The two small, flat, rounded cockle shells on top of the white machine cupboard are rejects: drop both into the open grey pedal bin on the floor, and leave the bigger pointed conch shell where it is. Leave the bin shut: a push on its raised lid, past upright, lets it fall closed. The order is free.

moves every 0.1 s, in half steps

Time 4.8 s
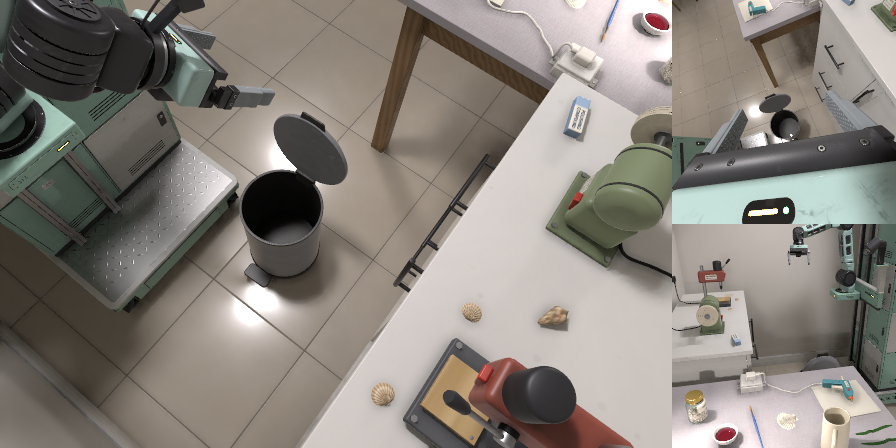C567 R477623356555567550568499426110e372567369

R500498502
R506504499500502500500
R519514494500504500500
R538526485500510498500
R556534473501516496500
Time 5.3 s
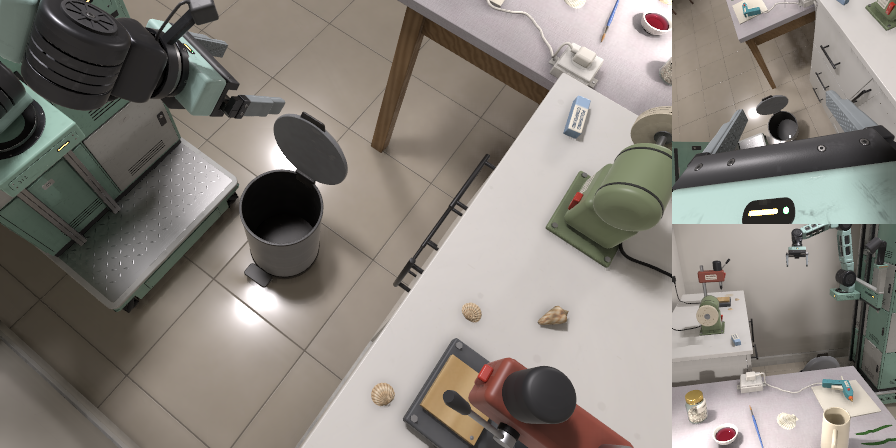C567 R482626354558567547565499424110e375567368

R574542457503524494500
R584546447503530494491
R589548439503534492500
R589546437503538490482
R585544437503540490500
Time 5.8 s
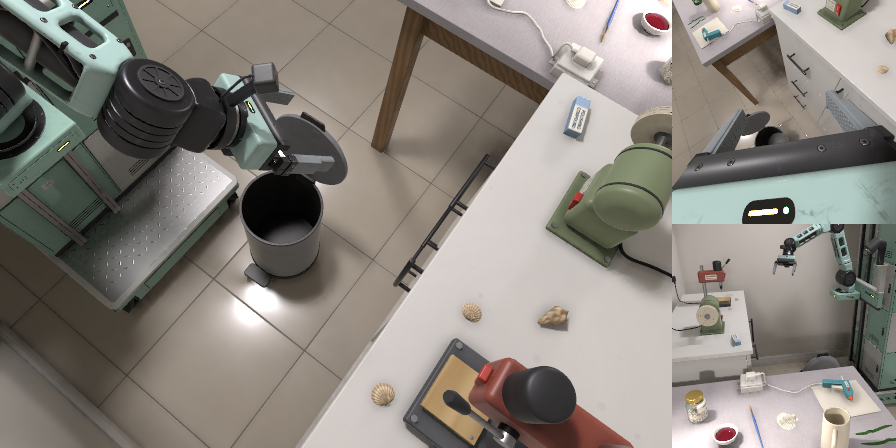C567 R502637341571562533543498410098e388571361

R583542440503542490474
R576542442503540490500
R574542443501540490492
R572540443501542490500
R572538447501542492492
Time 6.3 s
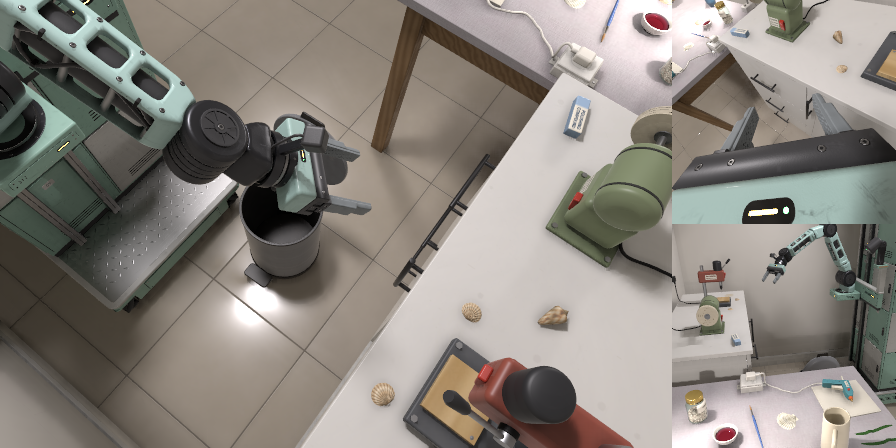C567 R520648327582556508511499401068e401577355

R570538447501542494500
R570536445499542496491
R570538445499542496500
R572540445500540498497
R574542441500540498500e570560475
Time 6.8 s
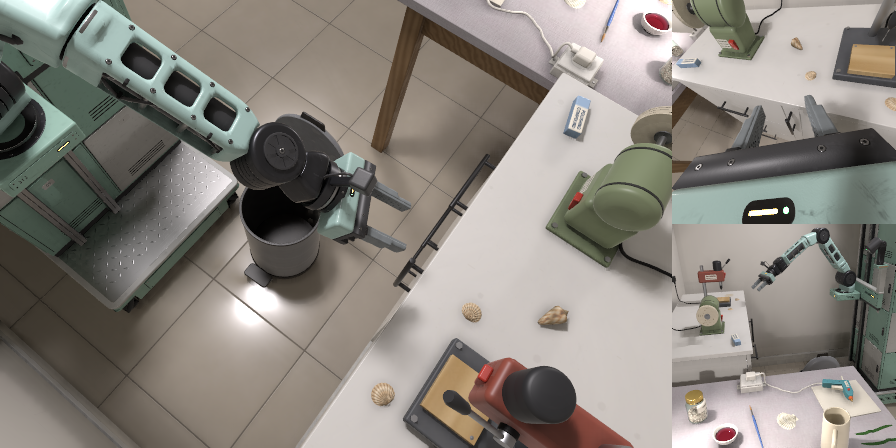C567 R537658313582554481478499402056e415586350

R579542438500542498500e572572461
R581542436500542500500e575584455
R582544432502538500500
R579548438502530500500
R572550443502522500500
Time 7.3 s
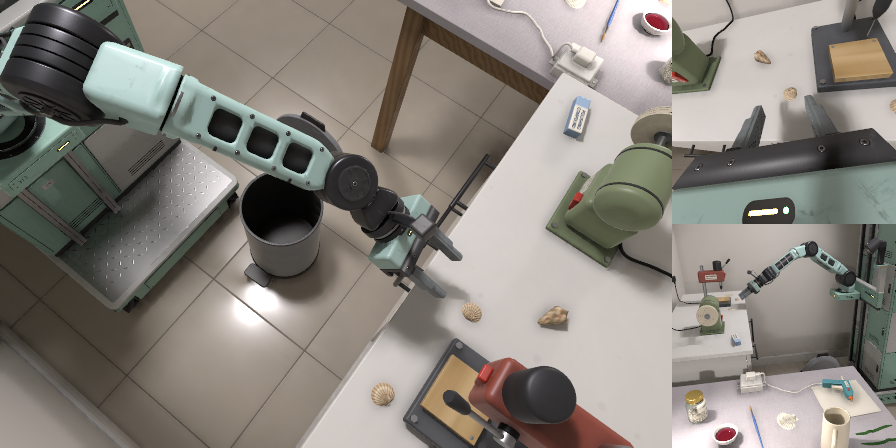C567 R556670298573555459451500413056e433607341

R565546452500514500500
R554540461500508500500
R540530473
R527520481
R513510490
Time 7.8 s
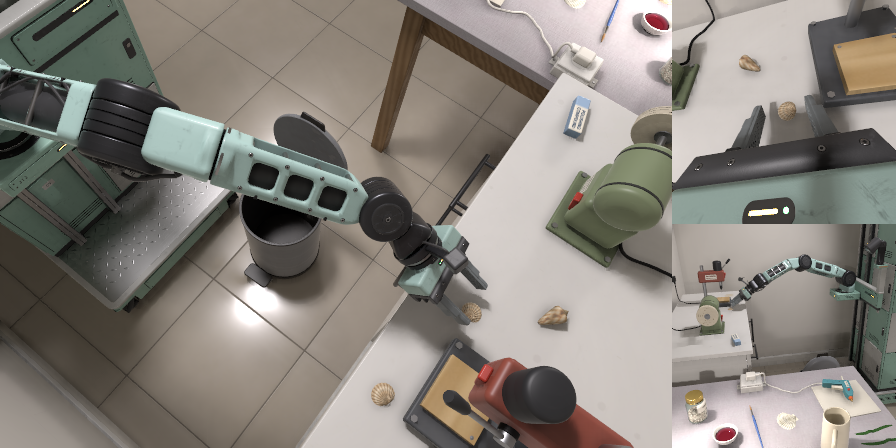C567 R566678291570556456446500416056e443628336

R504504497
hold
R500498502
hold
hold
R502502500
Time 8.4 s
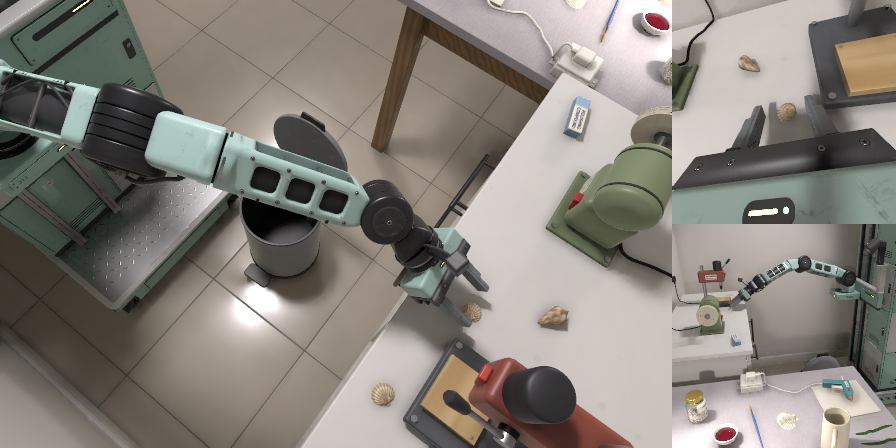C567 R567679290570555455446500416056e444630336

R502504498
R504508499
R504506497
R504508497
R504508497
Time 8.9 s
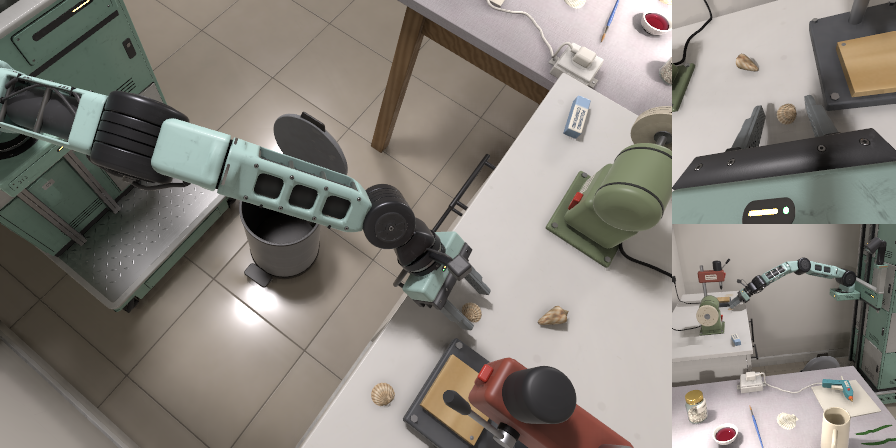C567 R568681289570555456446500416056e445633335

R504508499
R504508499
R504506499
R502506498
R502508500
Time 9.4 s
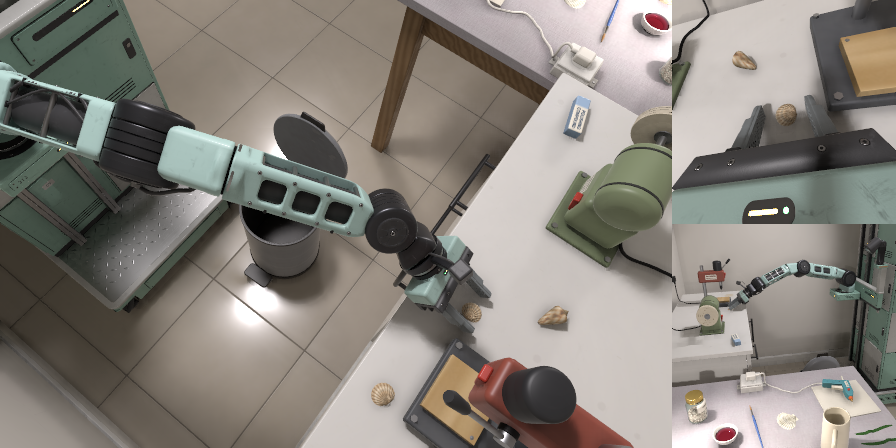C567 R569684289570555456446500416056e446637335

R502506500
R504506501
R504506501
R502508500
R498498502
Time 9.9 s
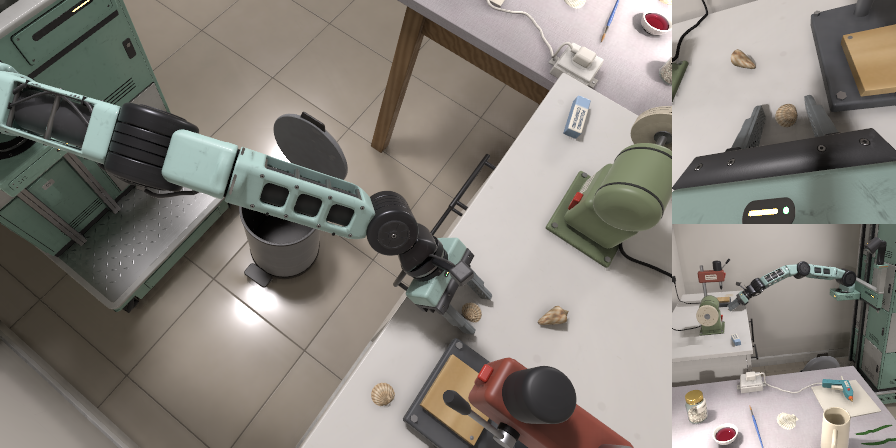C567 R570685289570555455446500416056e447639336

hold
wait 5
R498500502
R498502502500500500497
hold
hold
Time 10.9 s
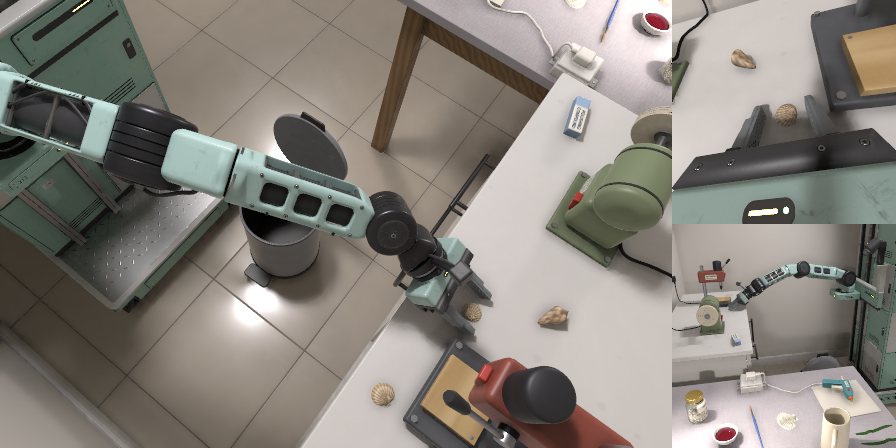C567 R570685289571555455447500416056e447639336

hold
R498502502500500502497
hold
R498502502500500500497
hold
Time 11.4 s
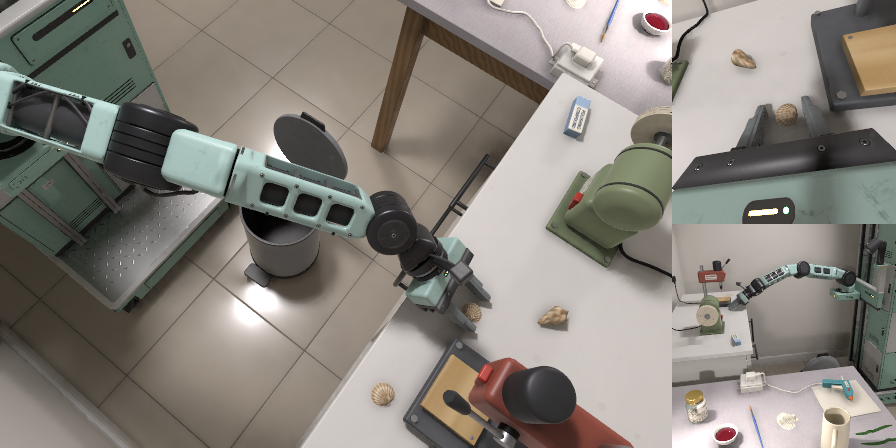C567 R570685289570555455447500415047e447639336

R498502500500500502497
hold
R498502500500500502497
R498502500500500500500
R498502500500500500497
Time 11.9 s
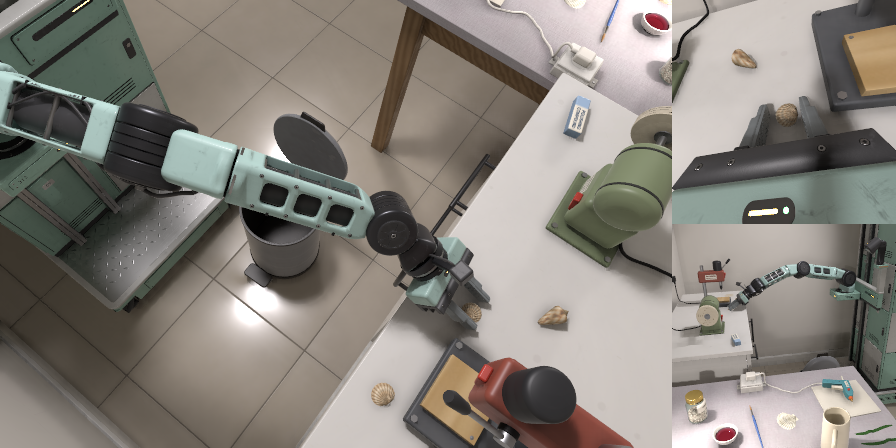C567 R570685289571555456447500415042e447639335

hold
R498502502500502502497
hold
R498502502500500500497
hold
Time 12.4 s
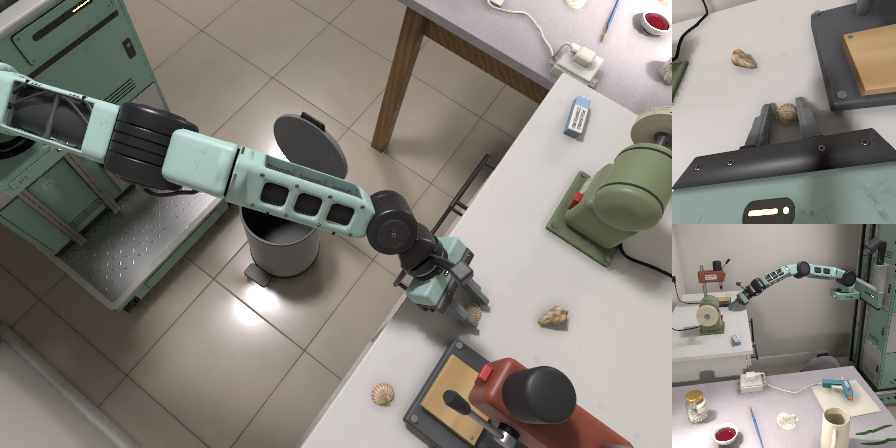C567 R570685289570555455446500416033e447639336

R498502500500500500497
hold
R498502500500500502497
hold
R498502500500500500497
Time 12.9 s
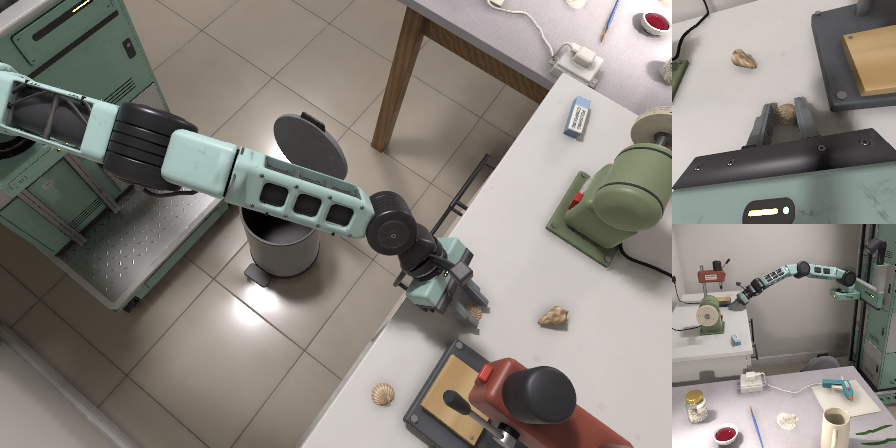C567 R570685289571555456447500415030e447639335

R498500500
R498494502
R494480503
R489464507
R480450513
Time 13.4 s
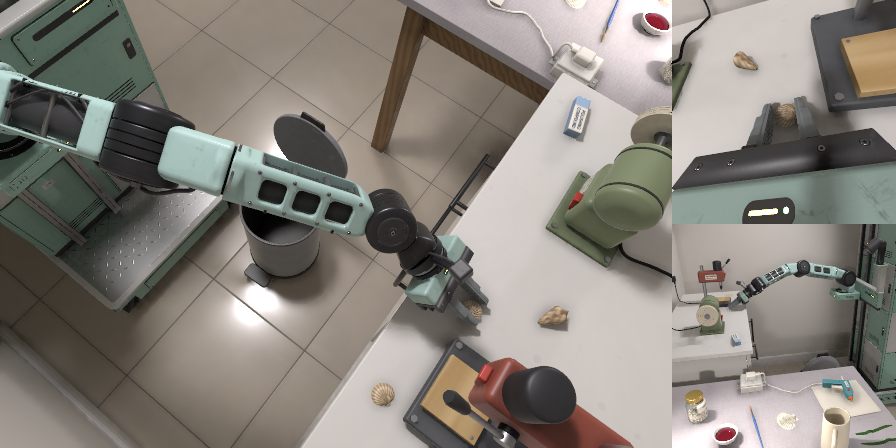C567 R569682289571555456447500415030e446636335

R474452517
R478466513
hold
R497498504
hold
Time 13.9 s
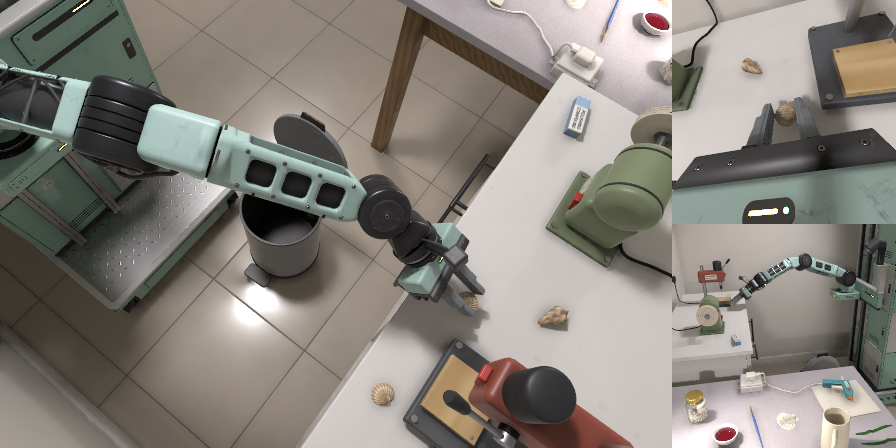C567 R566676291571555455447500415030e442627336

hold
hold
hold
R497494504
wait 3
R487494510
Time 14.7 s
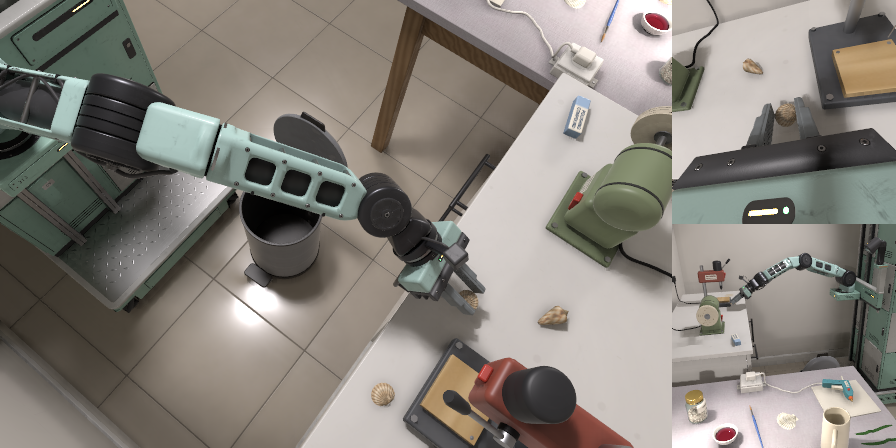C567 R566675292571555456447500415030e442626336

R473490523
R452486544500496502500
R438490558500494502500
R426498573500494502500
R420510584500492500500
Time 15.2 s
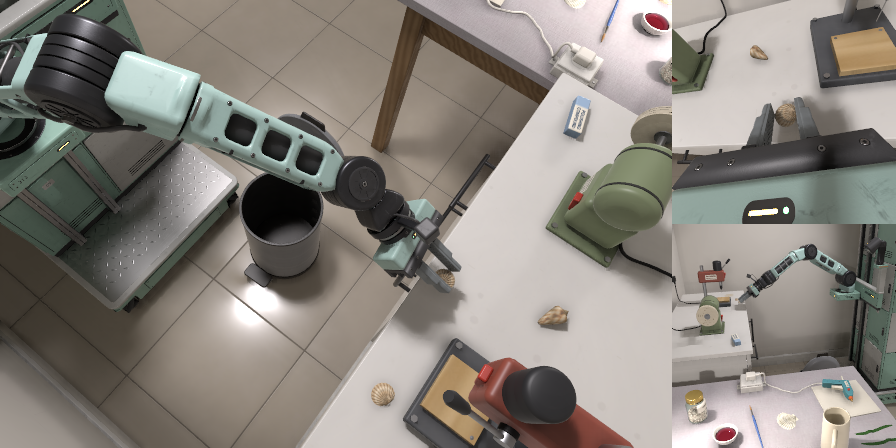C567 R555674302572555457449499414030e435608343

R422524582502492502500
R427536577502492502500
R436548572502492502500
R437558578502490502500
R441568579500488502500
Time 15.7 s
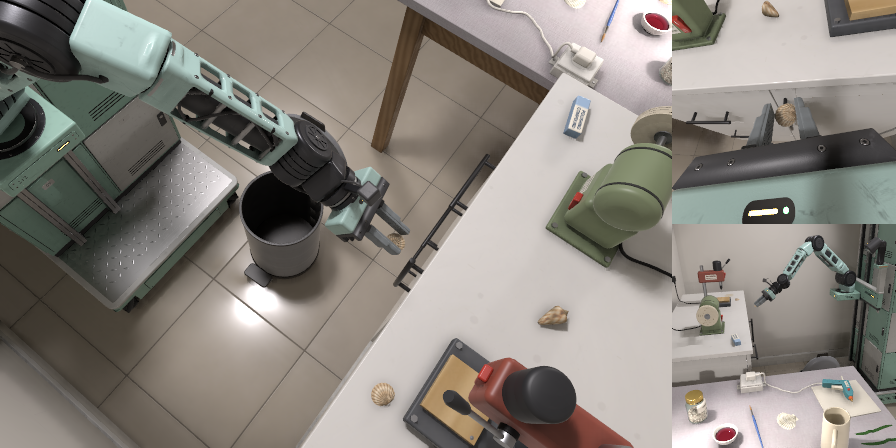C567 R538683320574556463456500410030e428597348

R443576579500488500500e492512457
R446582575500488500500
R448586572502488500500
R450590570502486502500
R453592564500486502500
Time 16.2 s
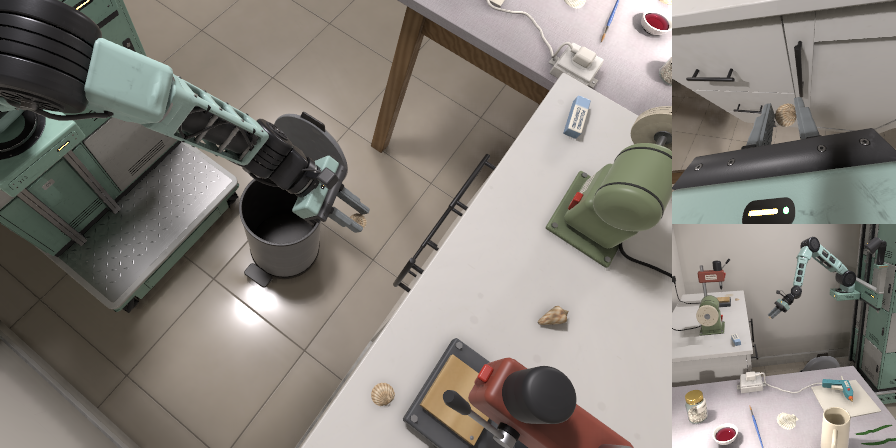C567 R525703338577557471465500406030e429603340

R455594565500486502500
R455594563500486500500
R455596563502486500500
R456598561502486500500e540574487
R457598563500486502500
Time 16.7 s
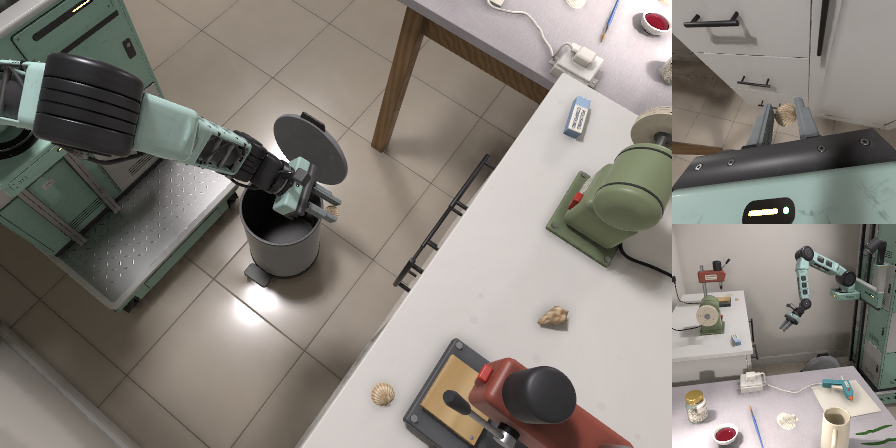C567 R515726352579558480476500403030e437618334

R456598561500486502500
R456598561500486502500
R456598559500486500500
R458598561500488500500e537596511
R458598559500488500500e536598521
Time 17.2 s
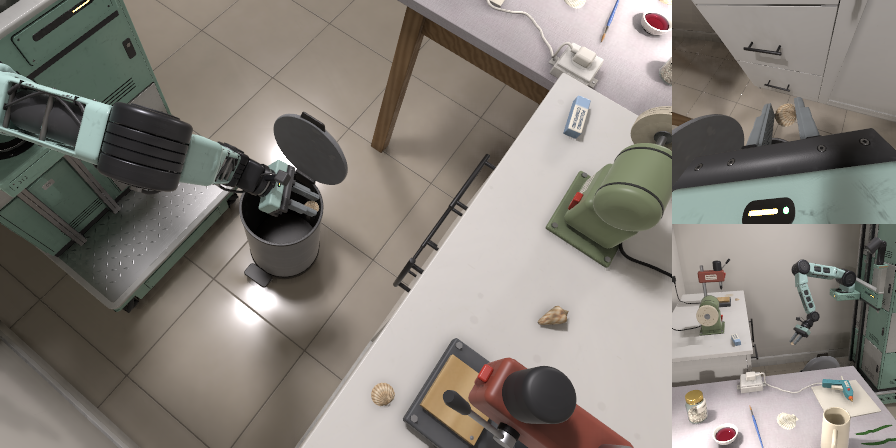C567 R504749366580558489487499401030e447639335

R458598561502488502500e531598526
R456596559500490502500e525600526
R456598561500490502500e522604533
R458596561500490500500e517604539
R458596559500492500500e511602538
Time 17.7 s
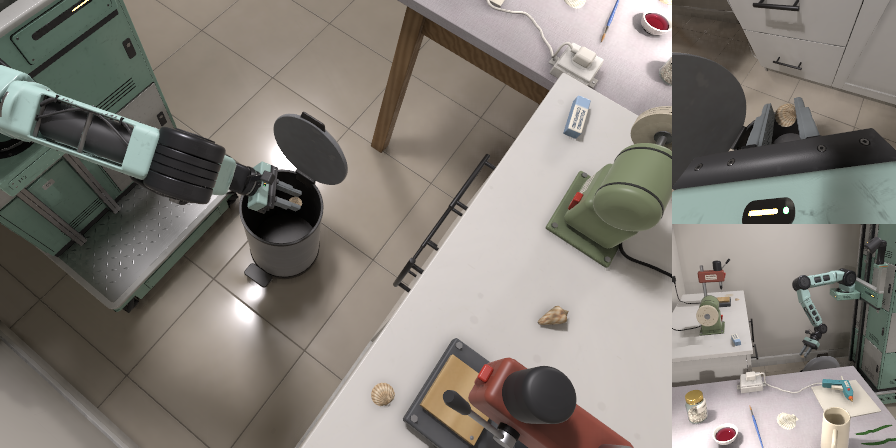C567 R494773380580559496495500400030e453663342

R458598559500492500500e505606541
R458594555e498604542
R463592550e494598544
R468584540e489588537
R478572529500500500497e488570533
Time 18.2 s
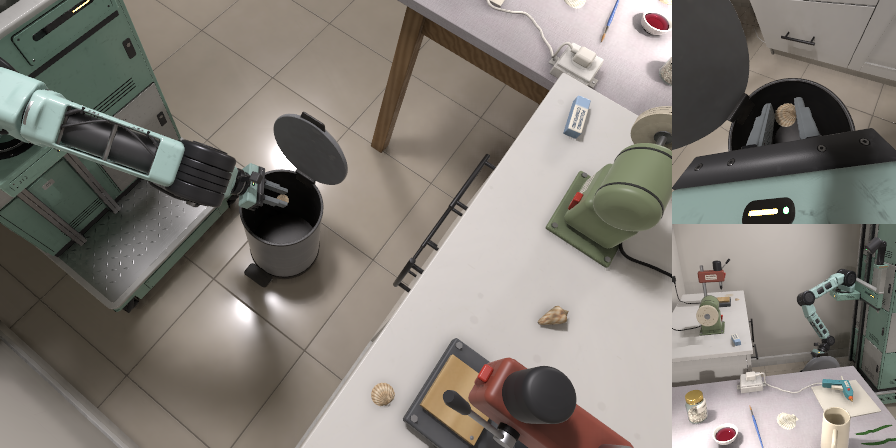C567 R485796393580559499499500400030e452687352

R486554516e489552523
R493540509500500500527
R496522503
R500510502
hold
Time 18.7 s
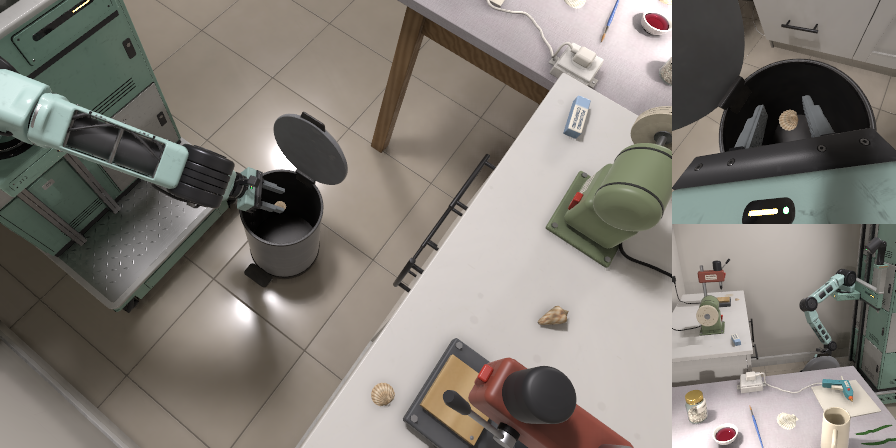C567 R484805395580559499499500400050e450696356

hold
hold
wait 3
R500500498
hold
hold
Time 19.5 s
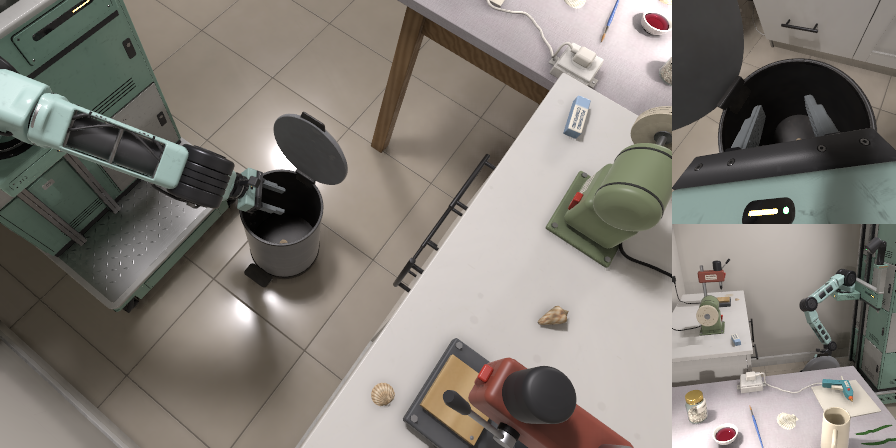C567 R484805395580559499499500400057e450696355

hold
R500482498
R501462492500502500500
R505436478e512444473
R511420463502504498500e513424463
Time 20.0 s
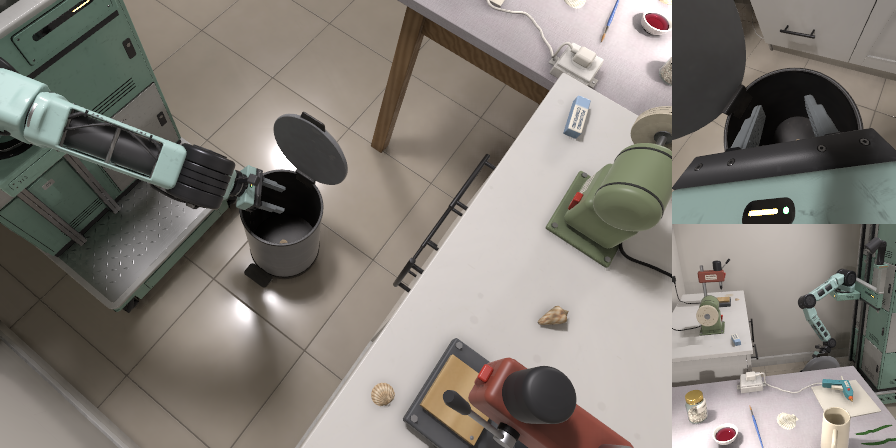C567 R484797392580560498498500400057e451691353

R515406446502504498500
R519402432503506496500
R520402424503506496500
R520404424503506496500e486402436
R521404422504506497500
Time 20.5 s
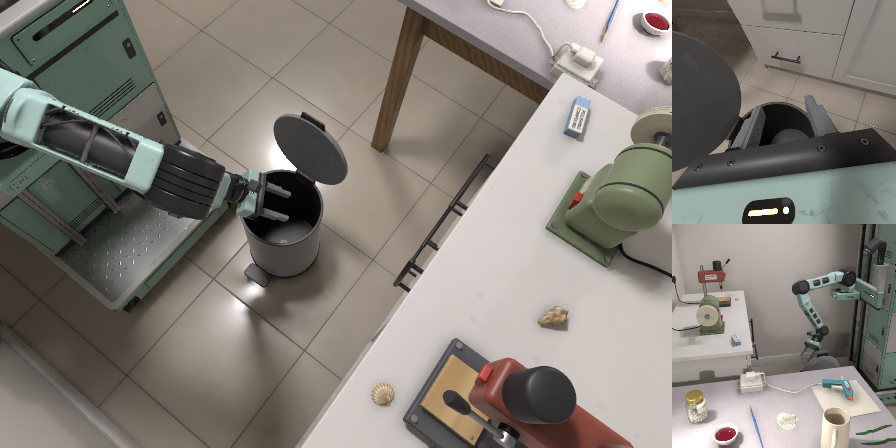C567 R488777378581558496494502400057e451669339

R521404420505506495500e461416418
R523404418505506495500e449418412
R523406418503506494500e449414427
R523406420503508494500e453408447
R521406420503508494500
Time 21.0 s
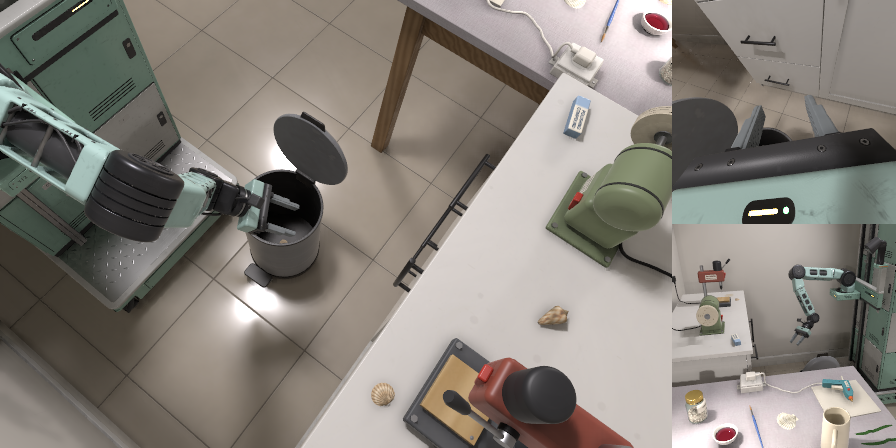C567 R494752356584555493488506401057e441647322

R521404418503510494500e433420443
R521404418503510494500e429422446
R521408416503512496500
R521406416500512498500
R521408416500514498500
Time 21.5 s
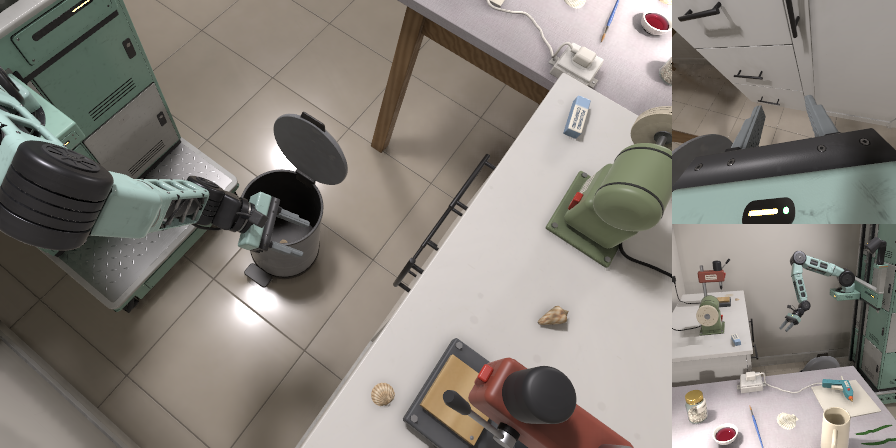C567 R499730336584552486479508403057e426627312

R521406416500514498500
R522406414500516500500
R521408416498516502500e445430505
R522408414498518502500
R522412412498518502500
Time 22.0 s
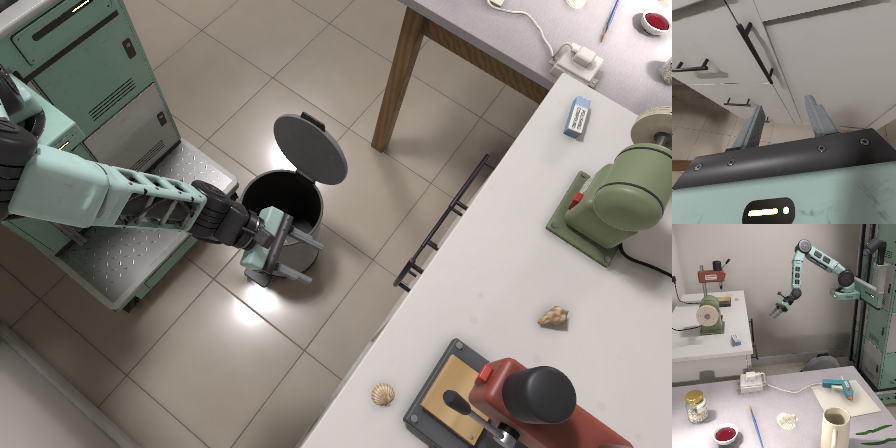C567 R505709315581553475466508406057e412609312

R524412412497518504500
R524414412497518506500
R524414408497518506500
R526418409495518505500
R529424405495518505500
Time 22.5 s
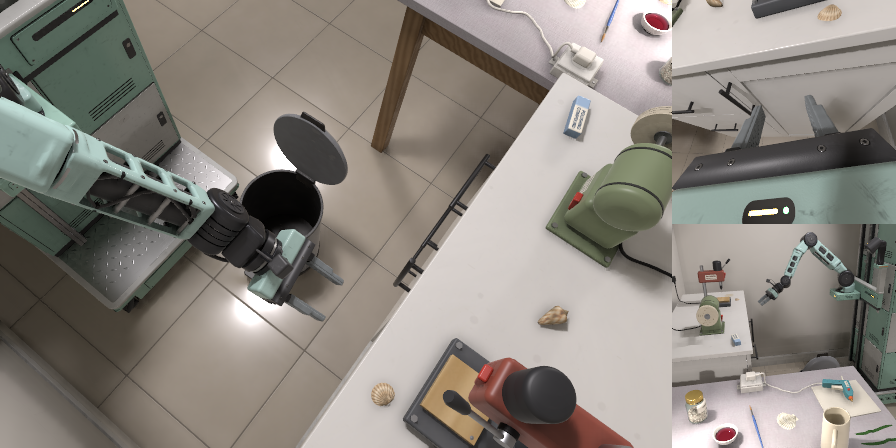C567 R511689294574555462453504412057e408597321

R533428404497516504500
R536434398497516504500
R540444396497514504500
R547460403497508504500
R549478406
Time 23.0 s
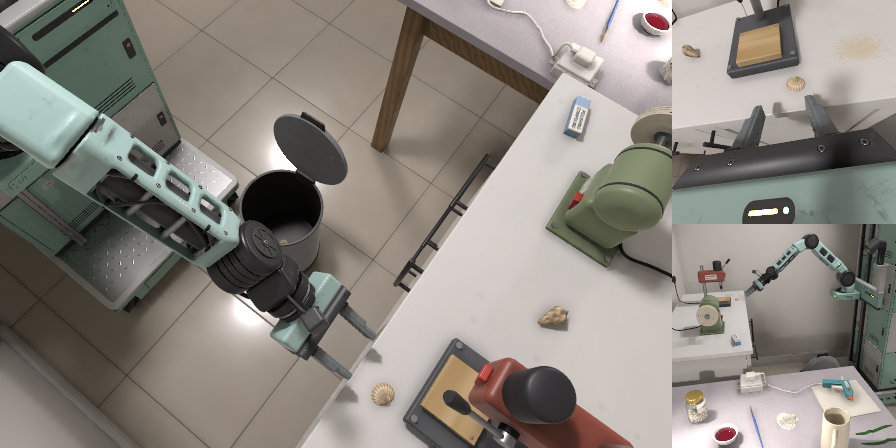C567 R521677269568557454444501417057e416596330

R547500423498502502500
R542514443
R533520466
R521518479
R509512491
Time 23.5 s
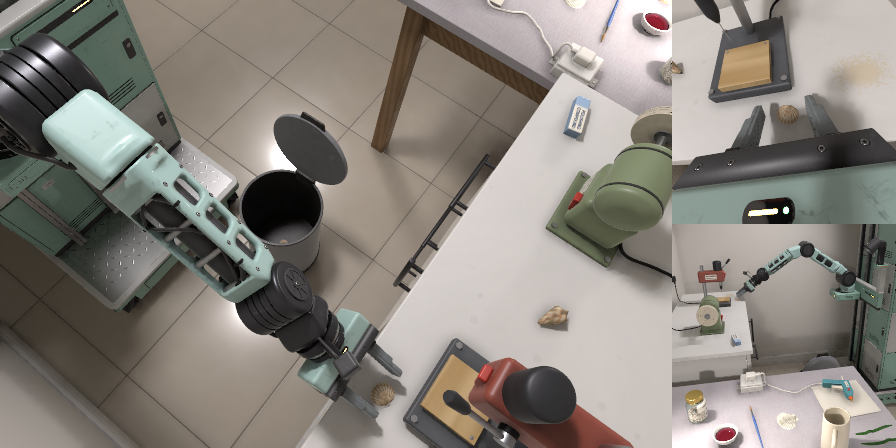C567 R529680258568557454443500418057e428607331

hold
hold
R500496502
hold
hold
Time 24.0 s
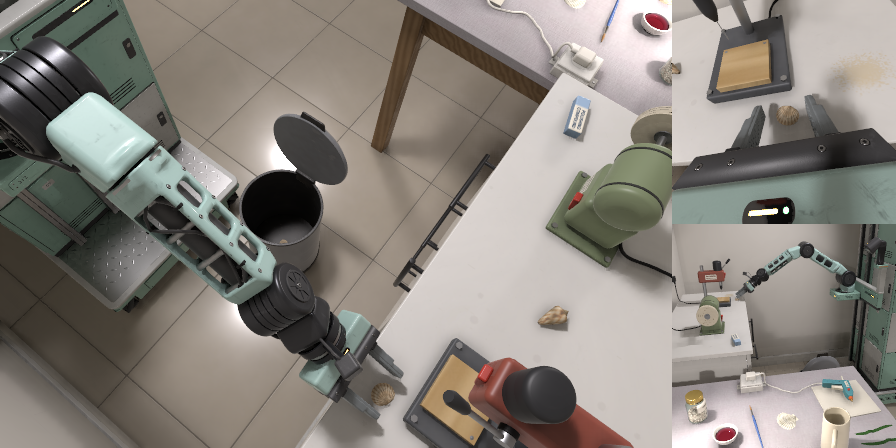C567 R530680258568557453443500418057e428608331

R500500500
R500504500
R502508500
R502510500
R502510500
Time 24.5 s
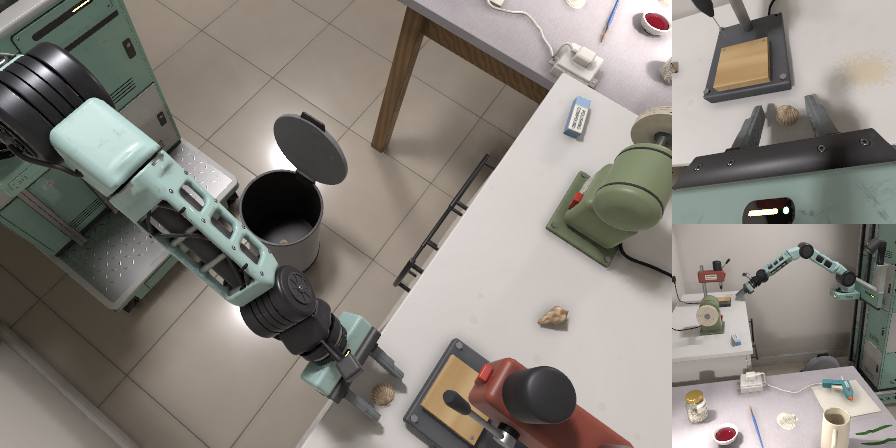C567 R530682258568557453443500418057e429609330

R502510500
R504510501
R504508501
R502508500
R502506500
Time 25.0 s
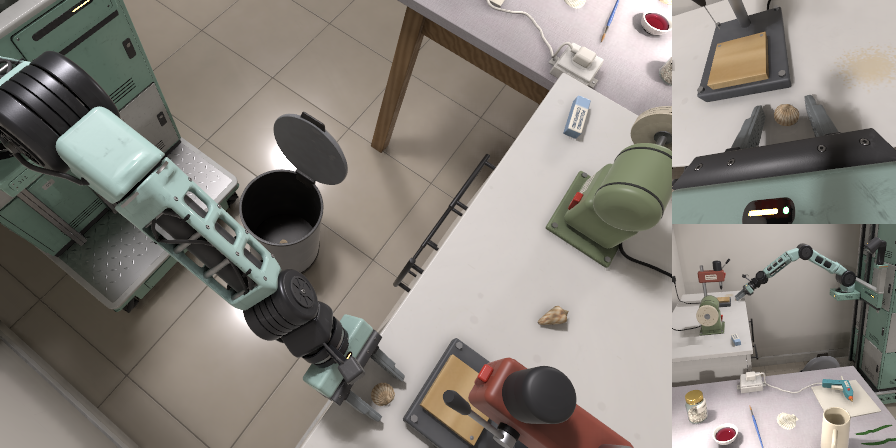C567 R531684257568557453443500418057e429611329

R502506500
R504506501
R500498502
hold
hold
R498498502
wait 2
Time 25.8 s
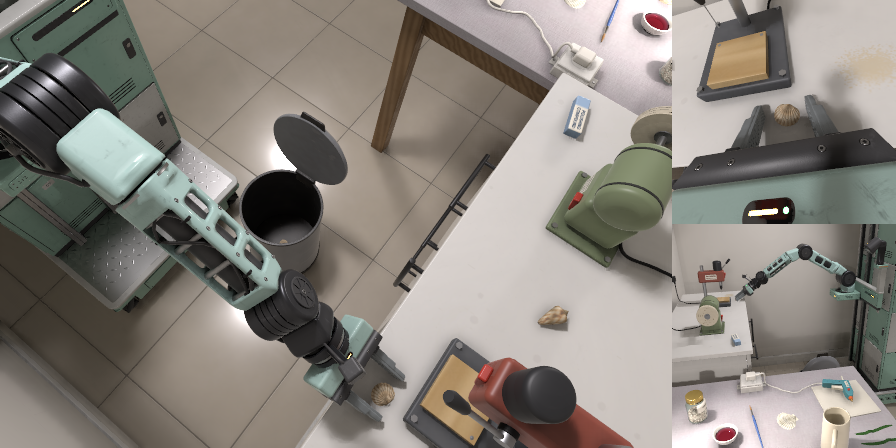C567 R531685257568557453443500418057e429612328

R498500502
R498502502500500500497
hold
hold
hold
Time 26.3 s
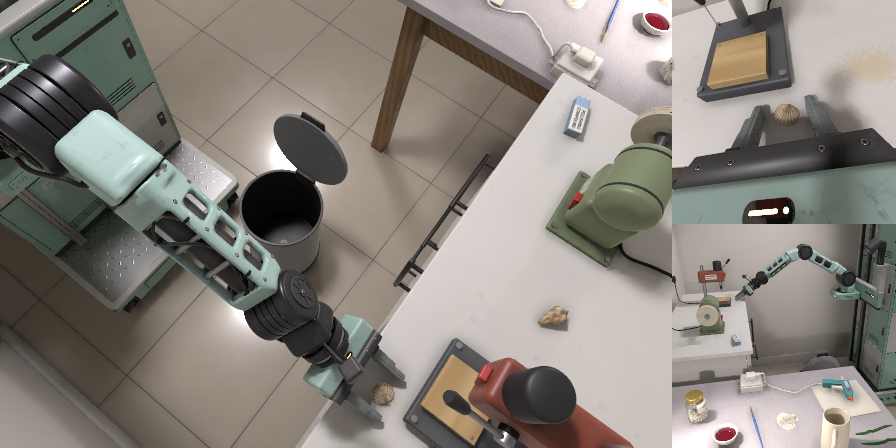C567 R531685257568556453443500418054e429612328

hold
R498502502500500502497
hold
R498502502500500502497
hold
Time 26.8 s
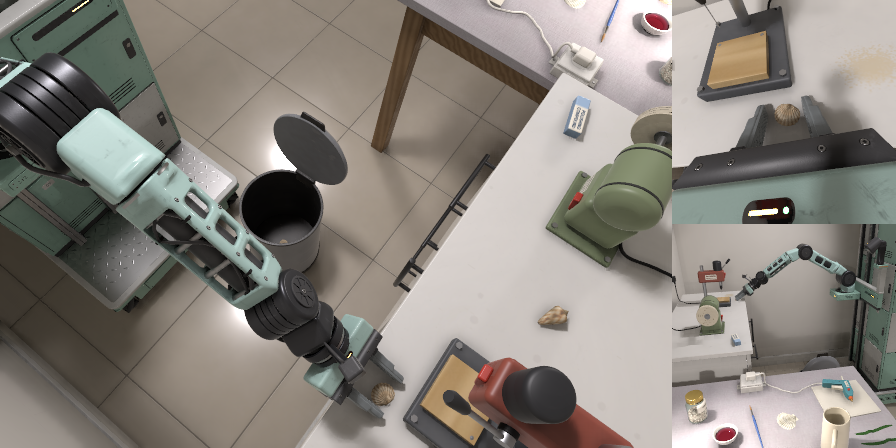C567 R531685258568557453443500418048e429612328

R498502500500500500497
hold
R498502500500500502497
hold
R498502502500500500497
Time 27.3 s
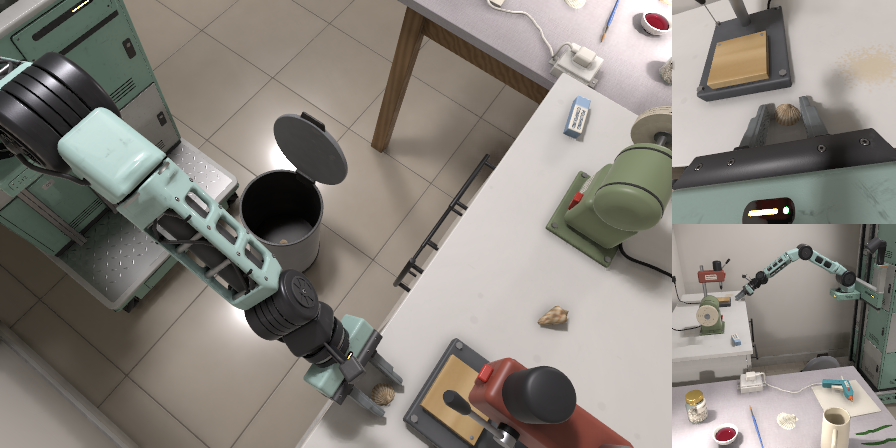C567 R531685258568557454444500417039e430612329

hold
R498502500500502500497
hold
R500502502502500502497
hold
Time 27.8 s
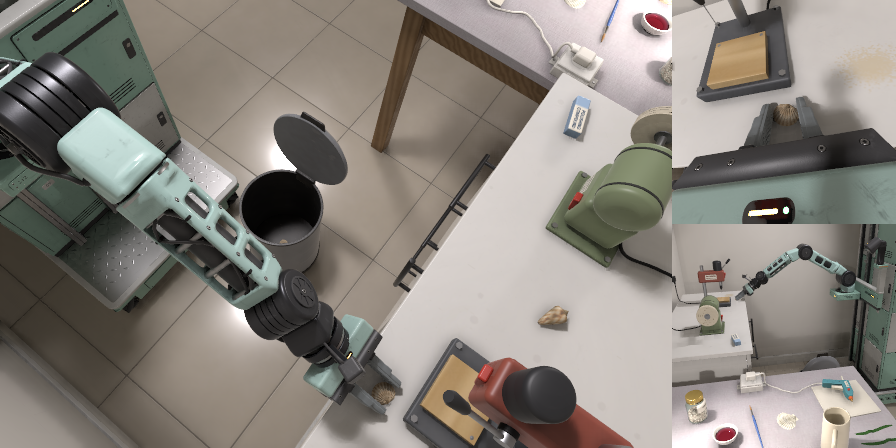C567 R531685257568557453443500418034e430612329

R498502502500500500497
R498502502500500500500
R498502502500500500497
hold
R498498502
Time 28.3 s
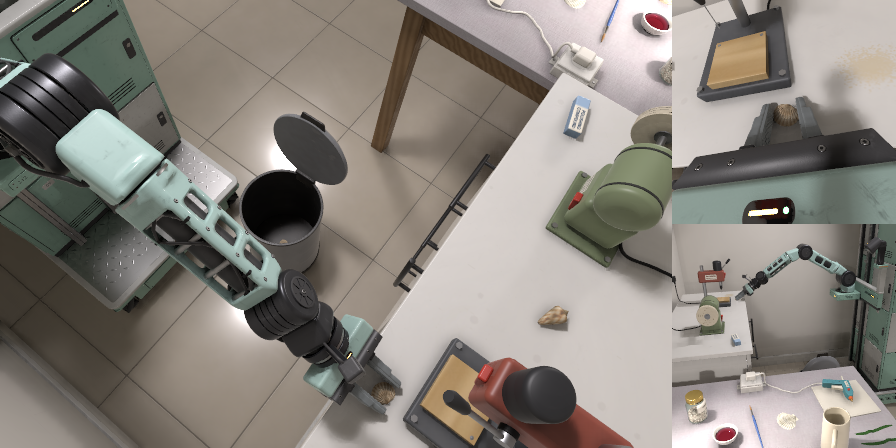C567 R531685257568557453443500418033e429612328

R498494502500500502497
R496480503
R491466509
R480452515500500500497
R473452519
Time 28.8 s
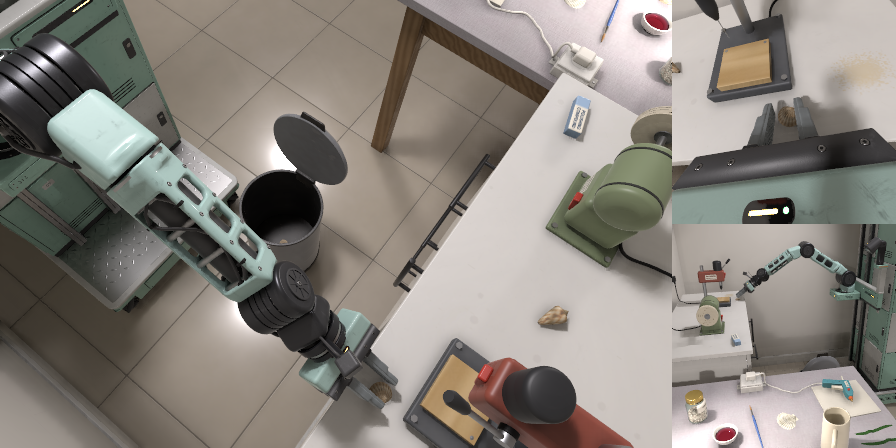C567 R529679259568557453443500418028e429608331

R480464513500500500497
hold
R497498504500500500497
hold
R498496502500500500497
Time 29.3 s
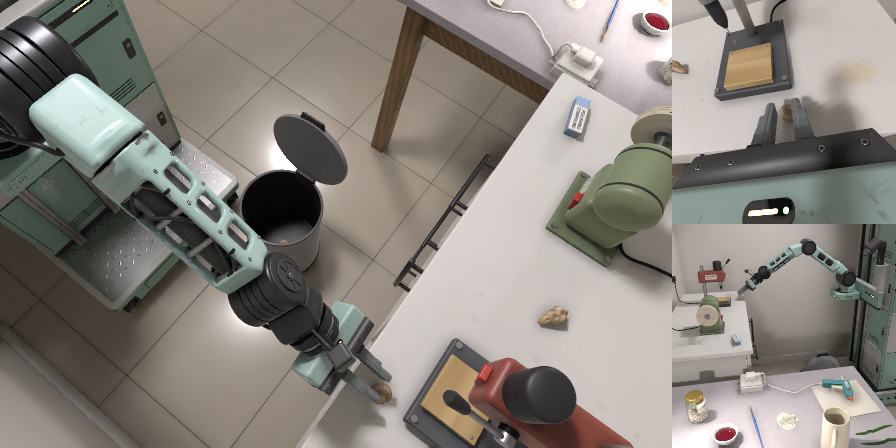C567 R527676260568557453443500418019e426604333

hold
R500496502500500500497
hold
R500498502500500500497
hold
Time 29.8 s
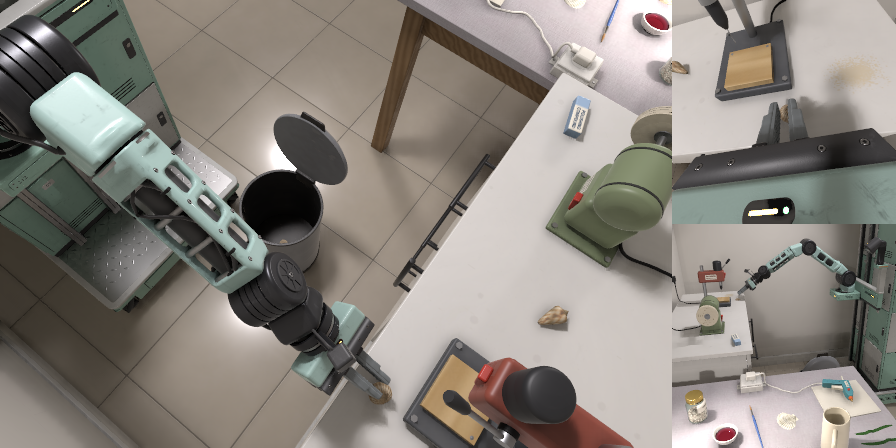C567 R527676260567557453443500418013e426604333

R500498502500500500497
hold
R498498502500500500497
hold
R498498502500500500497
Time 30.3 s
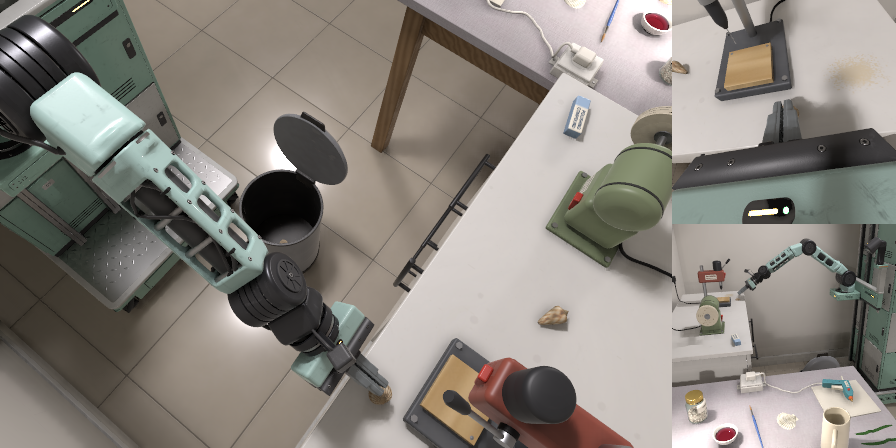C567 R527676260567557453443500418000e426604333

R502502500500500500540
R504510497500500500540
R507518495500500500540
R505518495500502500540
R503514496500502498540
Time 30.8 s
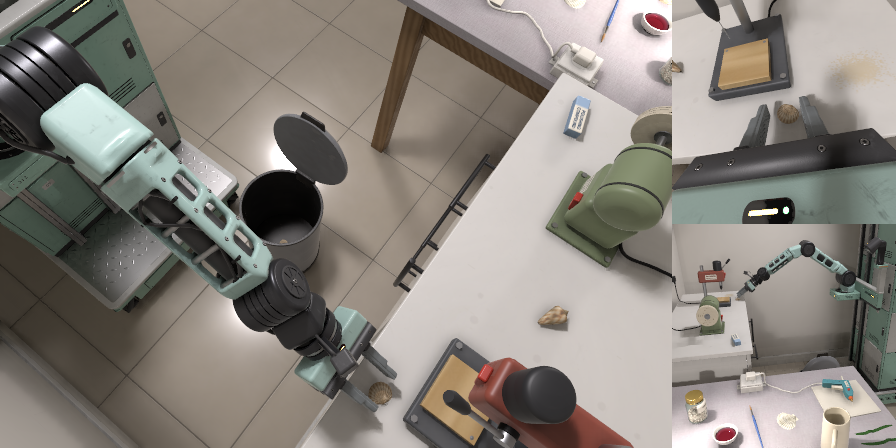C567 R528679259567558453443500418042e428606332

hold
hold
hold
hold
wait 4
R499496504
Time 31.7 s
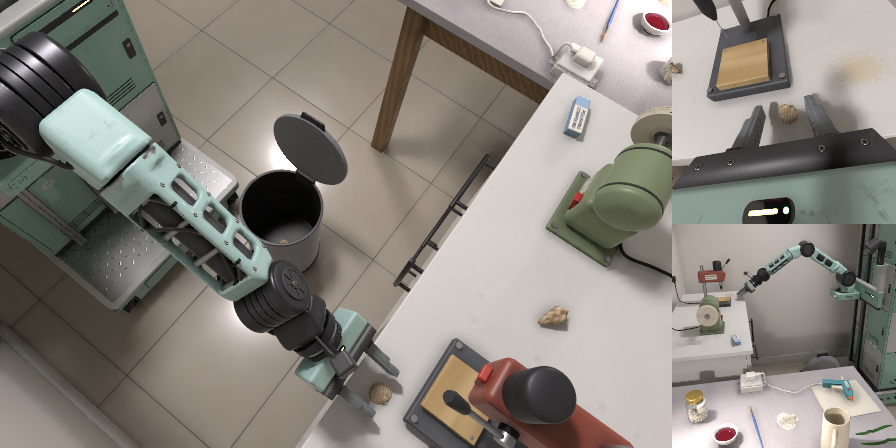C567 R528680259567557453443501418056e427607331

hold
hold
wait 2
R500502500498498502500
R502506500
R502508500
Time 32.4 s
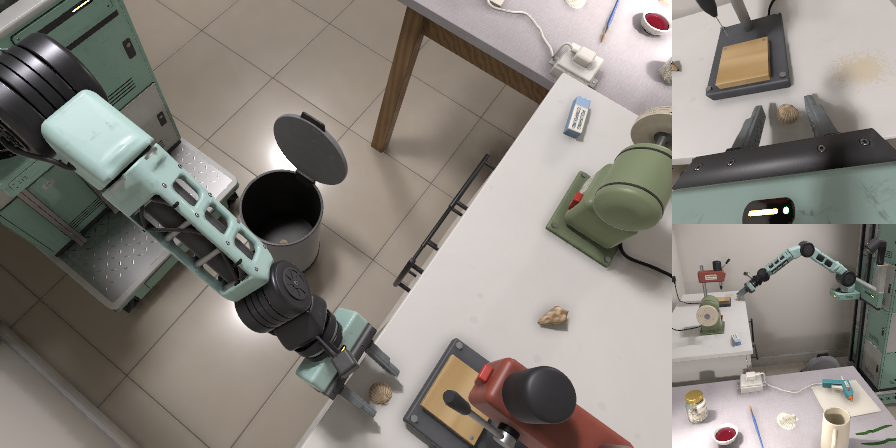C567 R529681259567557453443499418056e427607331

R502508500
R502508498
R504508499
R504508501
R502508500
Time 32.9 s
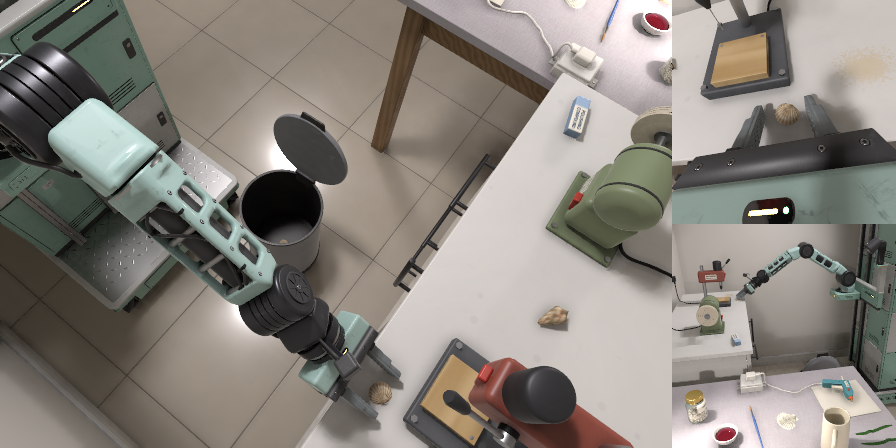C567 R529683258567557453443499418056e428609330

R502508500
R502506498
R502506500
R502506500
R502506500
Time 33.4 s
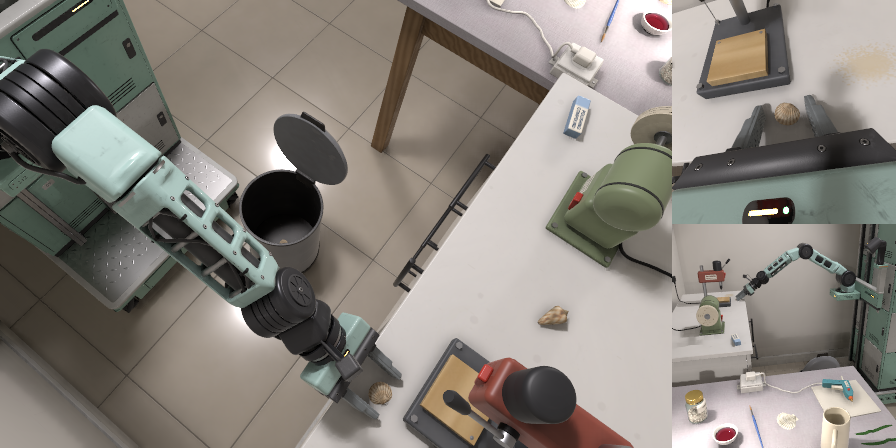C567 R530685258567557453443499418056e429610329

R500498502
hold
hold
hold
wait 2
R498500502
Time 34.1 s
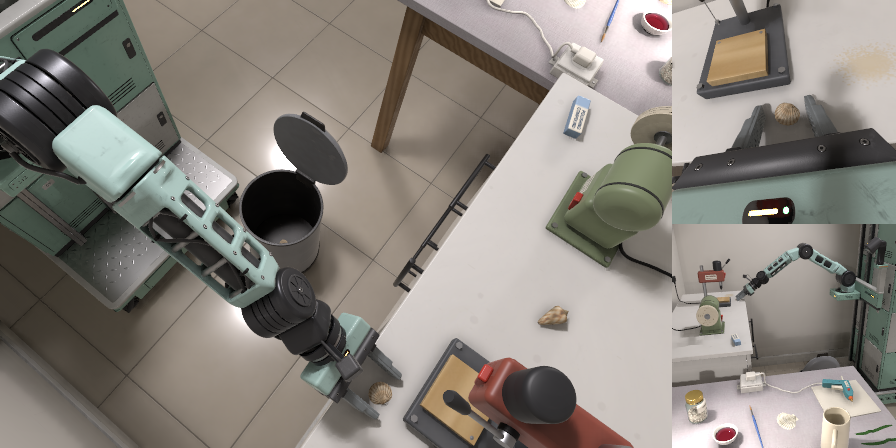C567 R530685258567557453443499418056e429610329

R498502502500500500497
hold
hold
R498502500500500500497
hold
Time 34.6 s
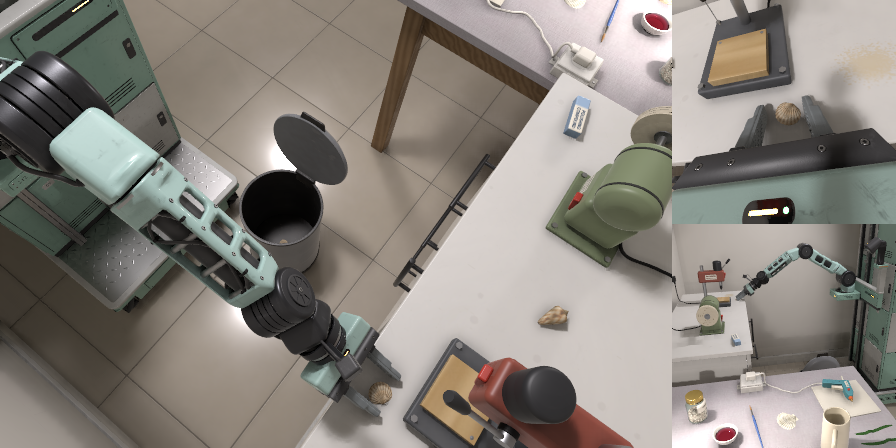C567 R530685258568557454443500418049e428611328

R498502500500500502497
hold
R498502500500500502497
hold
R496502499498502500497
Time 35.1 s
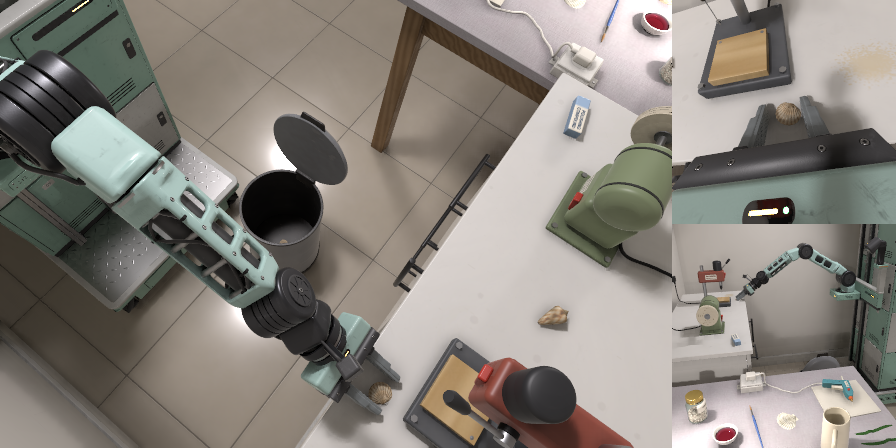C567 R530685258568557454444500417044e429611328

hold
R496502499500502500497
R496502499500500502500
R496502499500500502497
hold
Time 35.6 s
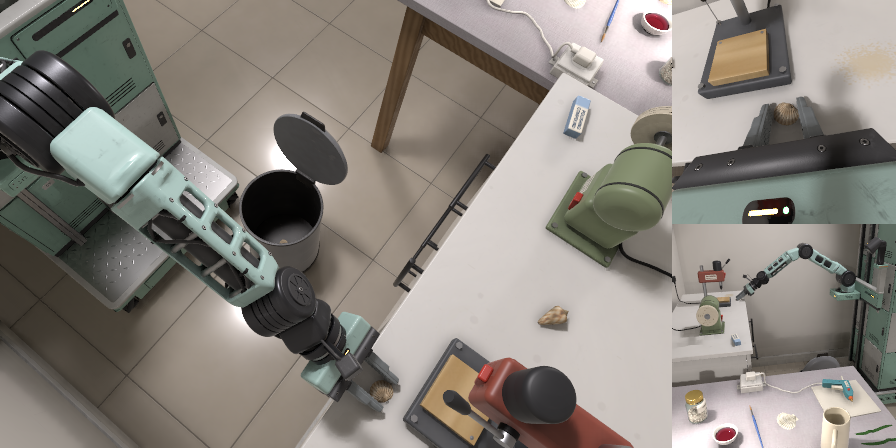C567 R530685258568557453443500418035e428610328

R496502499500500502497
hold
R498502500500500502497
hold
R498502500
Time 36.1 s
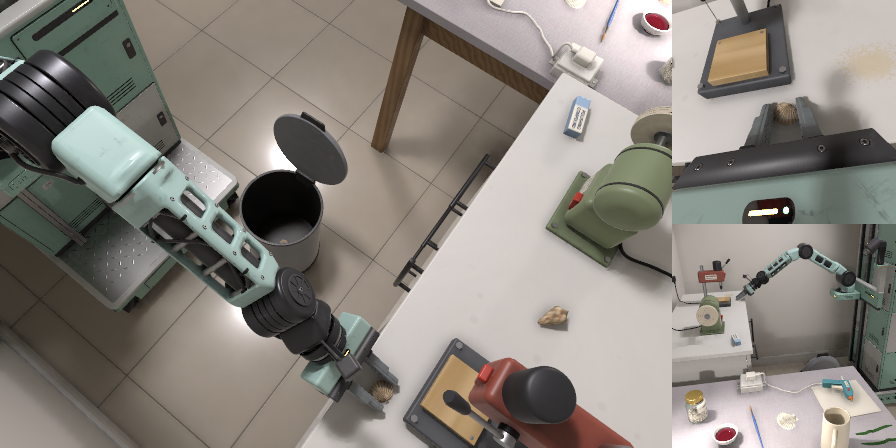C567 R530685258568557453443500418033e429611328

R498500500498500500497
R498498500
R496494499
R494480503
R489464509
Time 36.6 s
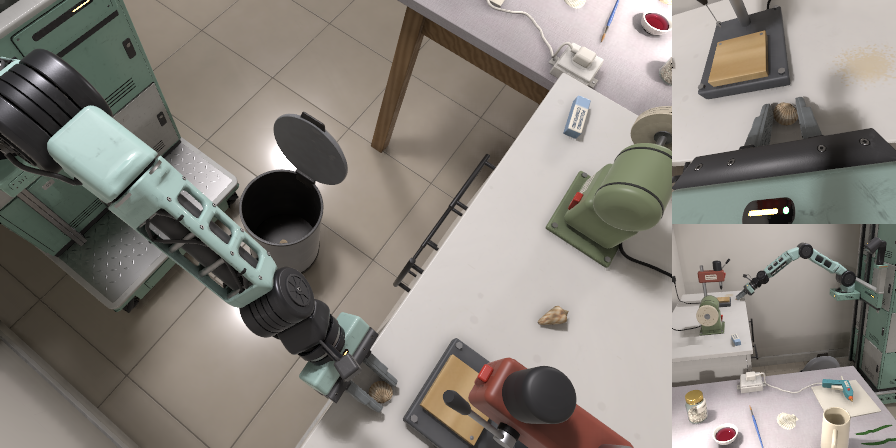C567 R530683258568557453443499418033e428610328

R482452516
R475452519
R480466513
R489484509
hold
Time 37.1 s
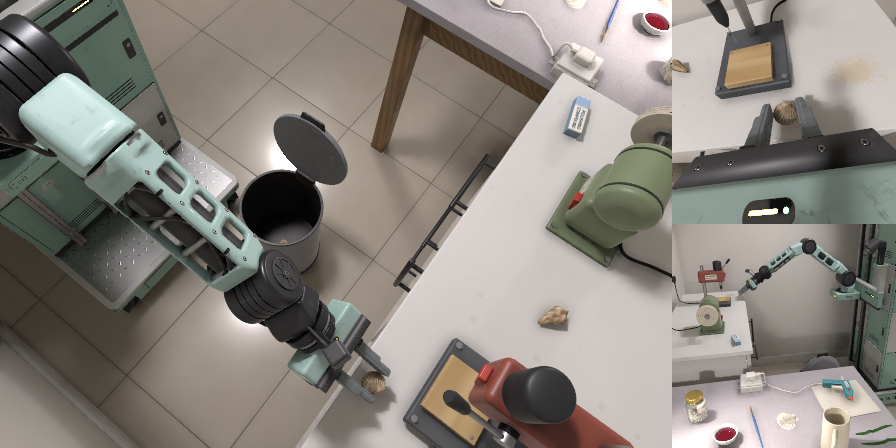C567 R526676261568557453443499418033e424603332

R500498502
hold
R493496507
R481494518
R467492536500500502500
R454498558500498502500
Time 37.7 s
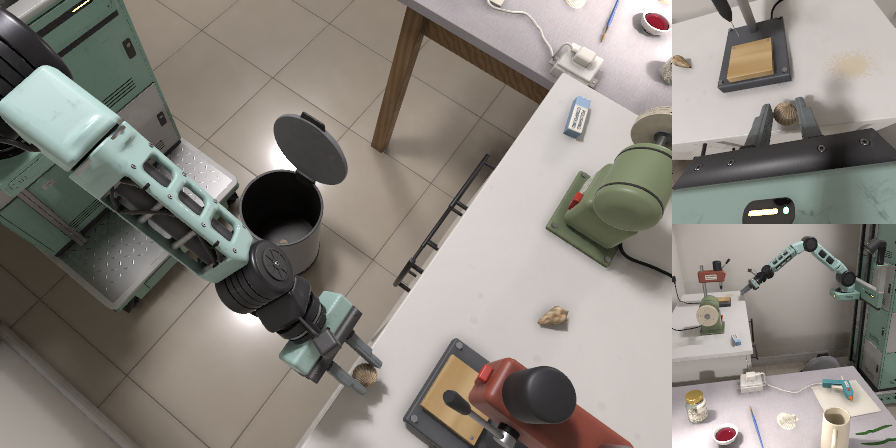C567 R522675265567557453444499417033e421599332

R451510582499496504500
R449526594497496508500
R456542603497498510500
R460556602496498512500e500482530
R462564600494500513500
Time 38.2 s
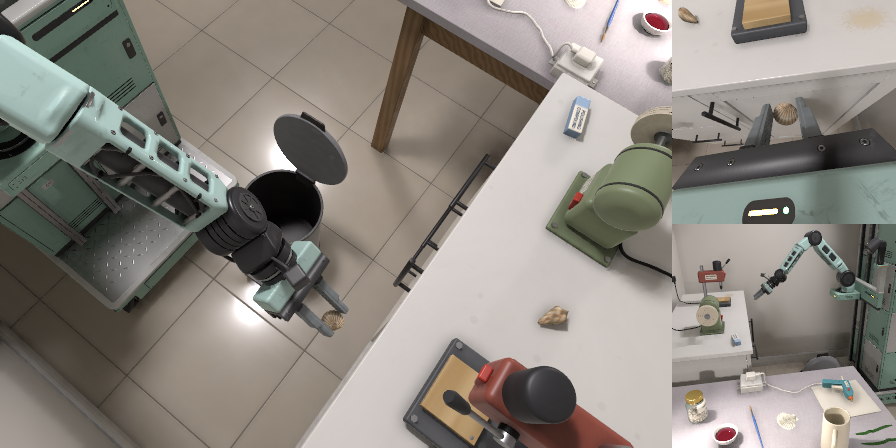C567 R511684287565560453446493416033e413591334

R467570596494500513500
R470576591492500515500
R470582587492498515500
R472584587492498515500
R472584585492498513500
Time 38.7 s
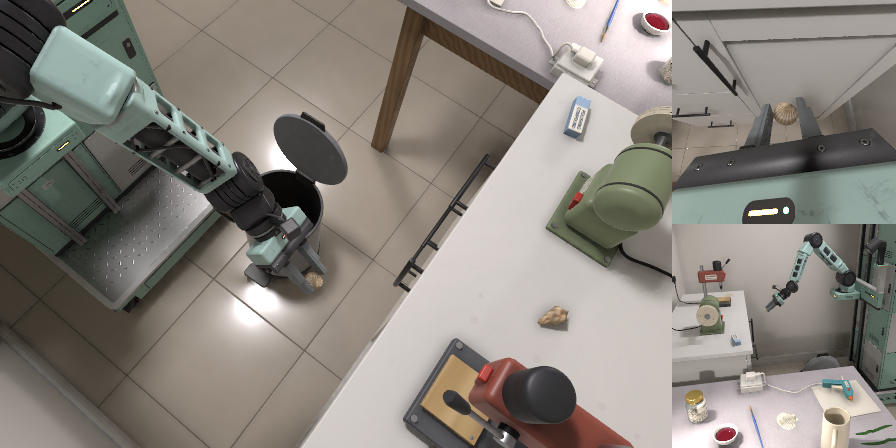C567 R504703308558564450448481417033e421594340

R474586585492496511500
R477588584495494509500
R477588582495492507500
R479590582495492507500e558558520
R479590582497490504500e558564520
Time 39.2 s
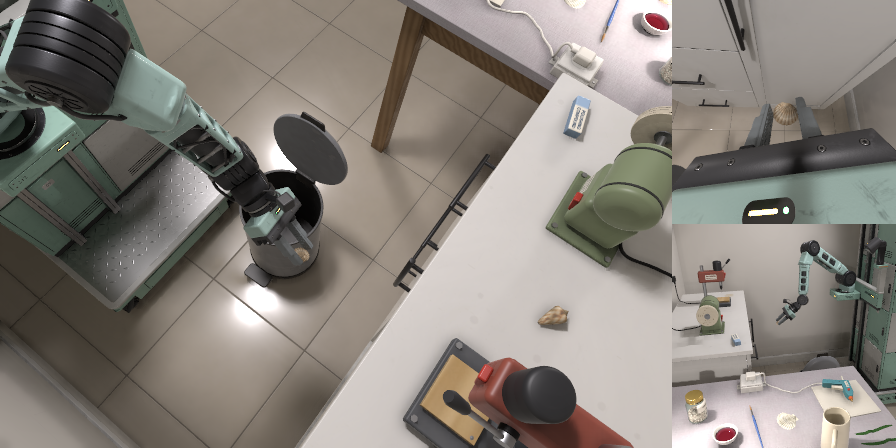C567 R499724328556566450454474415033e434606344

R479590582500486502500
R479588580502484498500
R481590584504482499500
R481590584507480495500
R483588584507478493500
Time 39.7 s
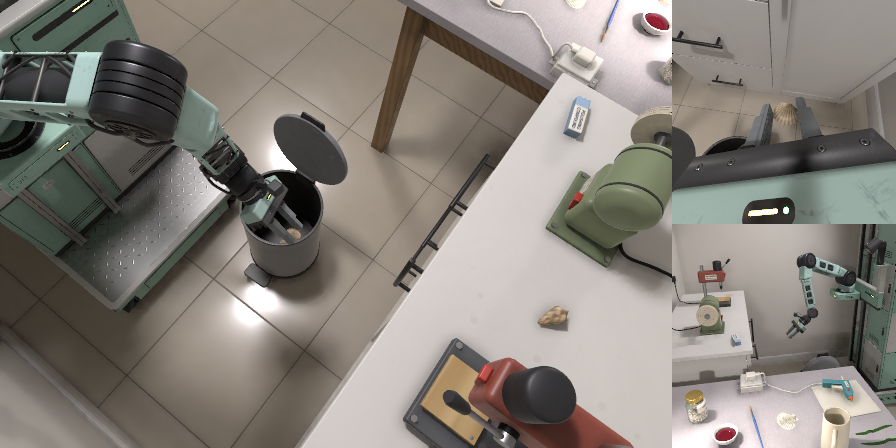C567 R494746347564566460466477409033e446624346

R481588584509478491500e539596507
R482588586511476491500e535600511
R480588586513476492500e529604512
R480588586513476492500e523610511
R480588588513478492500e514620500
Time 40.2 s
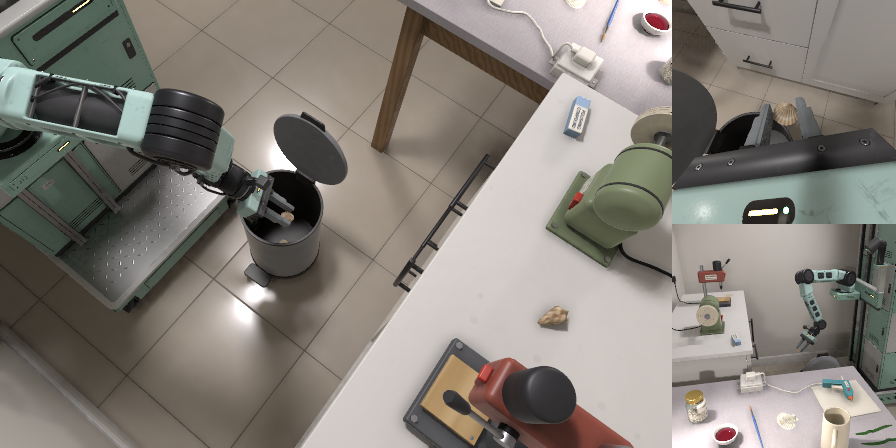C567 R490768368574564479483488402033e454648349

R482588586513478490500
R481588584513480492500e500622498
R481588584511482491500e499616520
R481588578509486493500e497606534
R482586572509490495500
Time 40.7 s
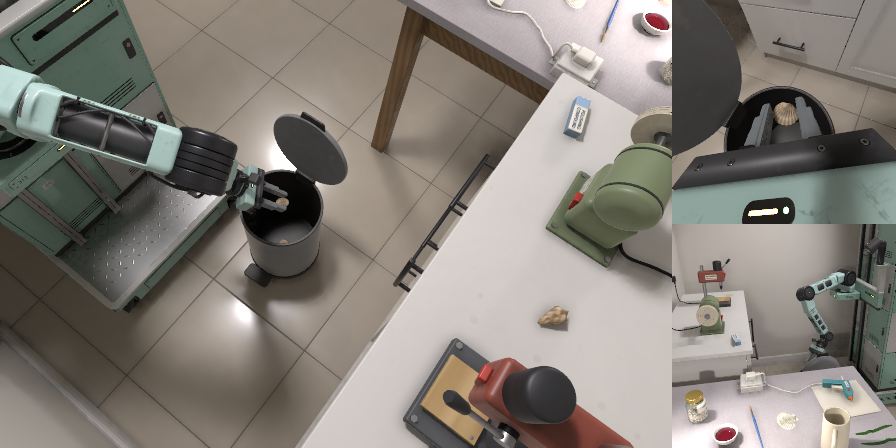C567 R485789387580560496496498400033e455676352

R486580557506494497500
R488572543e480584511
R493556525e478568495
R496540512500498500500
R499524506500498500523
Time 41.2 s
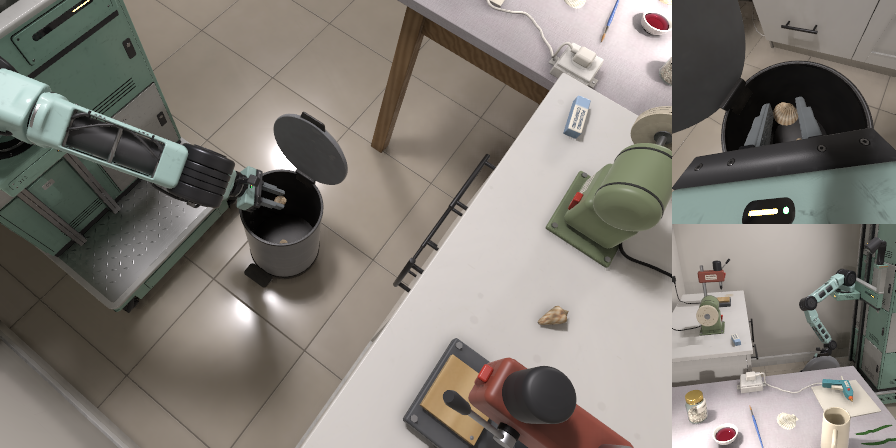C567 R484804395580560499499500400033e451694355

hold
hold
hold
hold
hold
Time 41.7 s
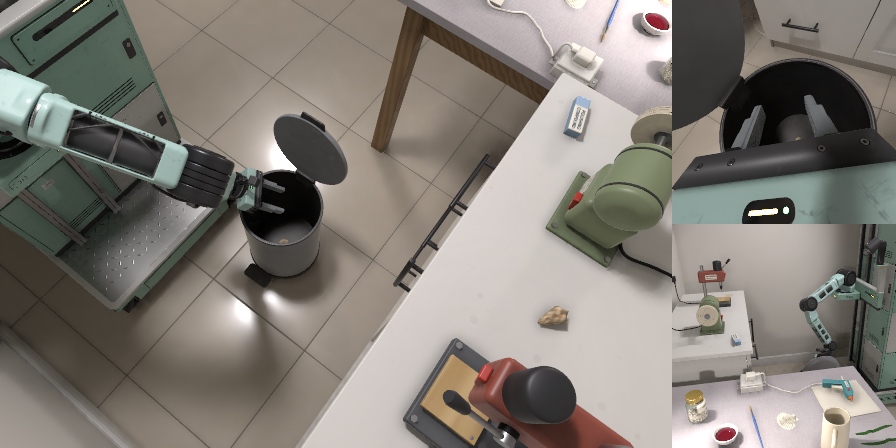C567 R483805395580560499499500400056e450696355

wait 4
R500500498
hold
hold
hold
R495484505
R490466511500502498500
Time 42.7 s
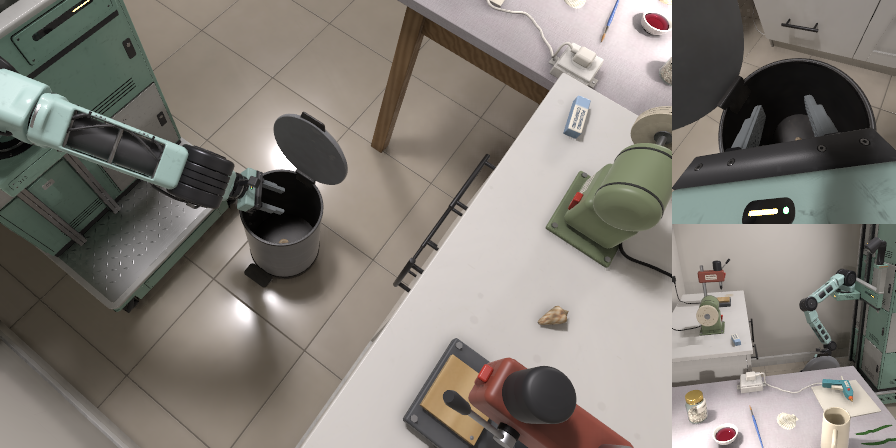C567 R483804395580560499499500400056e450695355

R476448527500506498500
R464438546500510498500
R451434568500512500500e511488538
R445436579498514500500e511496554
R448438590498516498500e507508566
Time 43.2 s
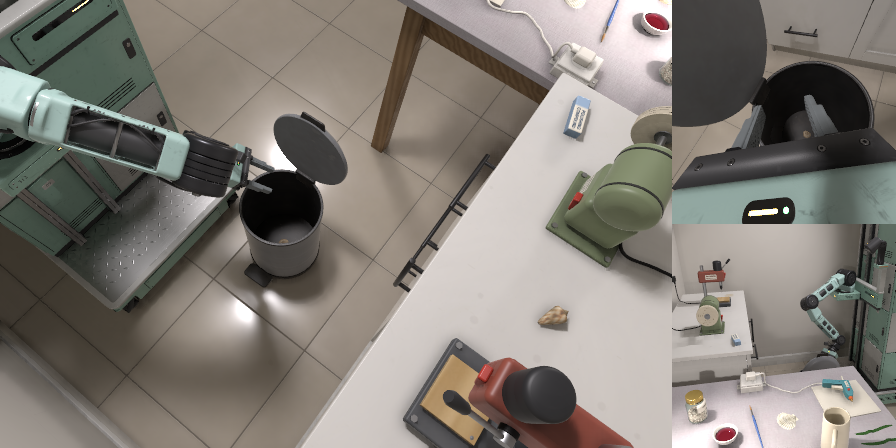C567 R476792405580559494493500400056e453691360

R453440597498518498500e502516573
R462442600500518498500e500518579
R472442605500520498500e497516584
R486444605500520498500e495512586
R498446605498520498500
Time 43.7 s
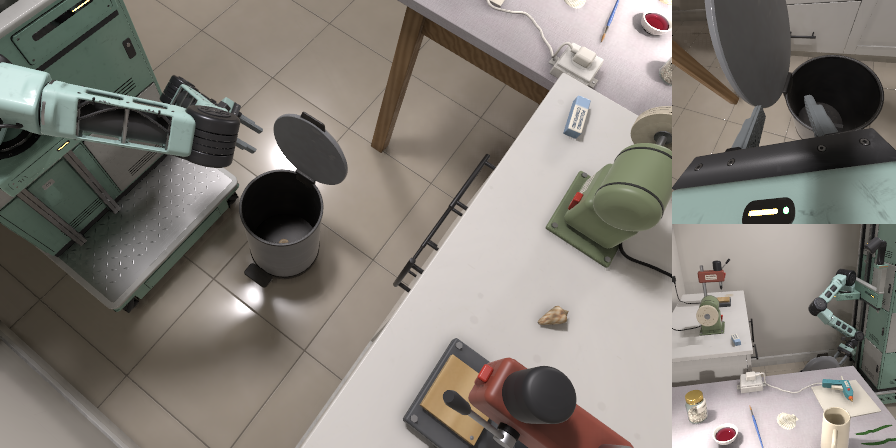C567 R466777430579558481476500403056e452695379

R518448605500518498500
R535450602500518498500
R560456593500518498500
R576464579500516498500
R597476559500514498500
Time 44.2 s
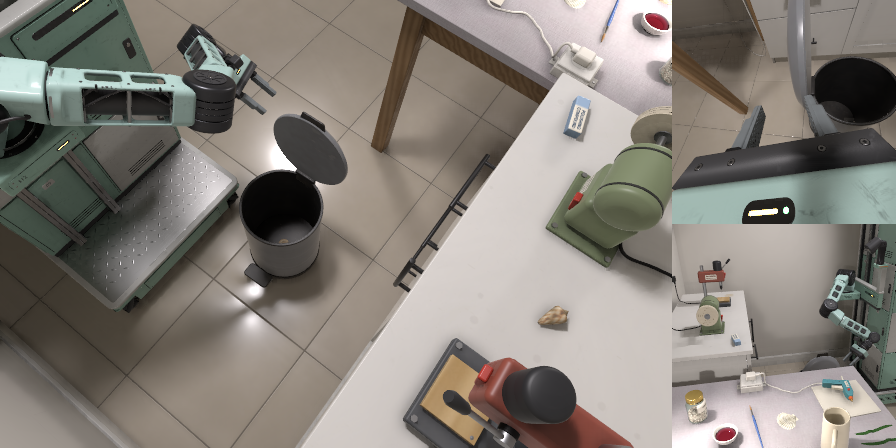C567 R476766453575557468461500408056e450693398

R606488540500510498500
R609500513500506498500
R594510488
R563518466500500500500
R528520453
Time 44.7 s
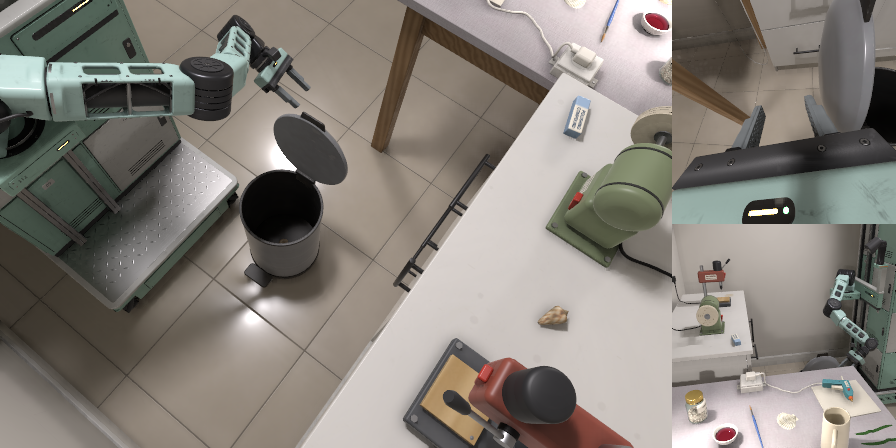C567 R498766455574557463456500410056e449692402

R495518447
R475514444
R463512445
R461510446
R461512444
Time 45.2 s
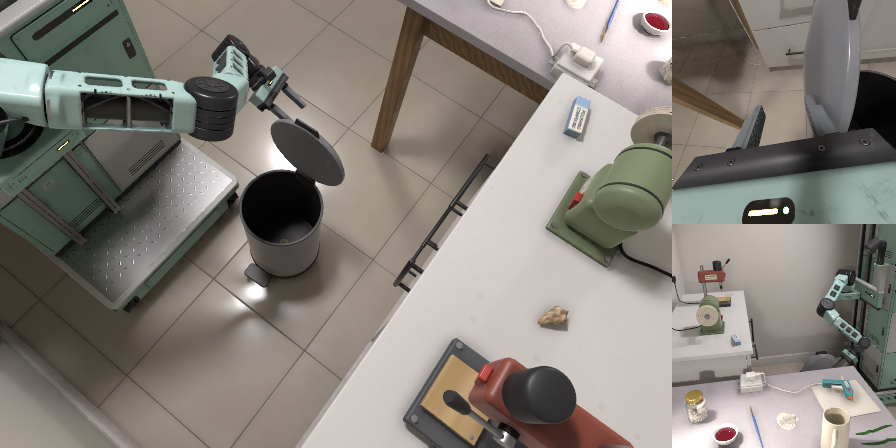C567 R493770443574557464457500410056e452693390

R461512446
R461512444
R462512449
R471510458
R480506471
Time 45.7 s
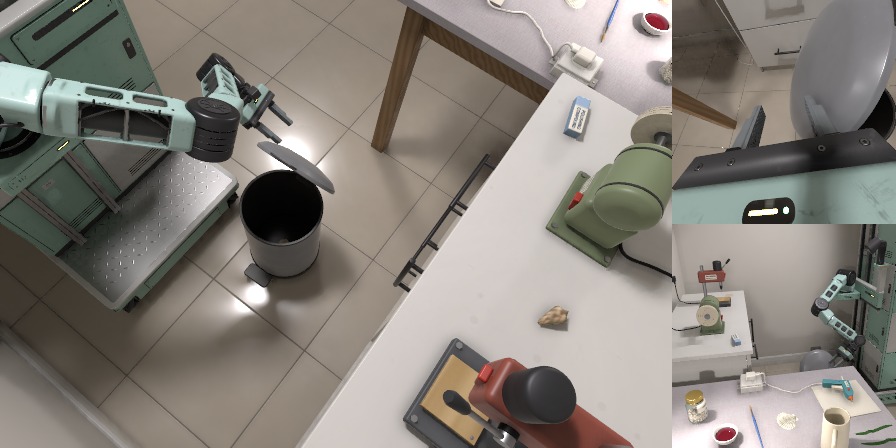C567 R485773431574557464456500410056e452695380

R488502484
hold
hold
hold
hold
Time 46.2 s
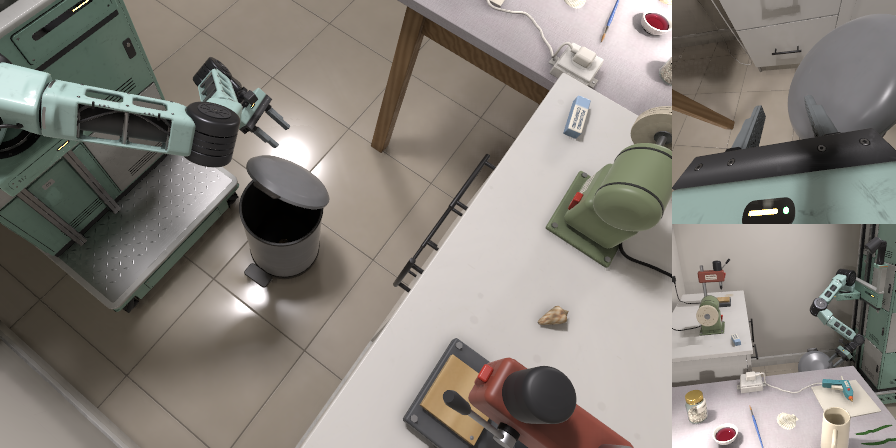C567 R483773429574557464456500410056e452695378

hold
hold
hold
hold
hold
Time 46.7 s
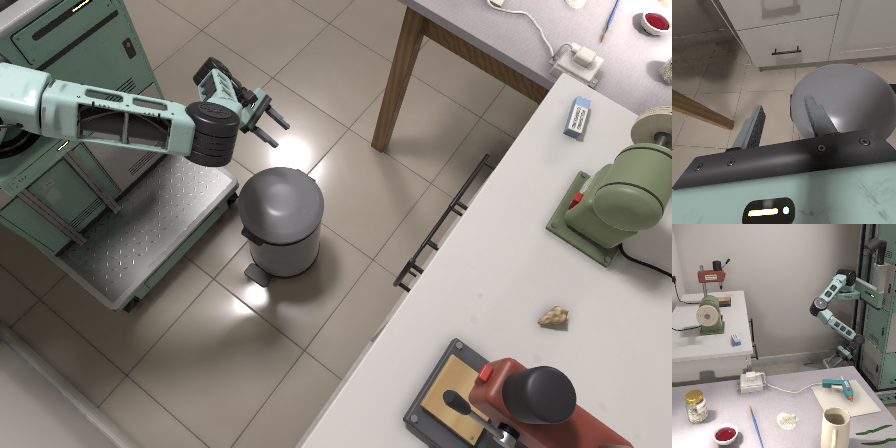C567 R483773429574557464456500410056e452695378

hold
R498498502500500500540
R493488505500500500540
R485476508500500500540
R474460513500500498540e507480507
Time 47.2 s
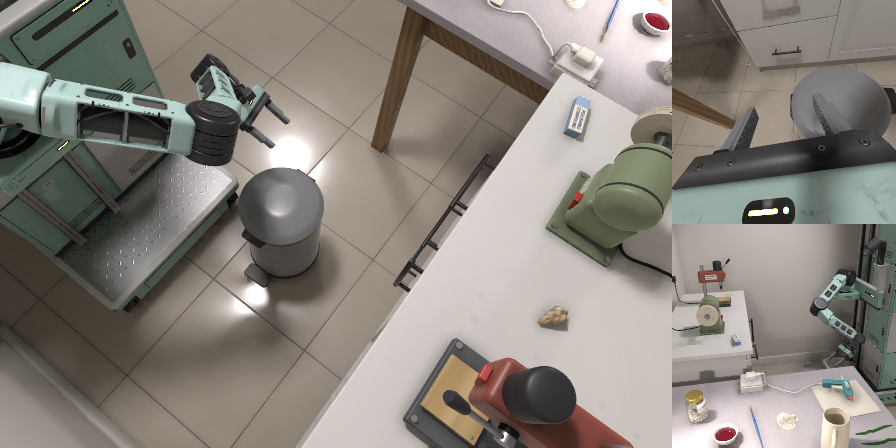C567 R482770430574557464456500410092e453694379

R465448518500500500533
R459440521500500500500
R459438521e509466521
R461444519e512450530
R470452516e511444536
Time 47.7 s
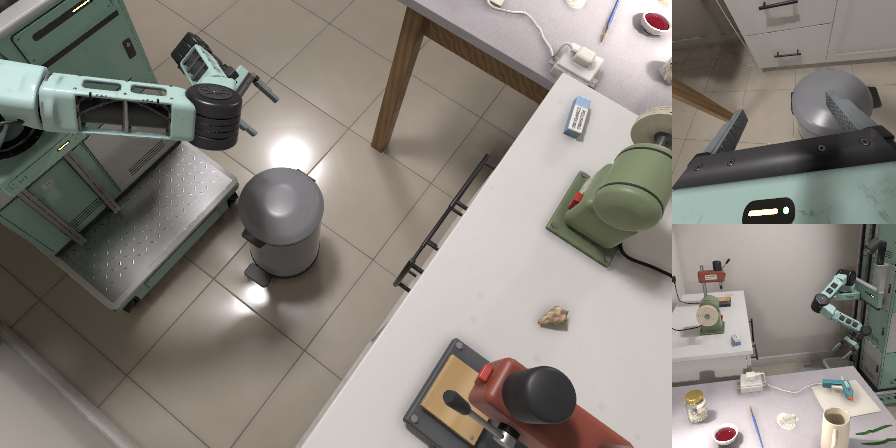C567 R473757434574557464457500410110e455687383

R478466511e506458531
R485476506e503472523
R492488503e503482510
R496494501
hold
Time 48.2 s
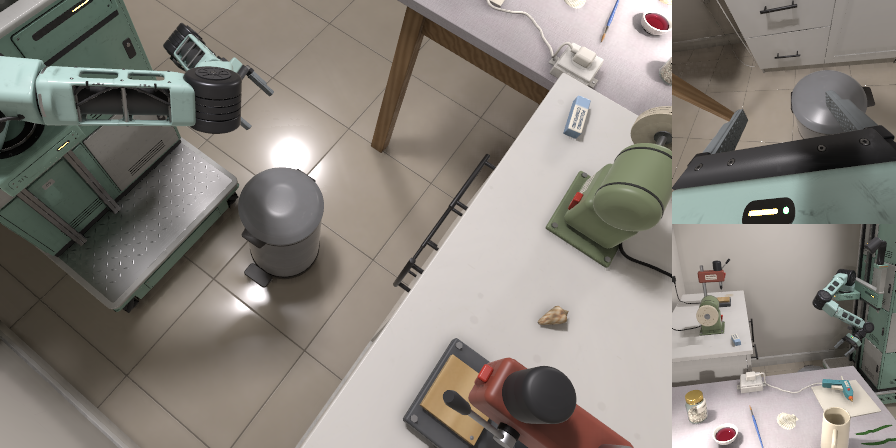C567 R470753435574557464456500410110e456680387

hold
hold
hold
hold
hold
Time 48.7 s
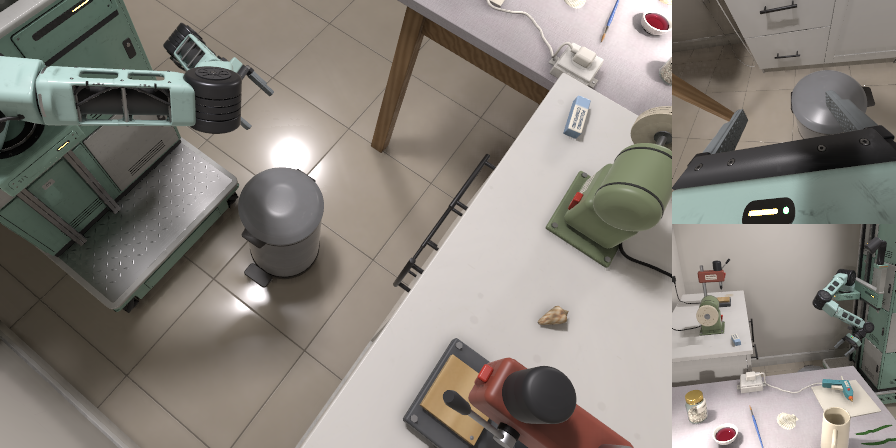C567 R470753435574557464456500410110e456680387

hold
hold
hold
hold
hold
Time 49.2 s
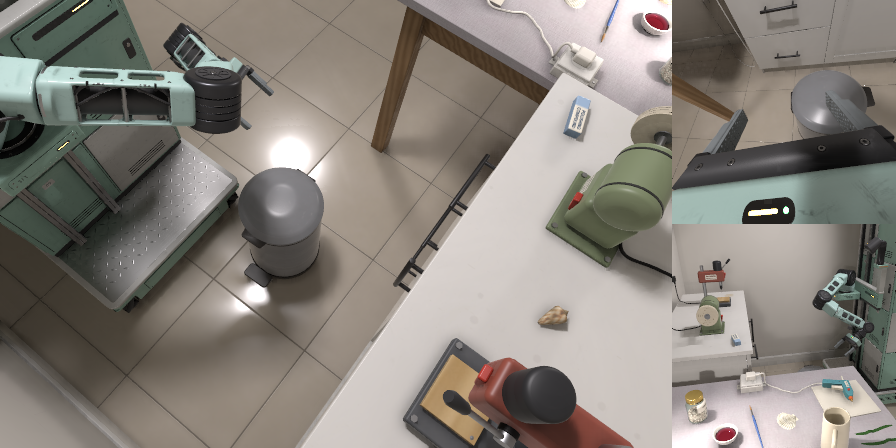C567 R470753435574557464456500410110e456680387

done
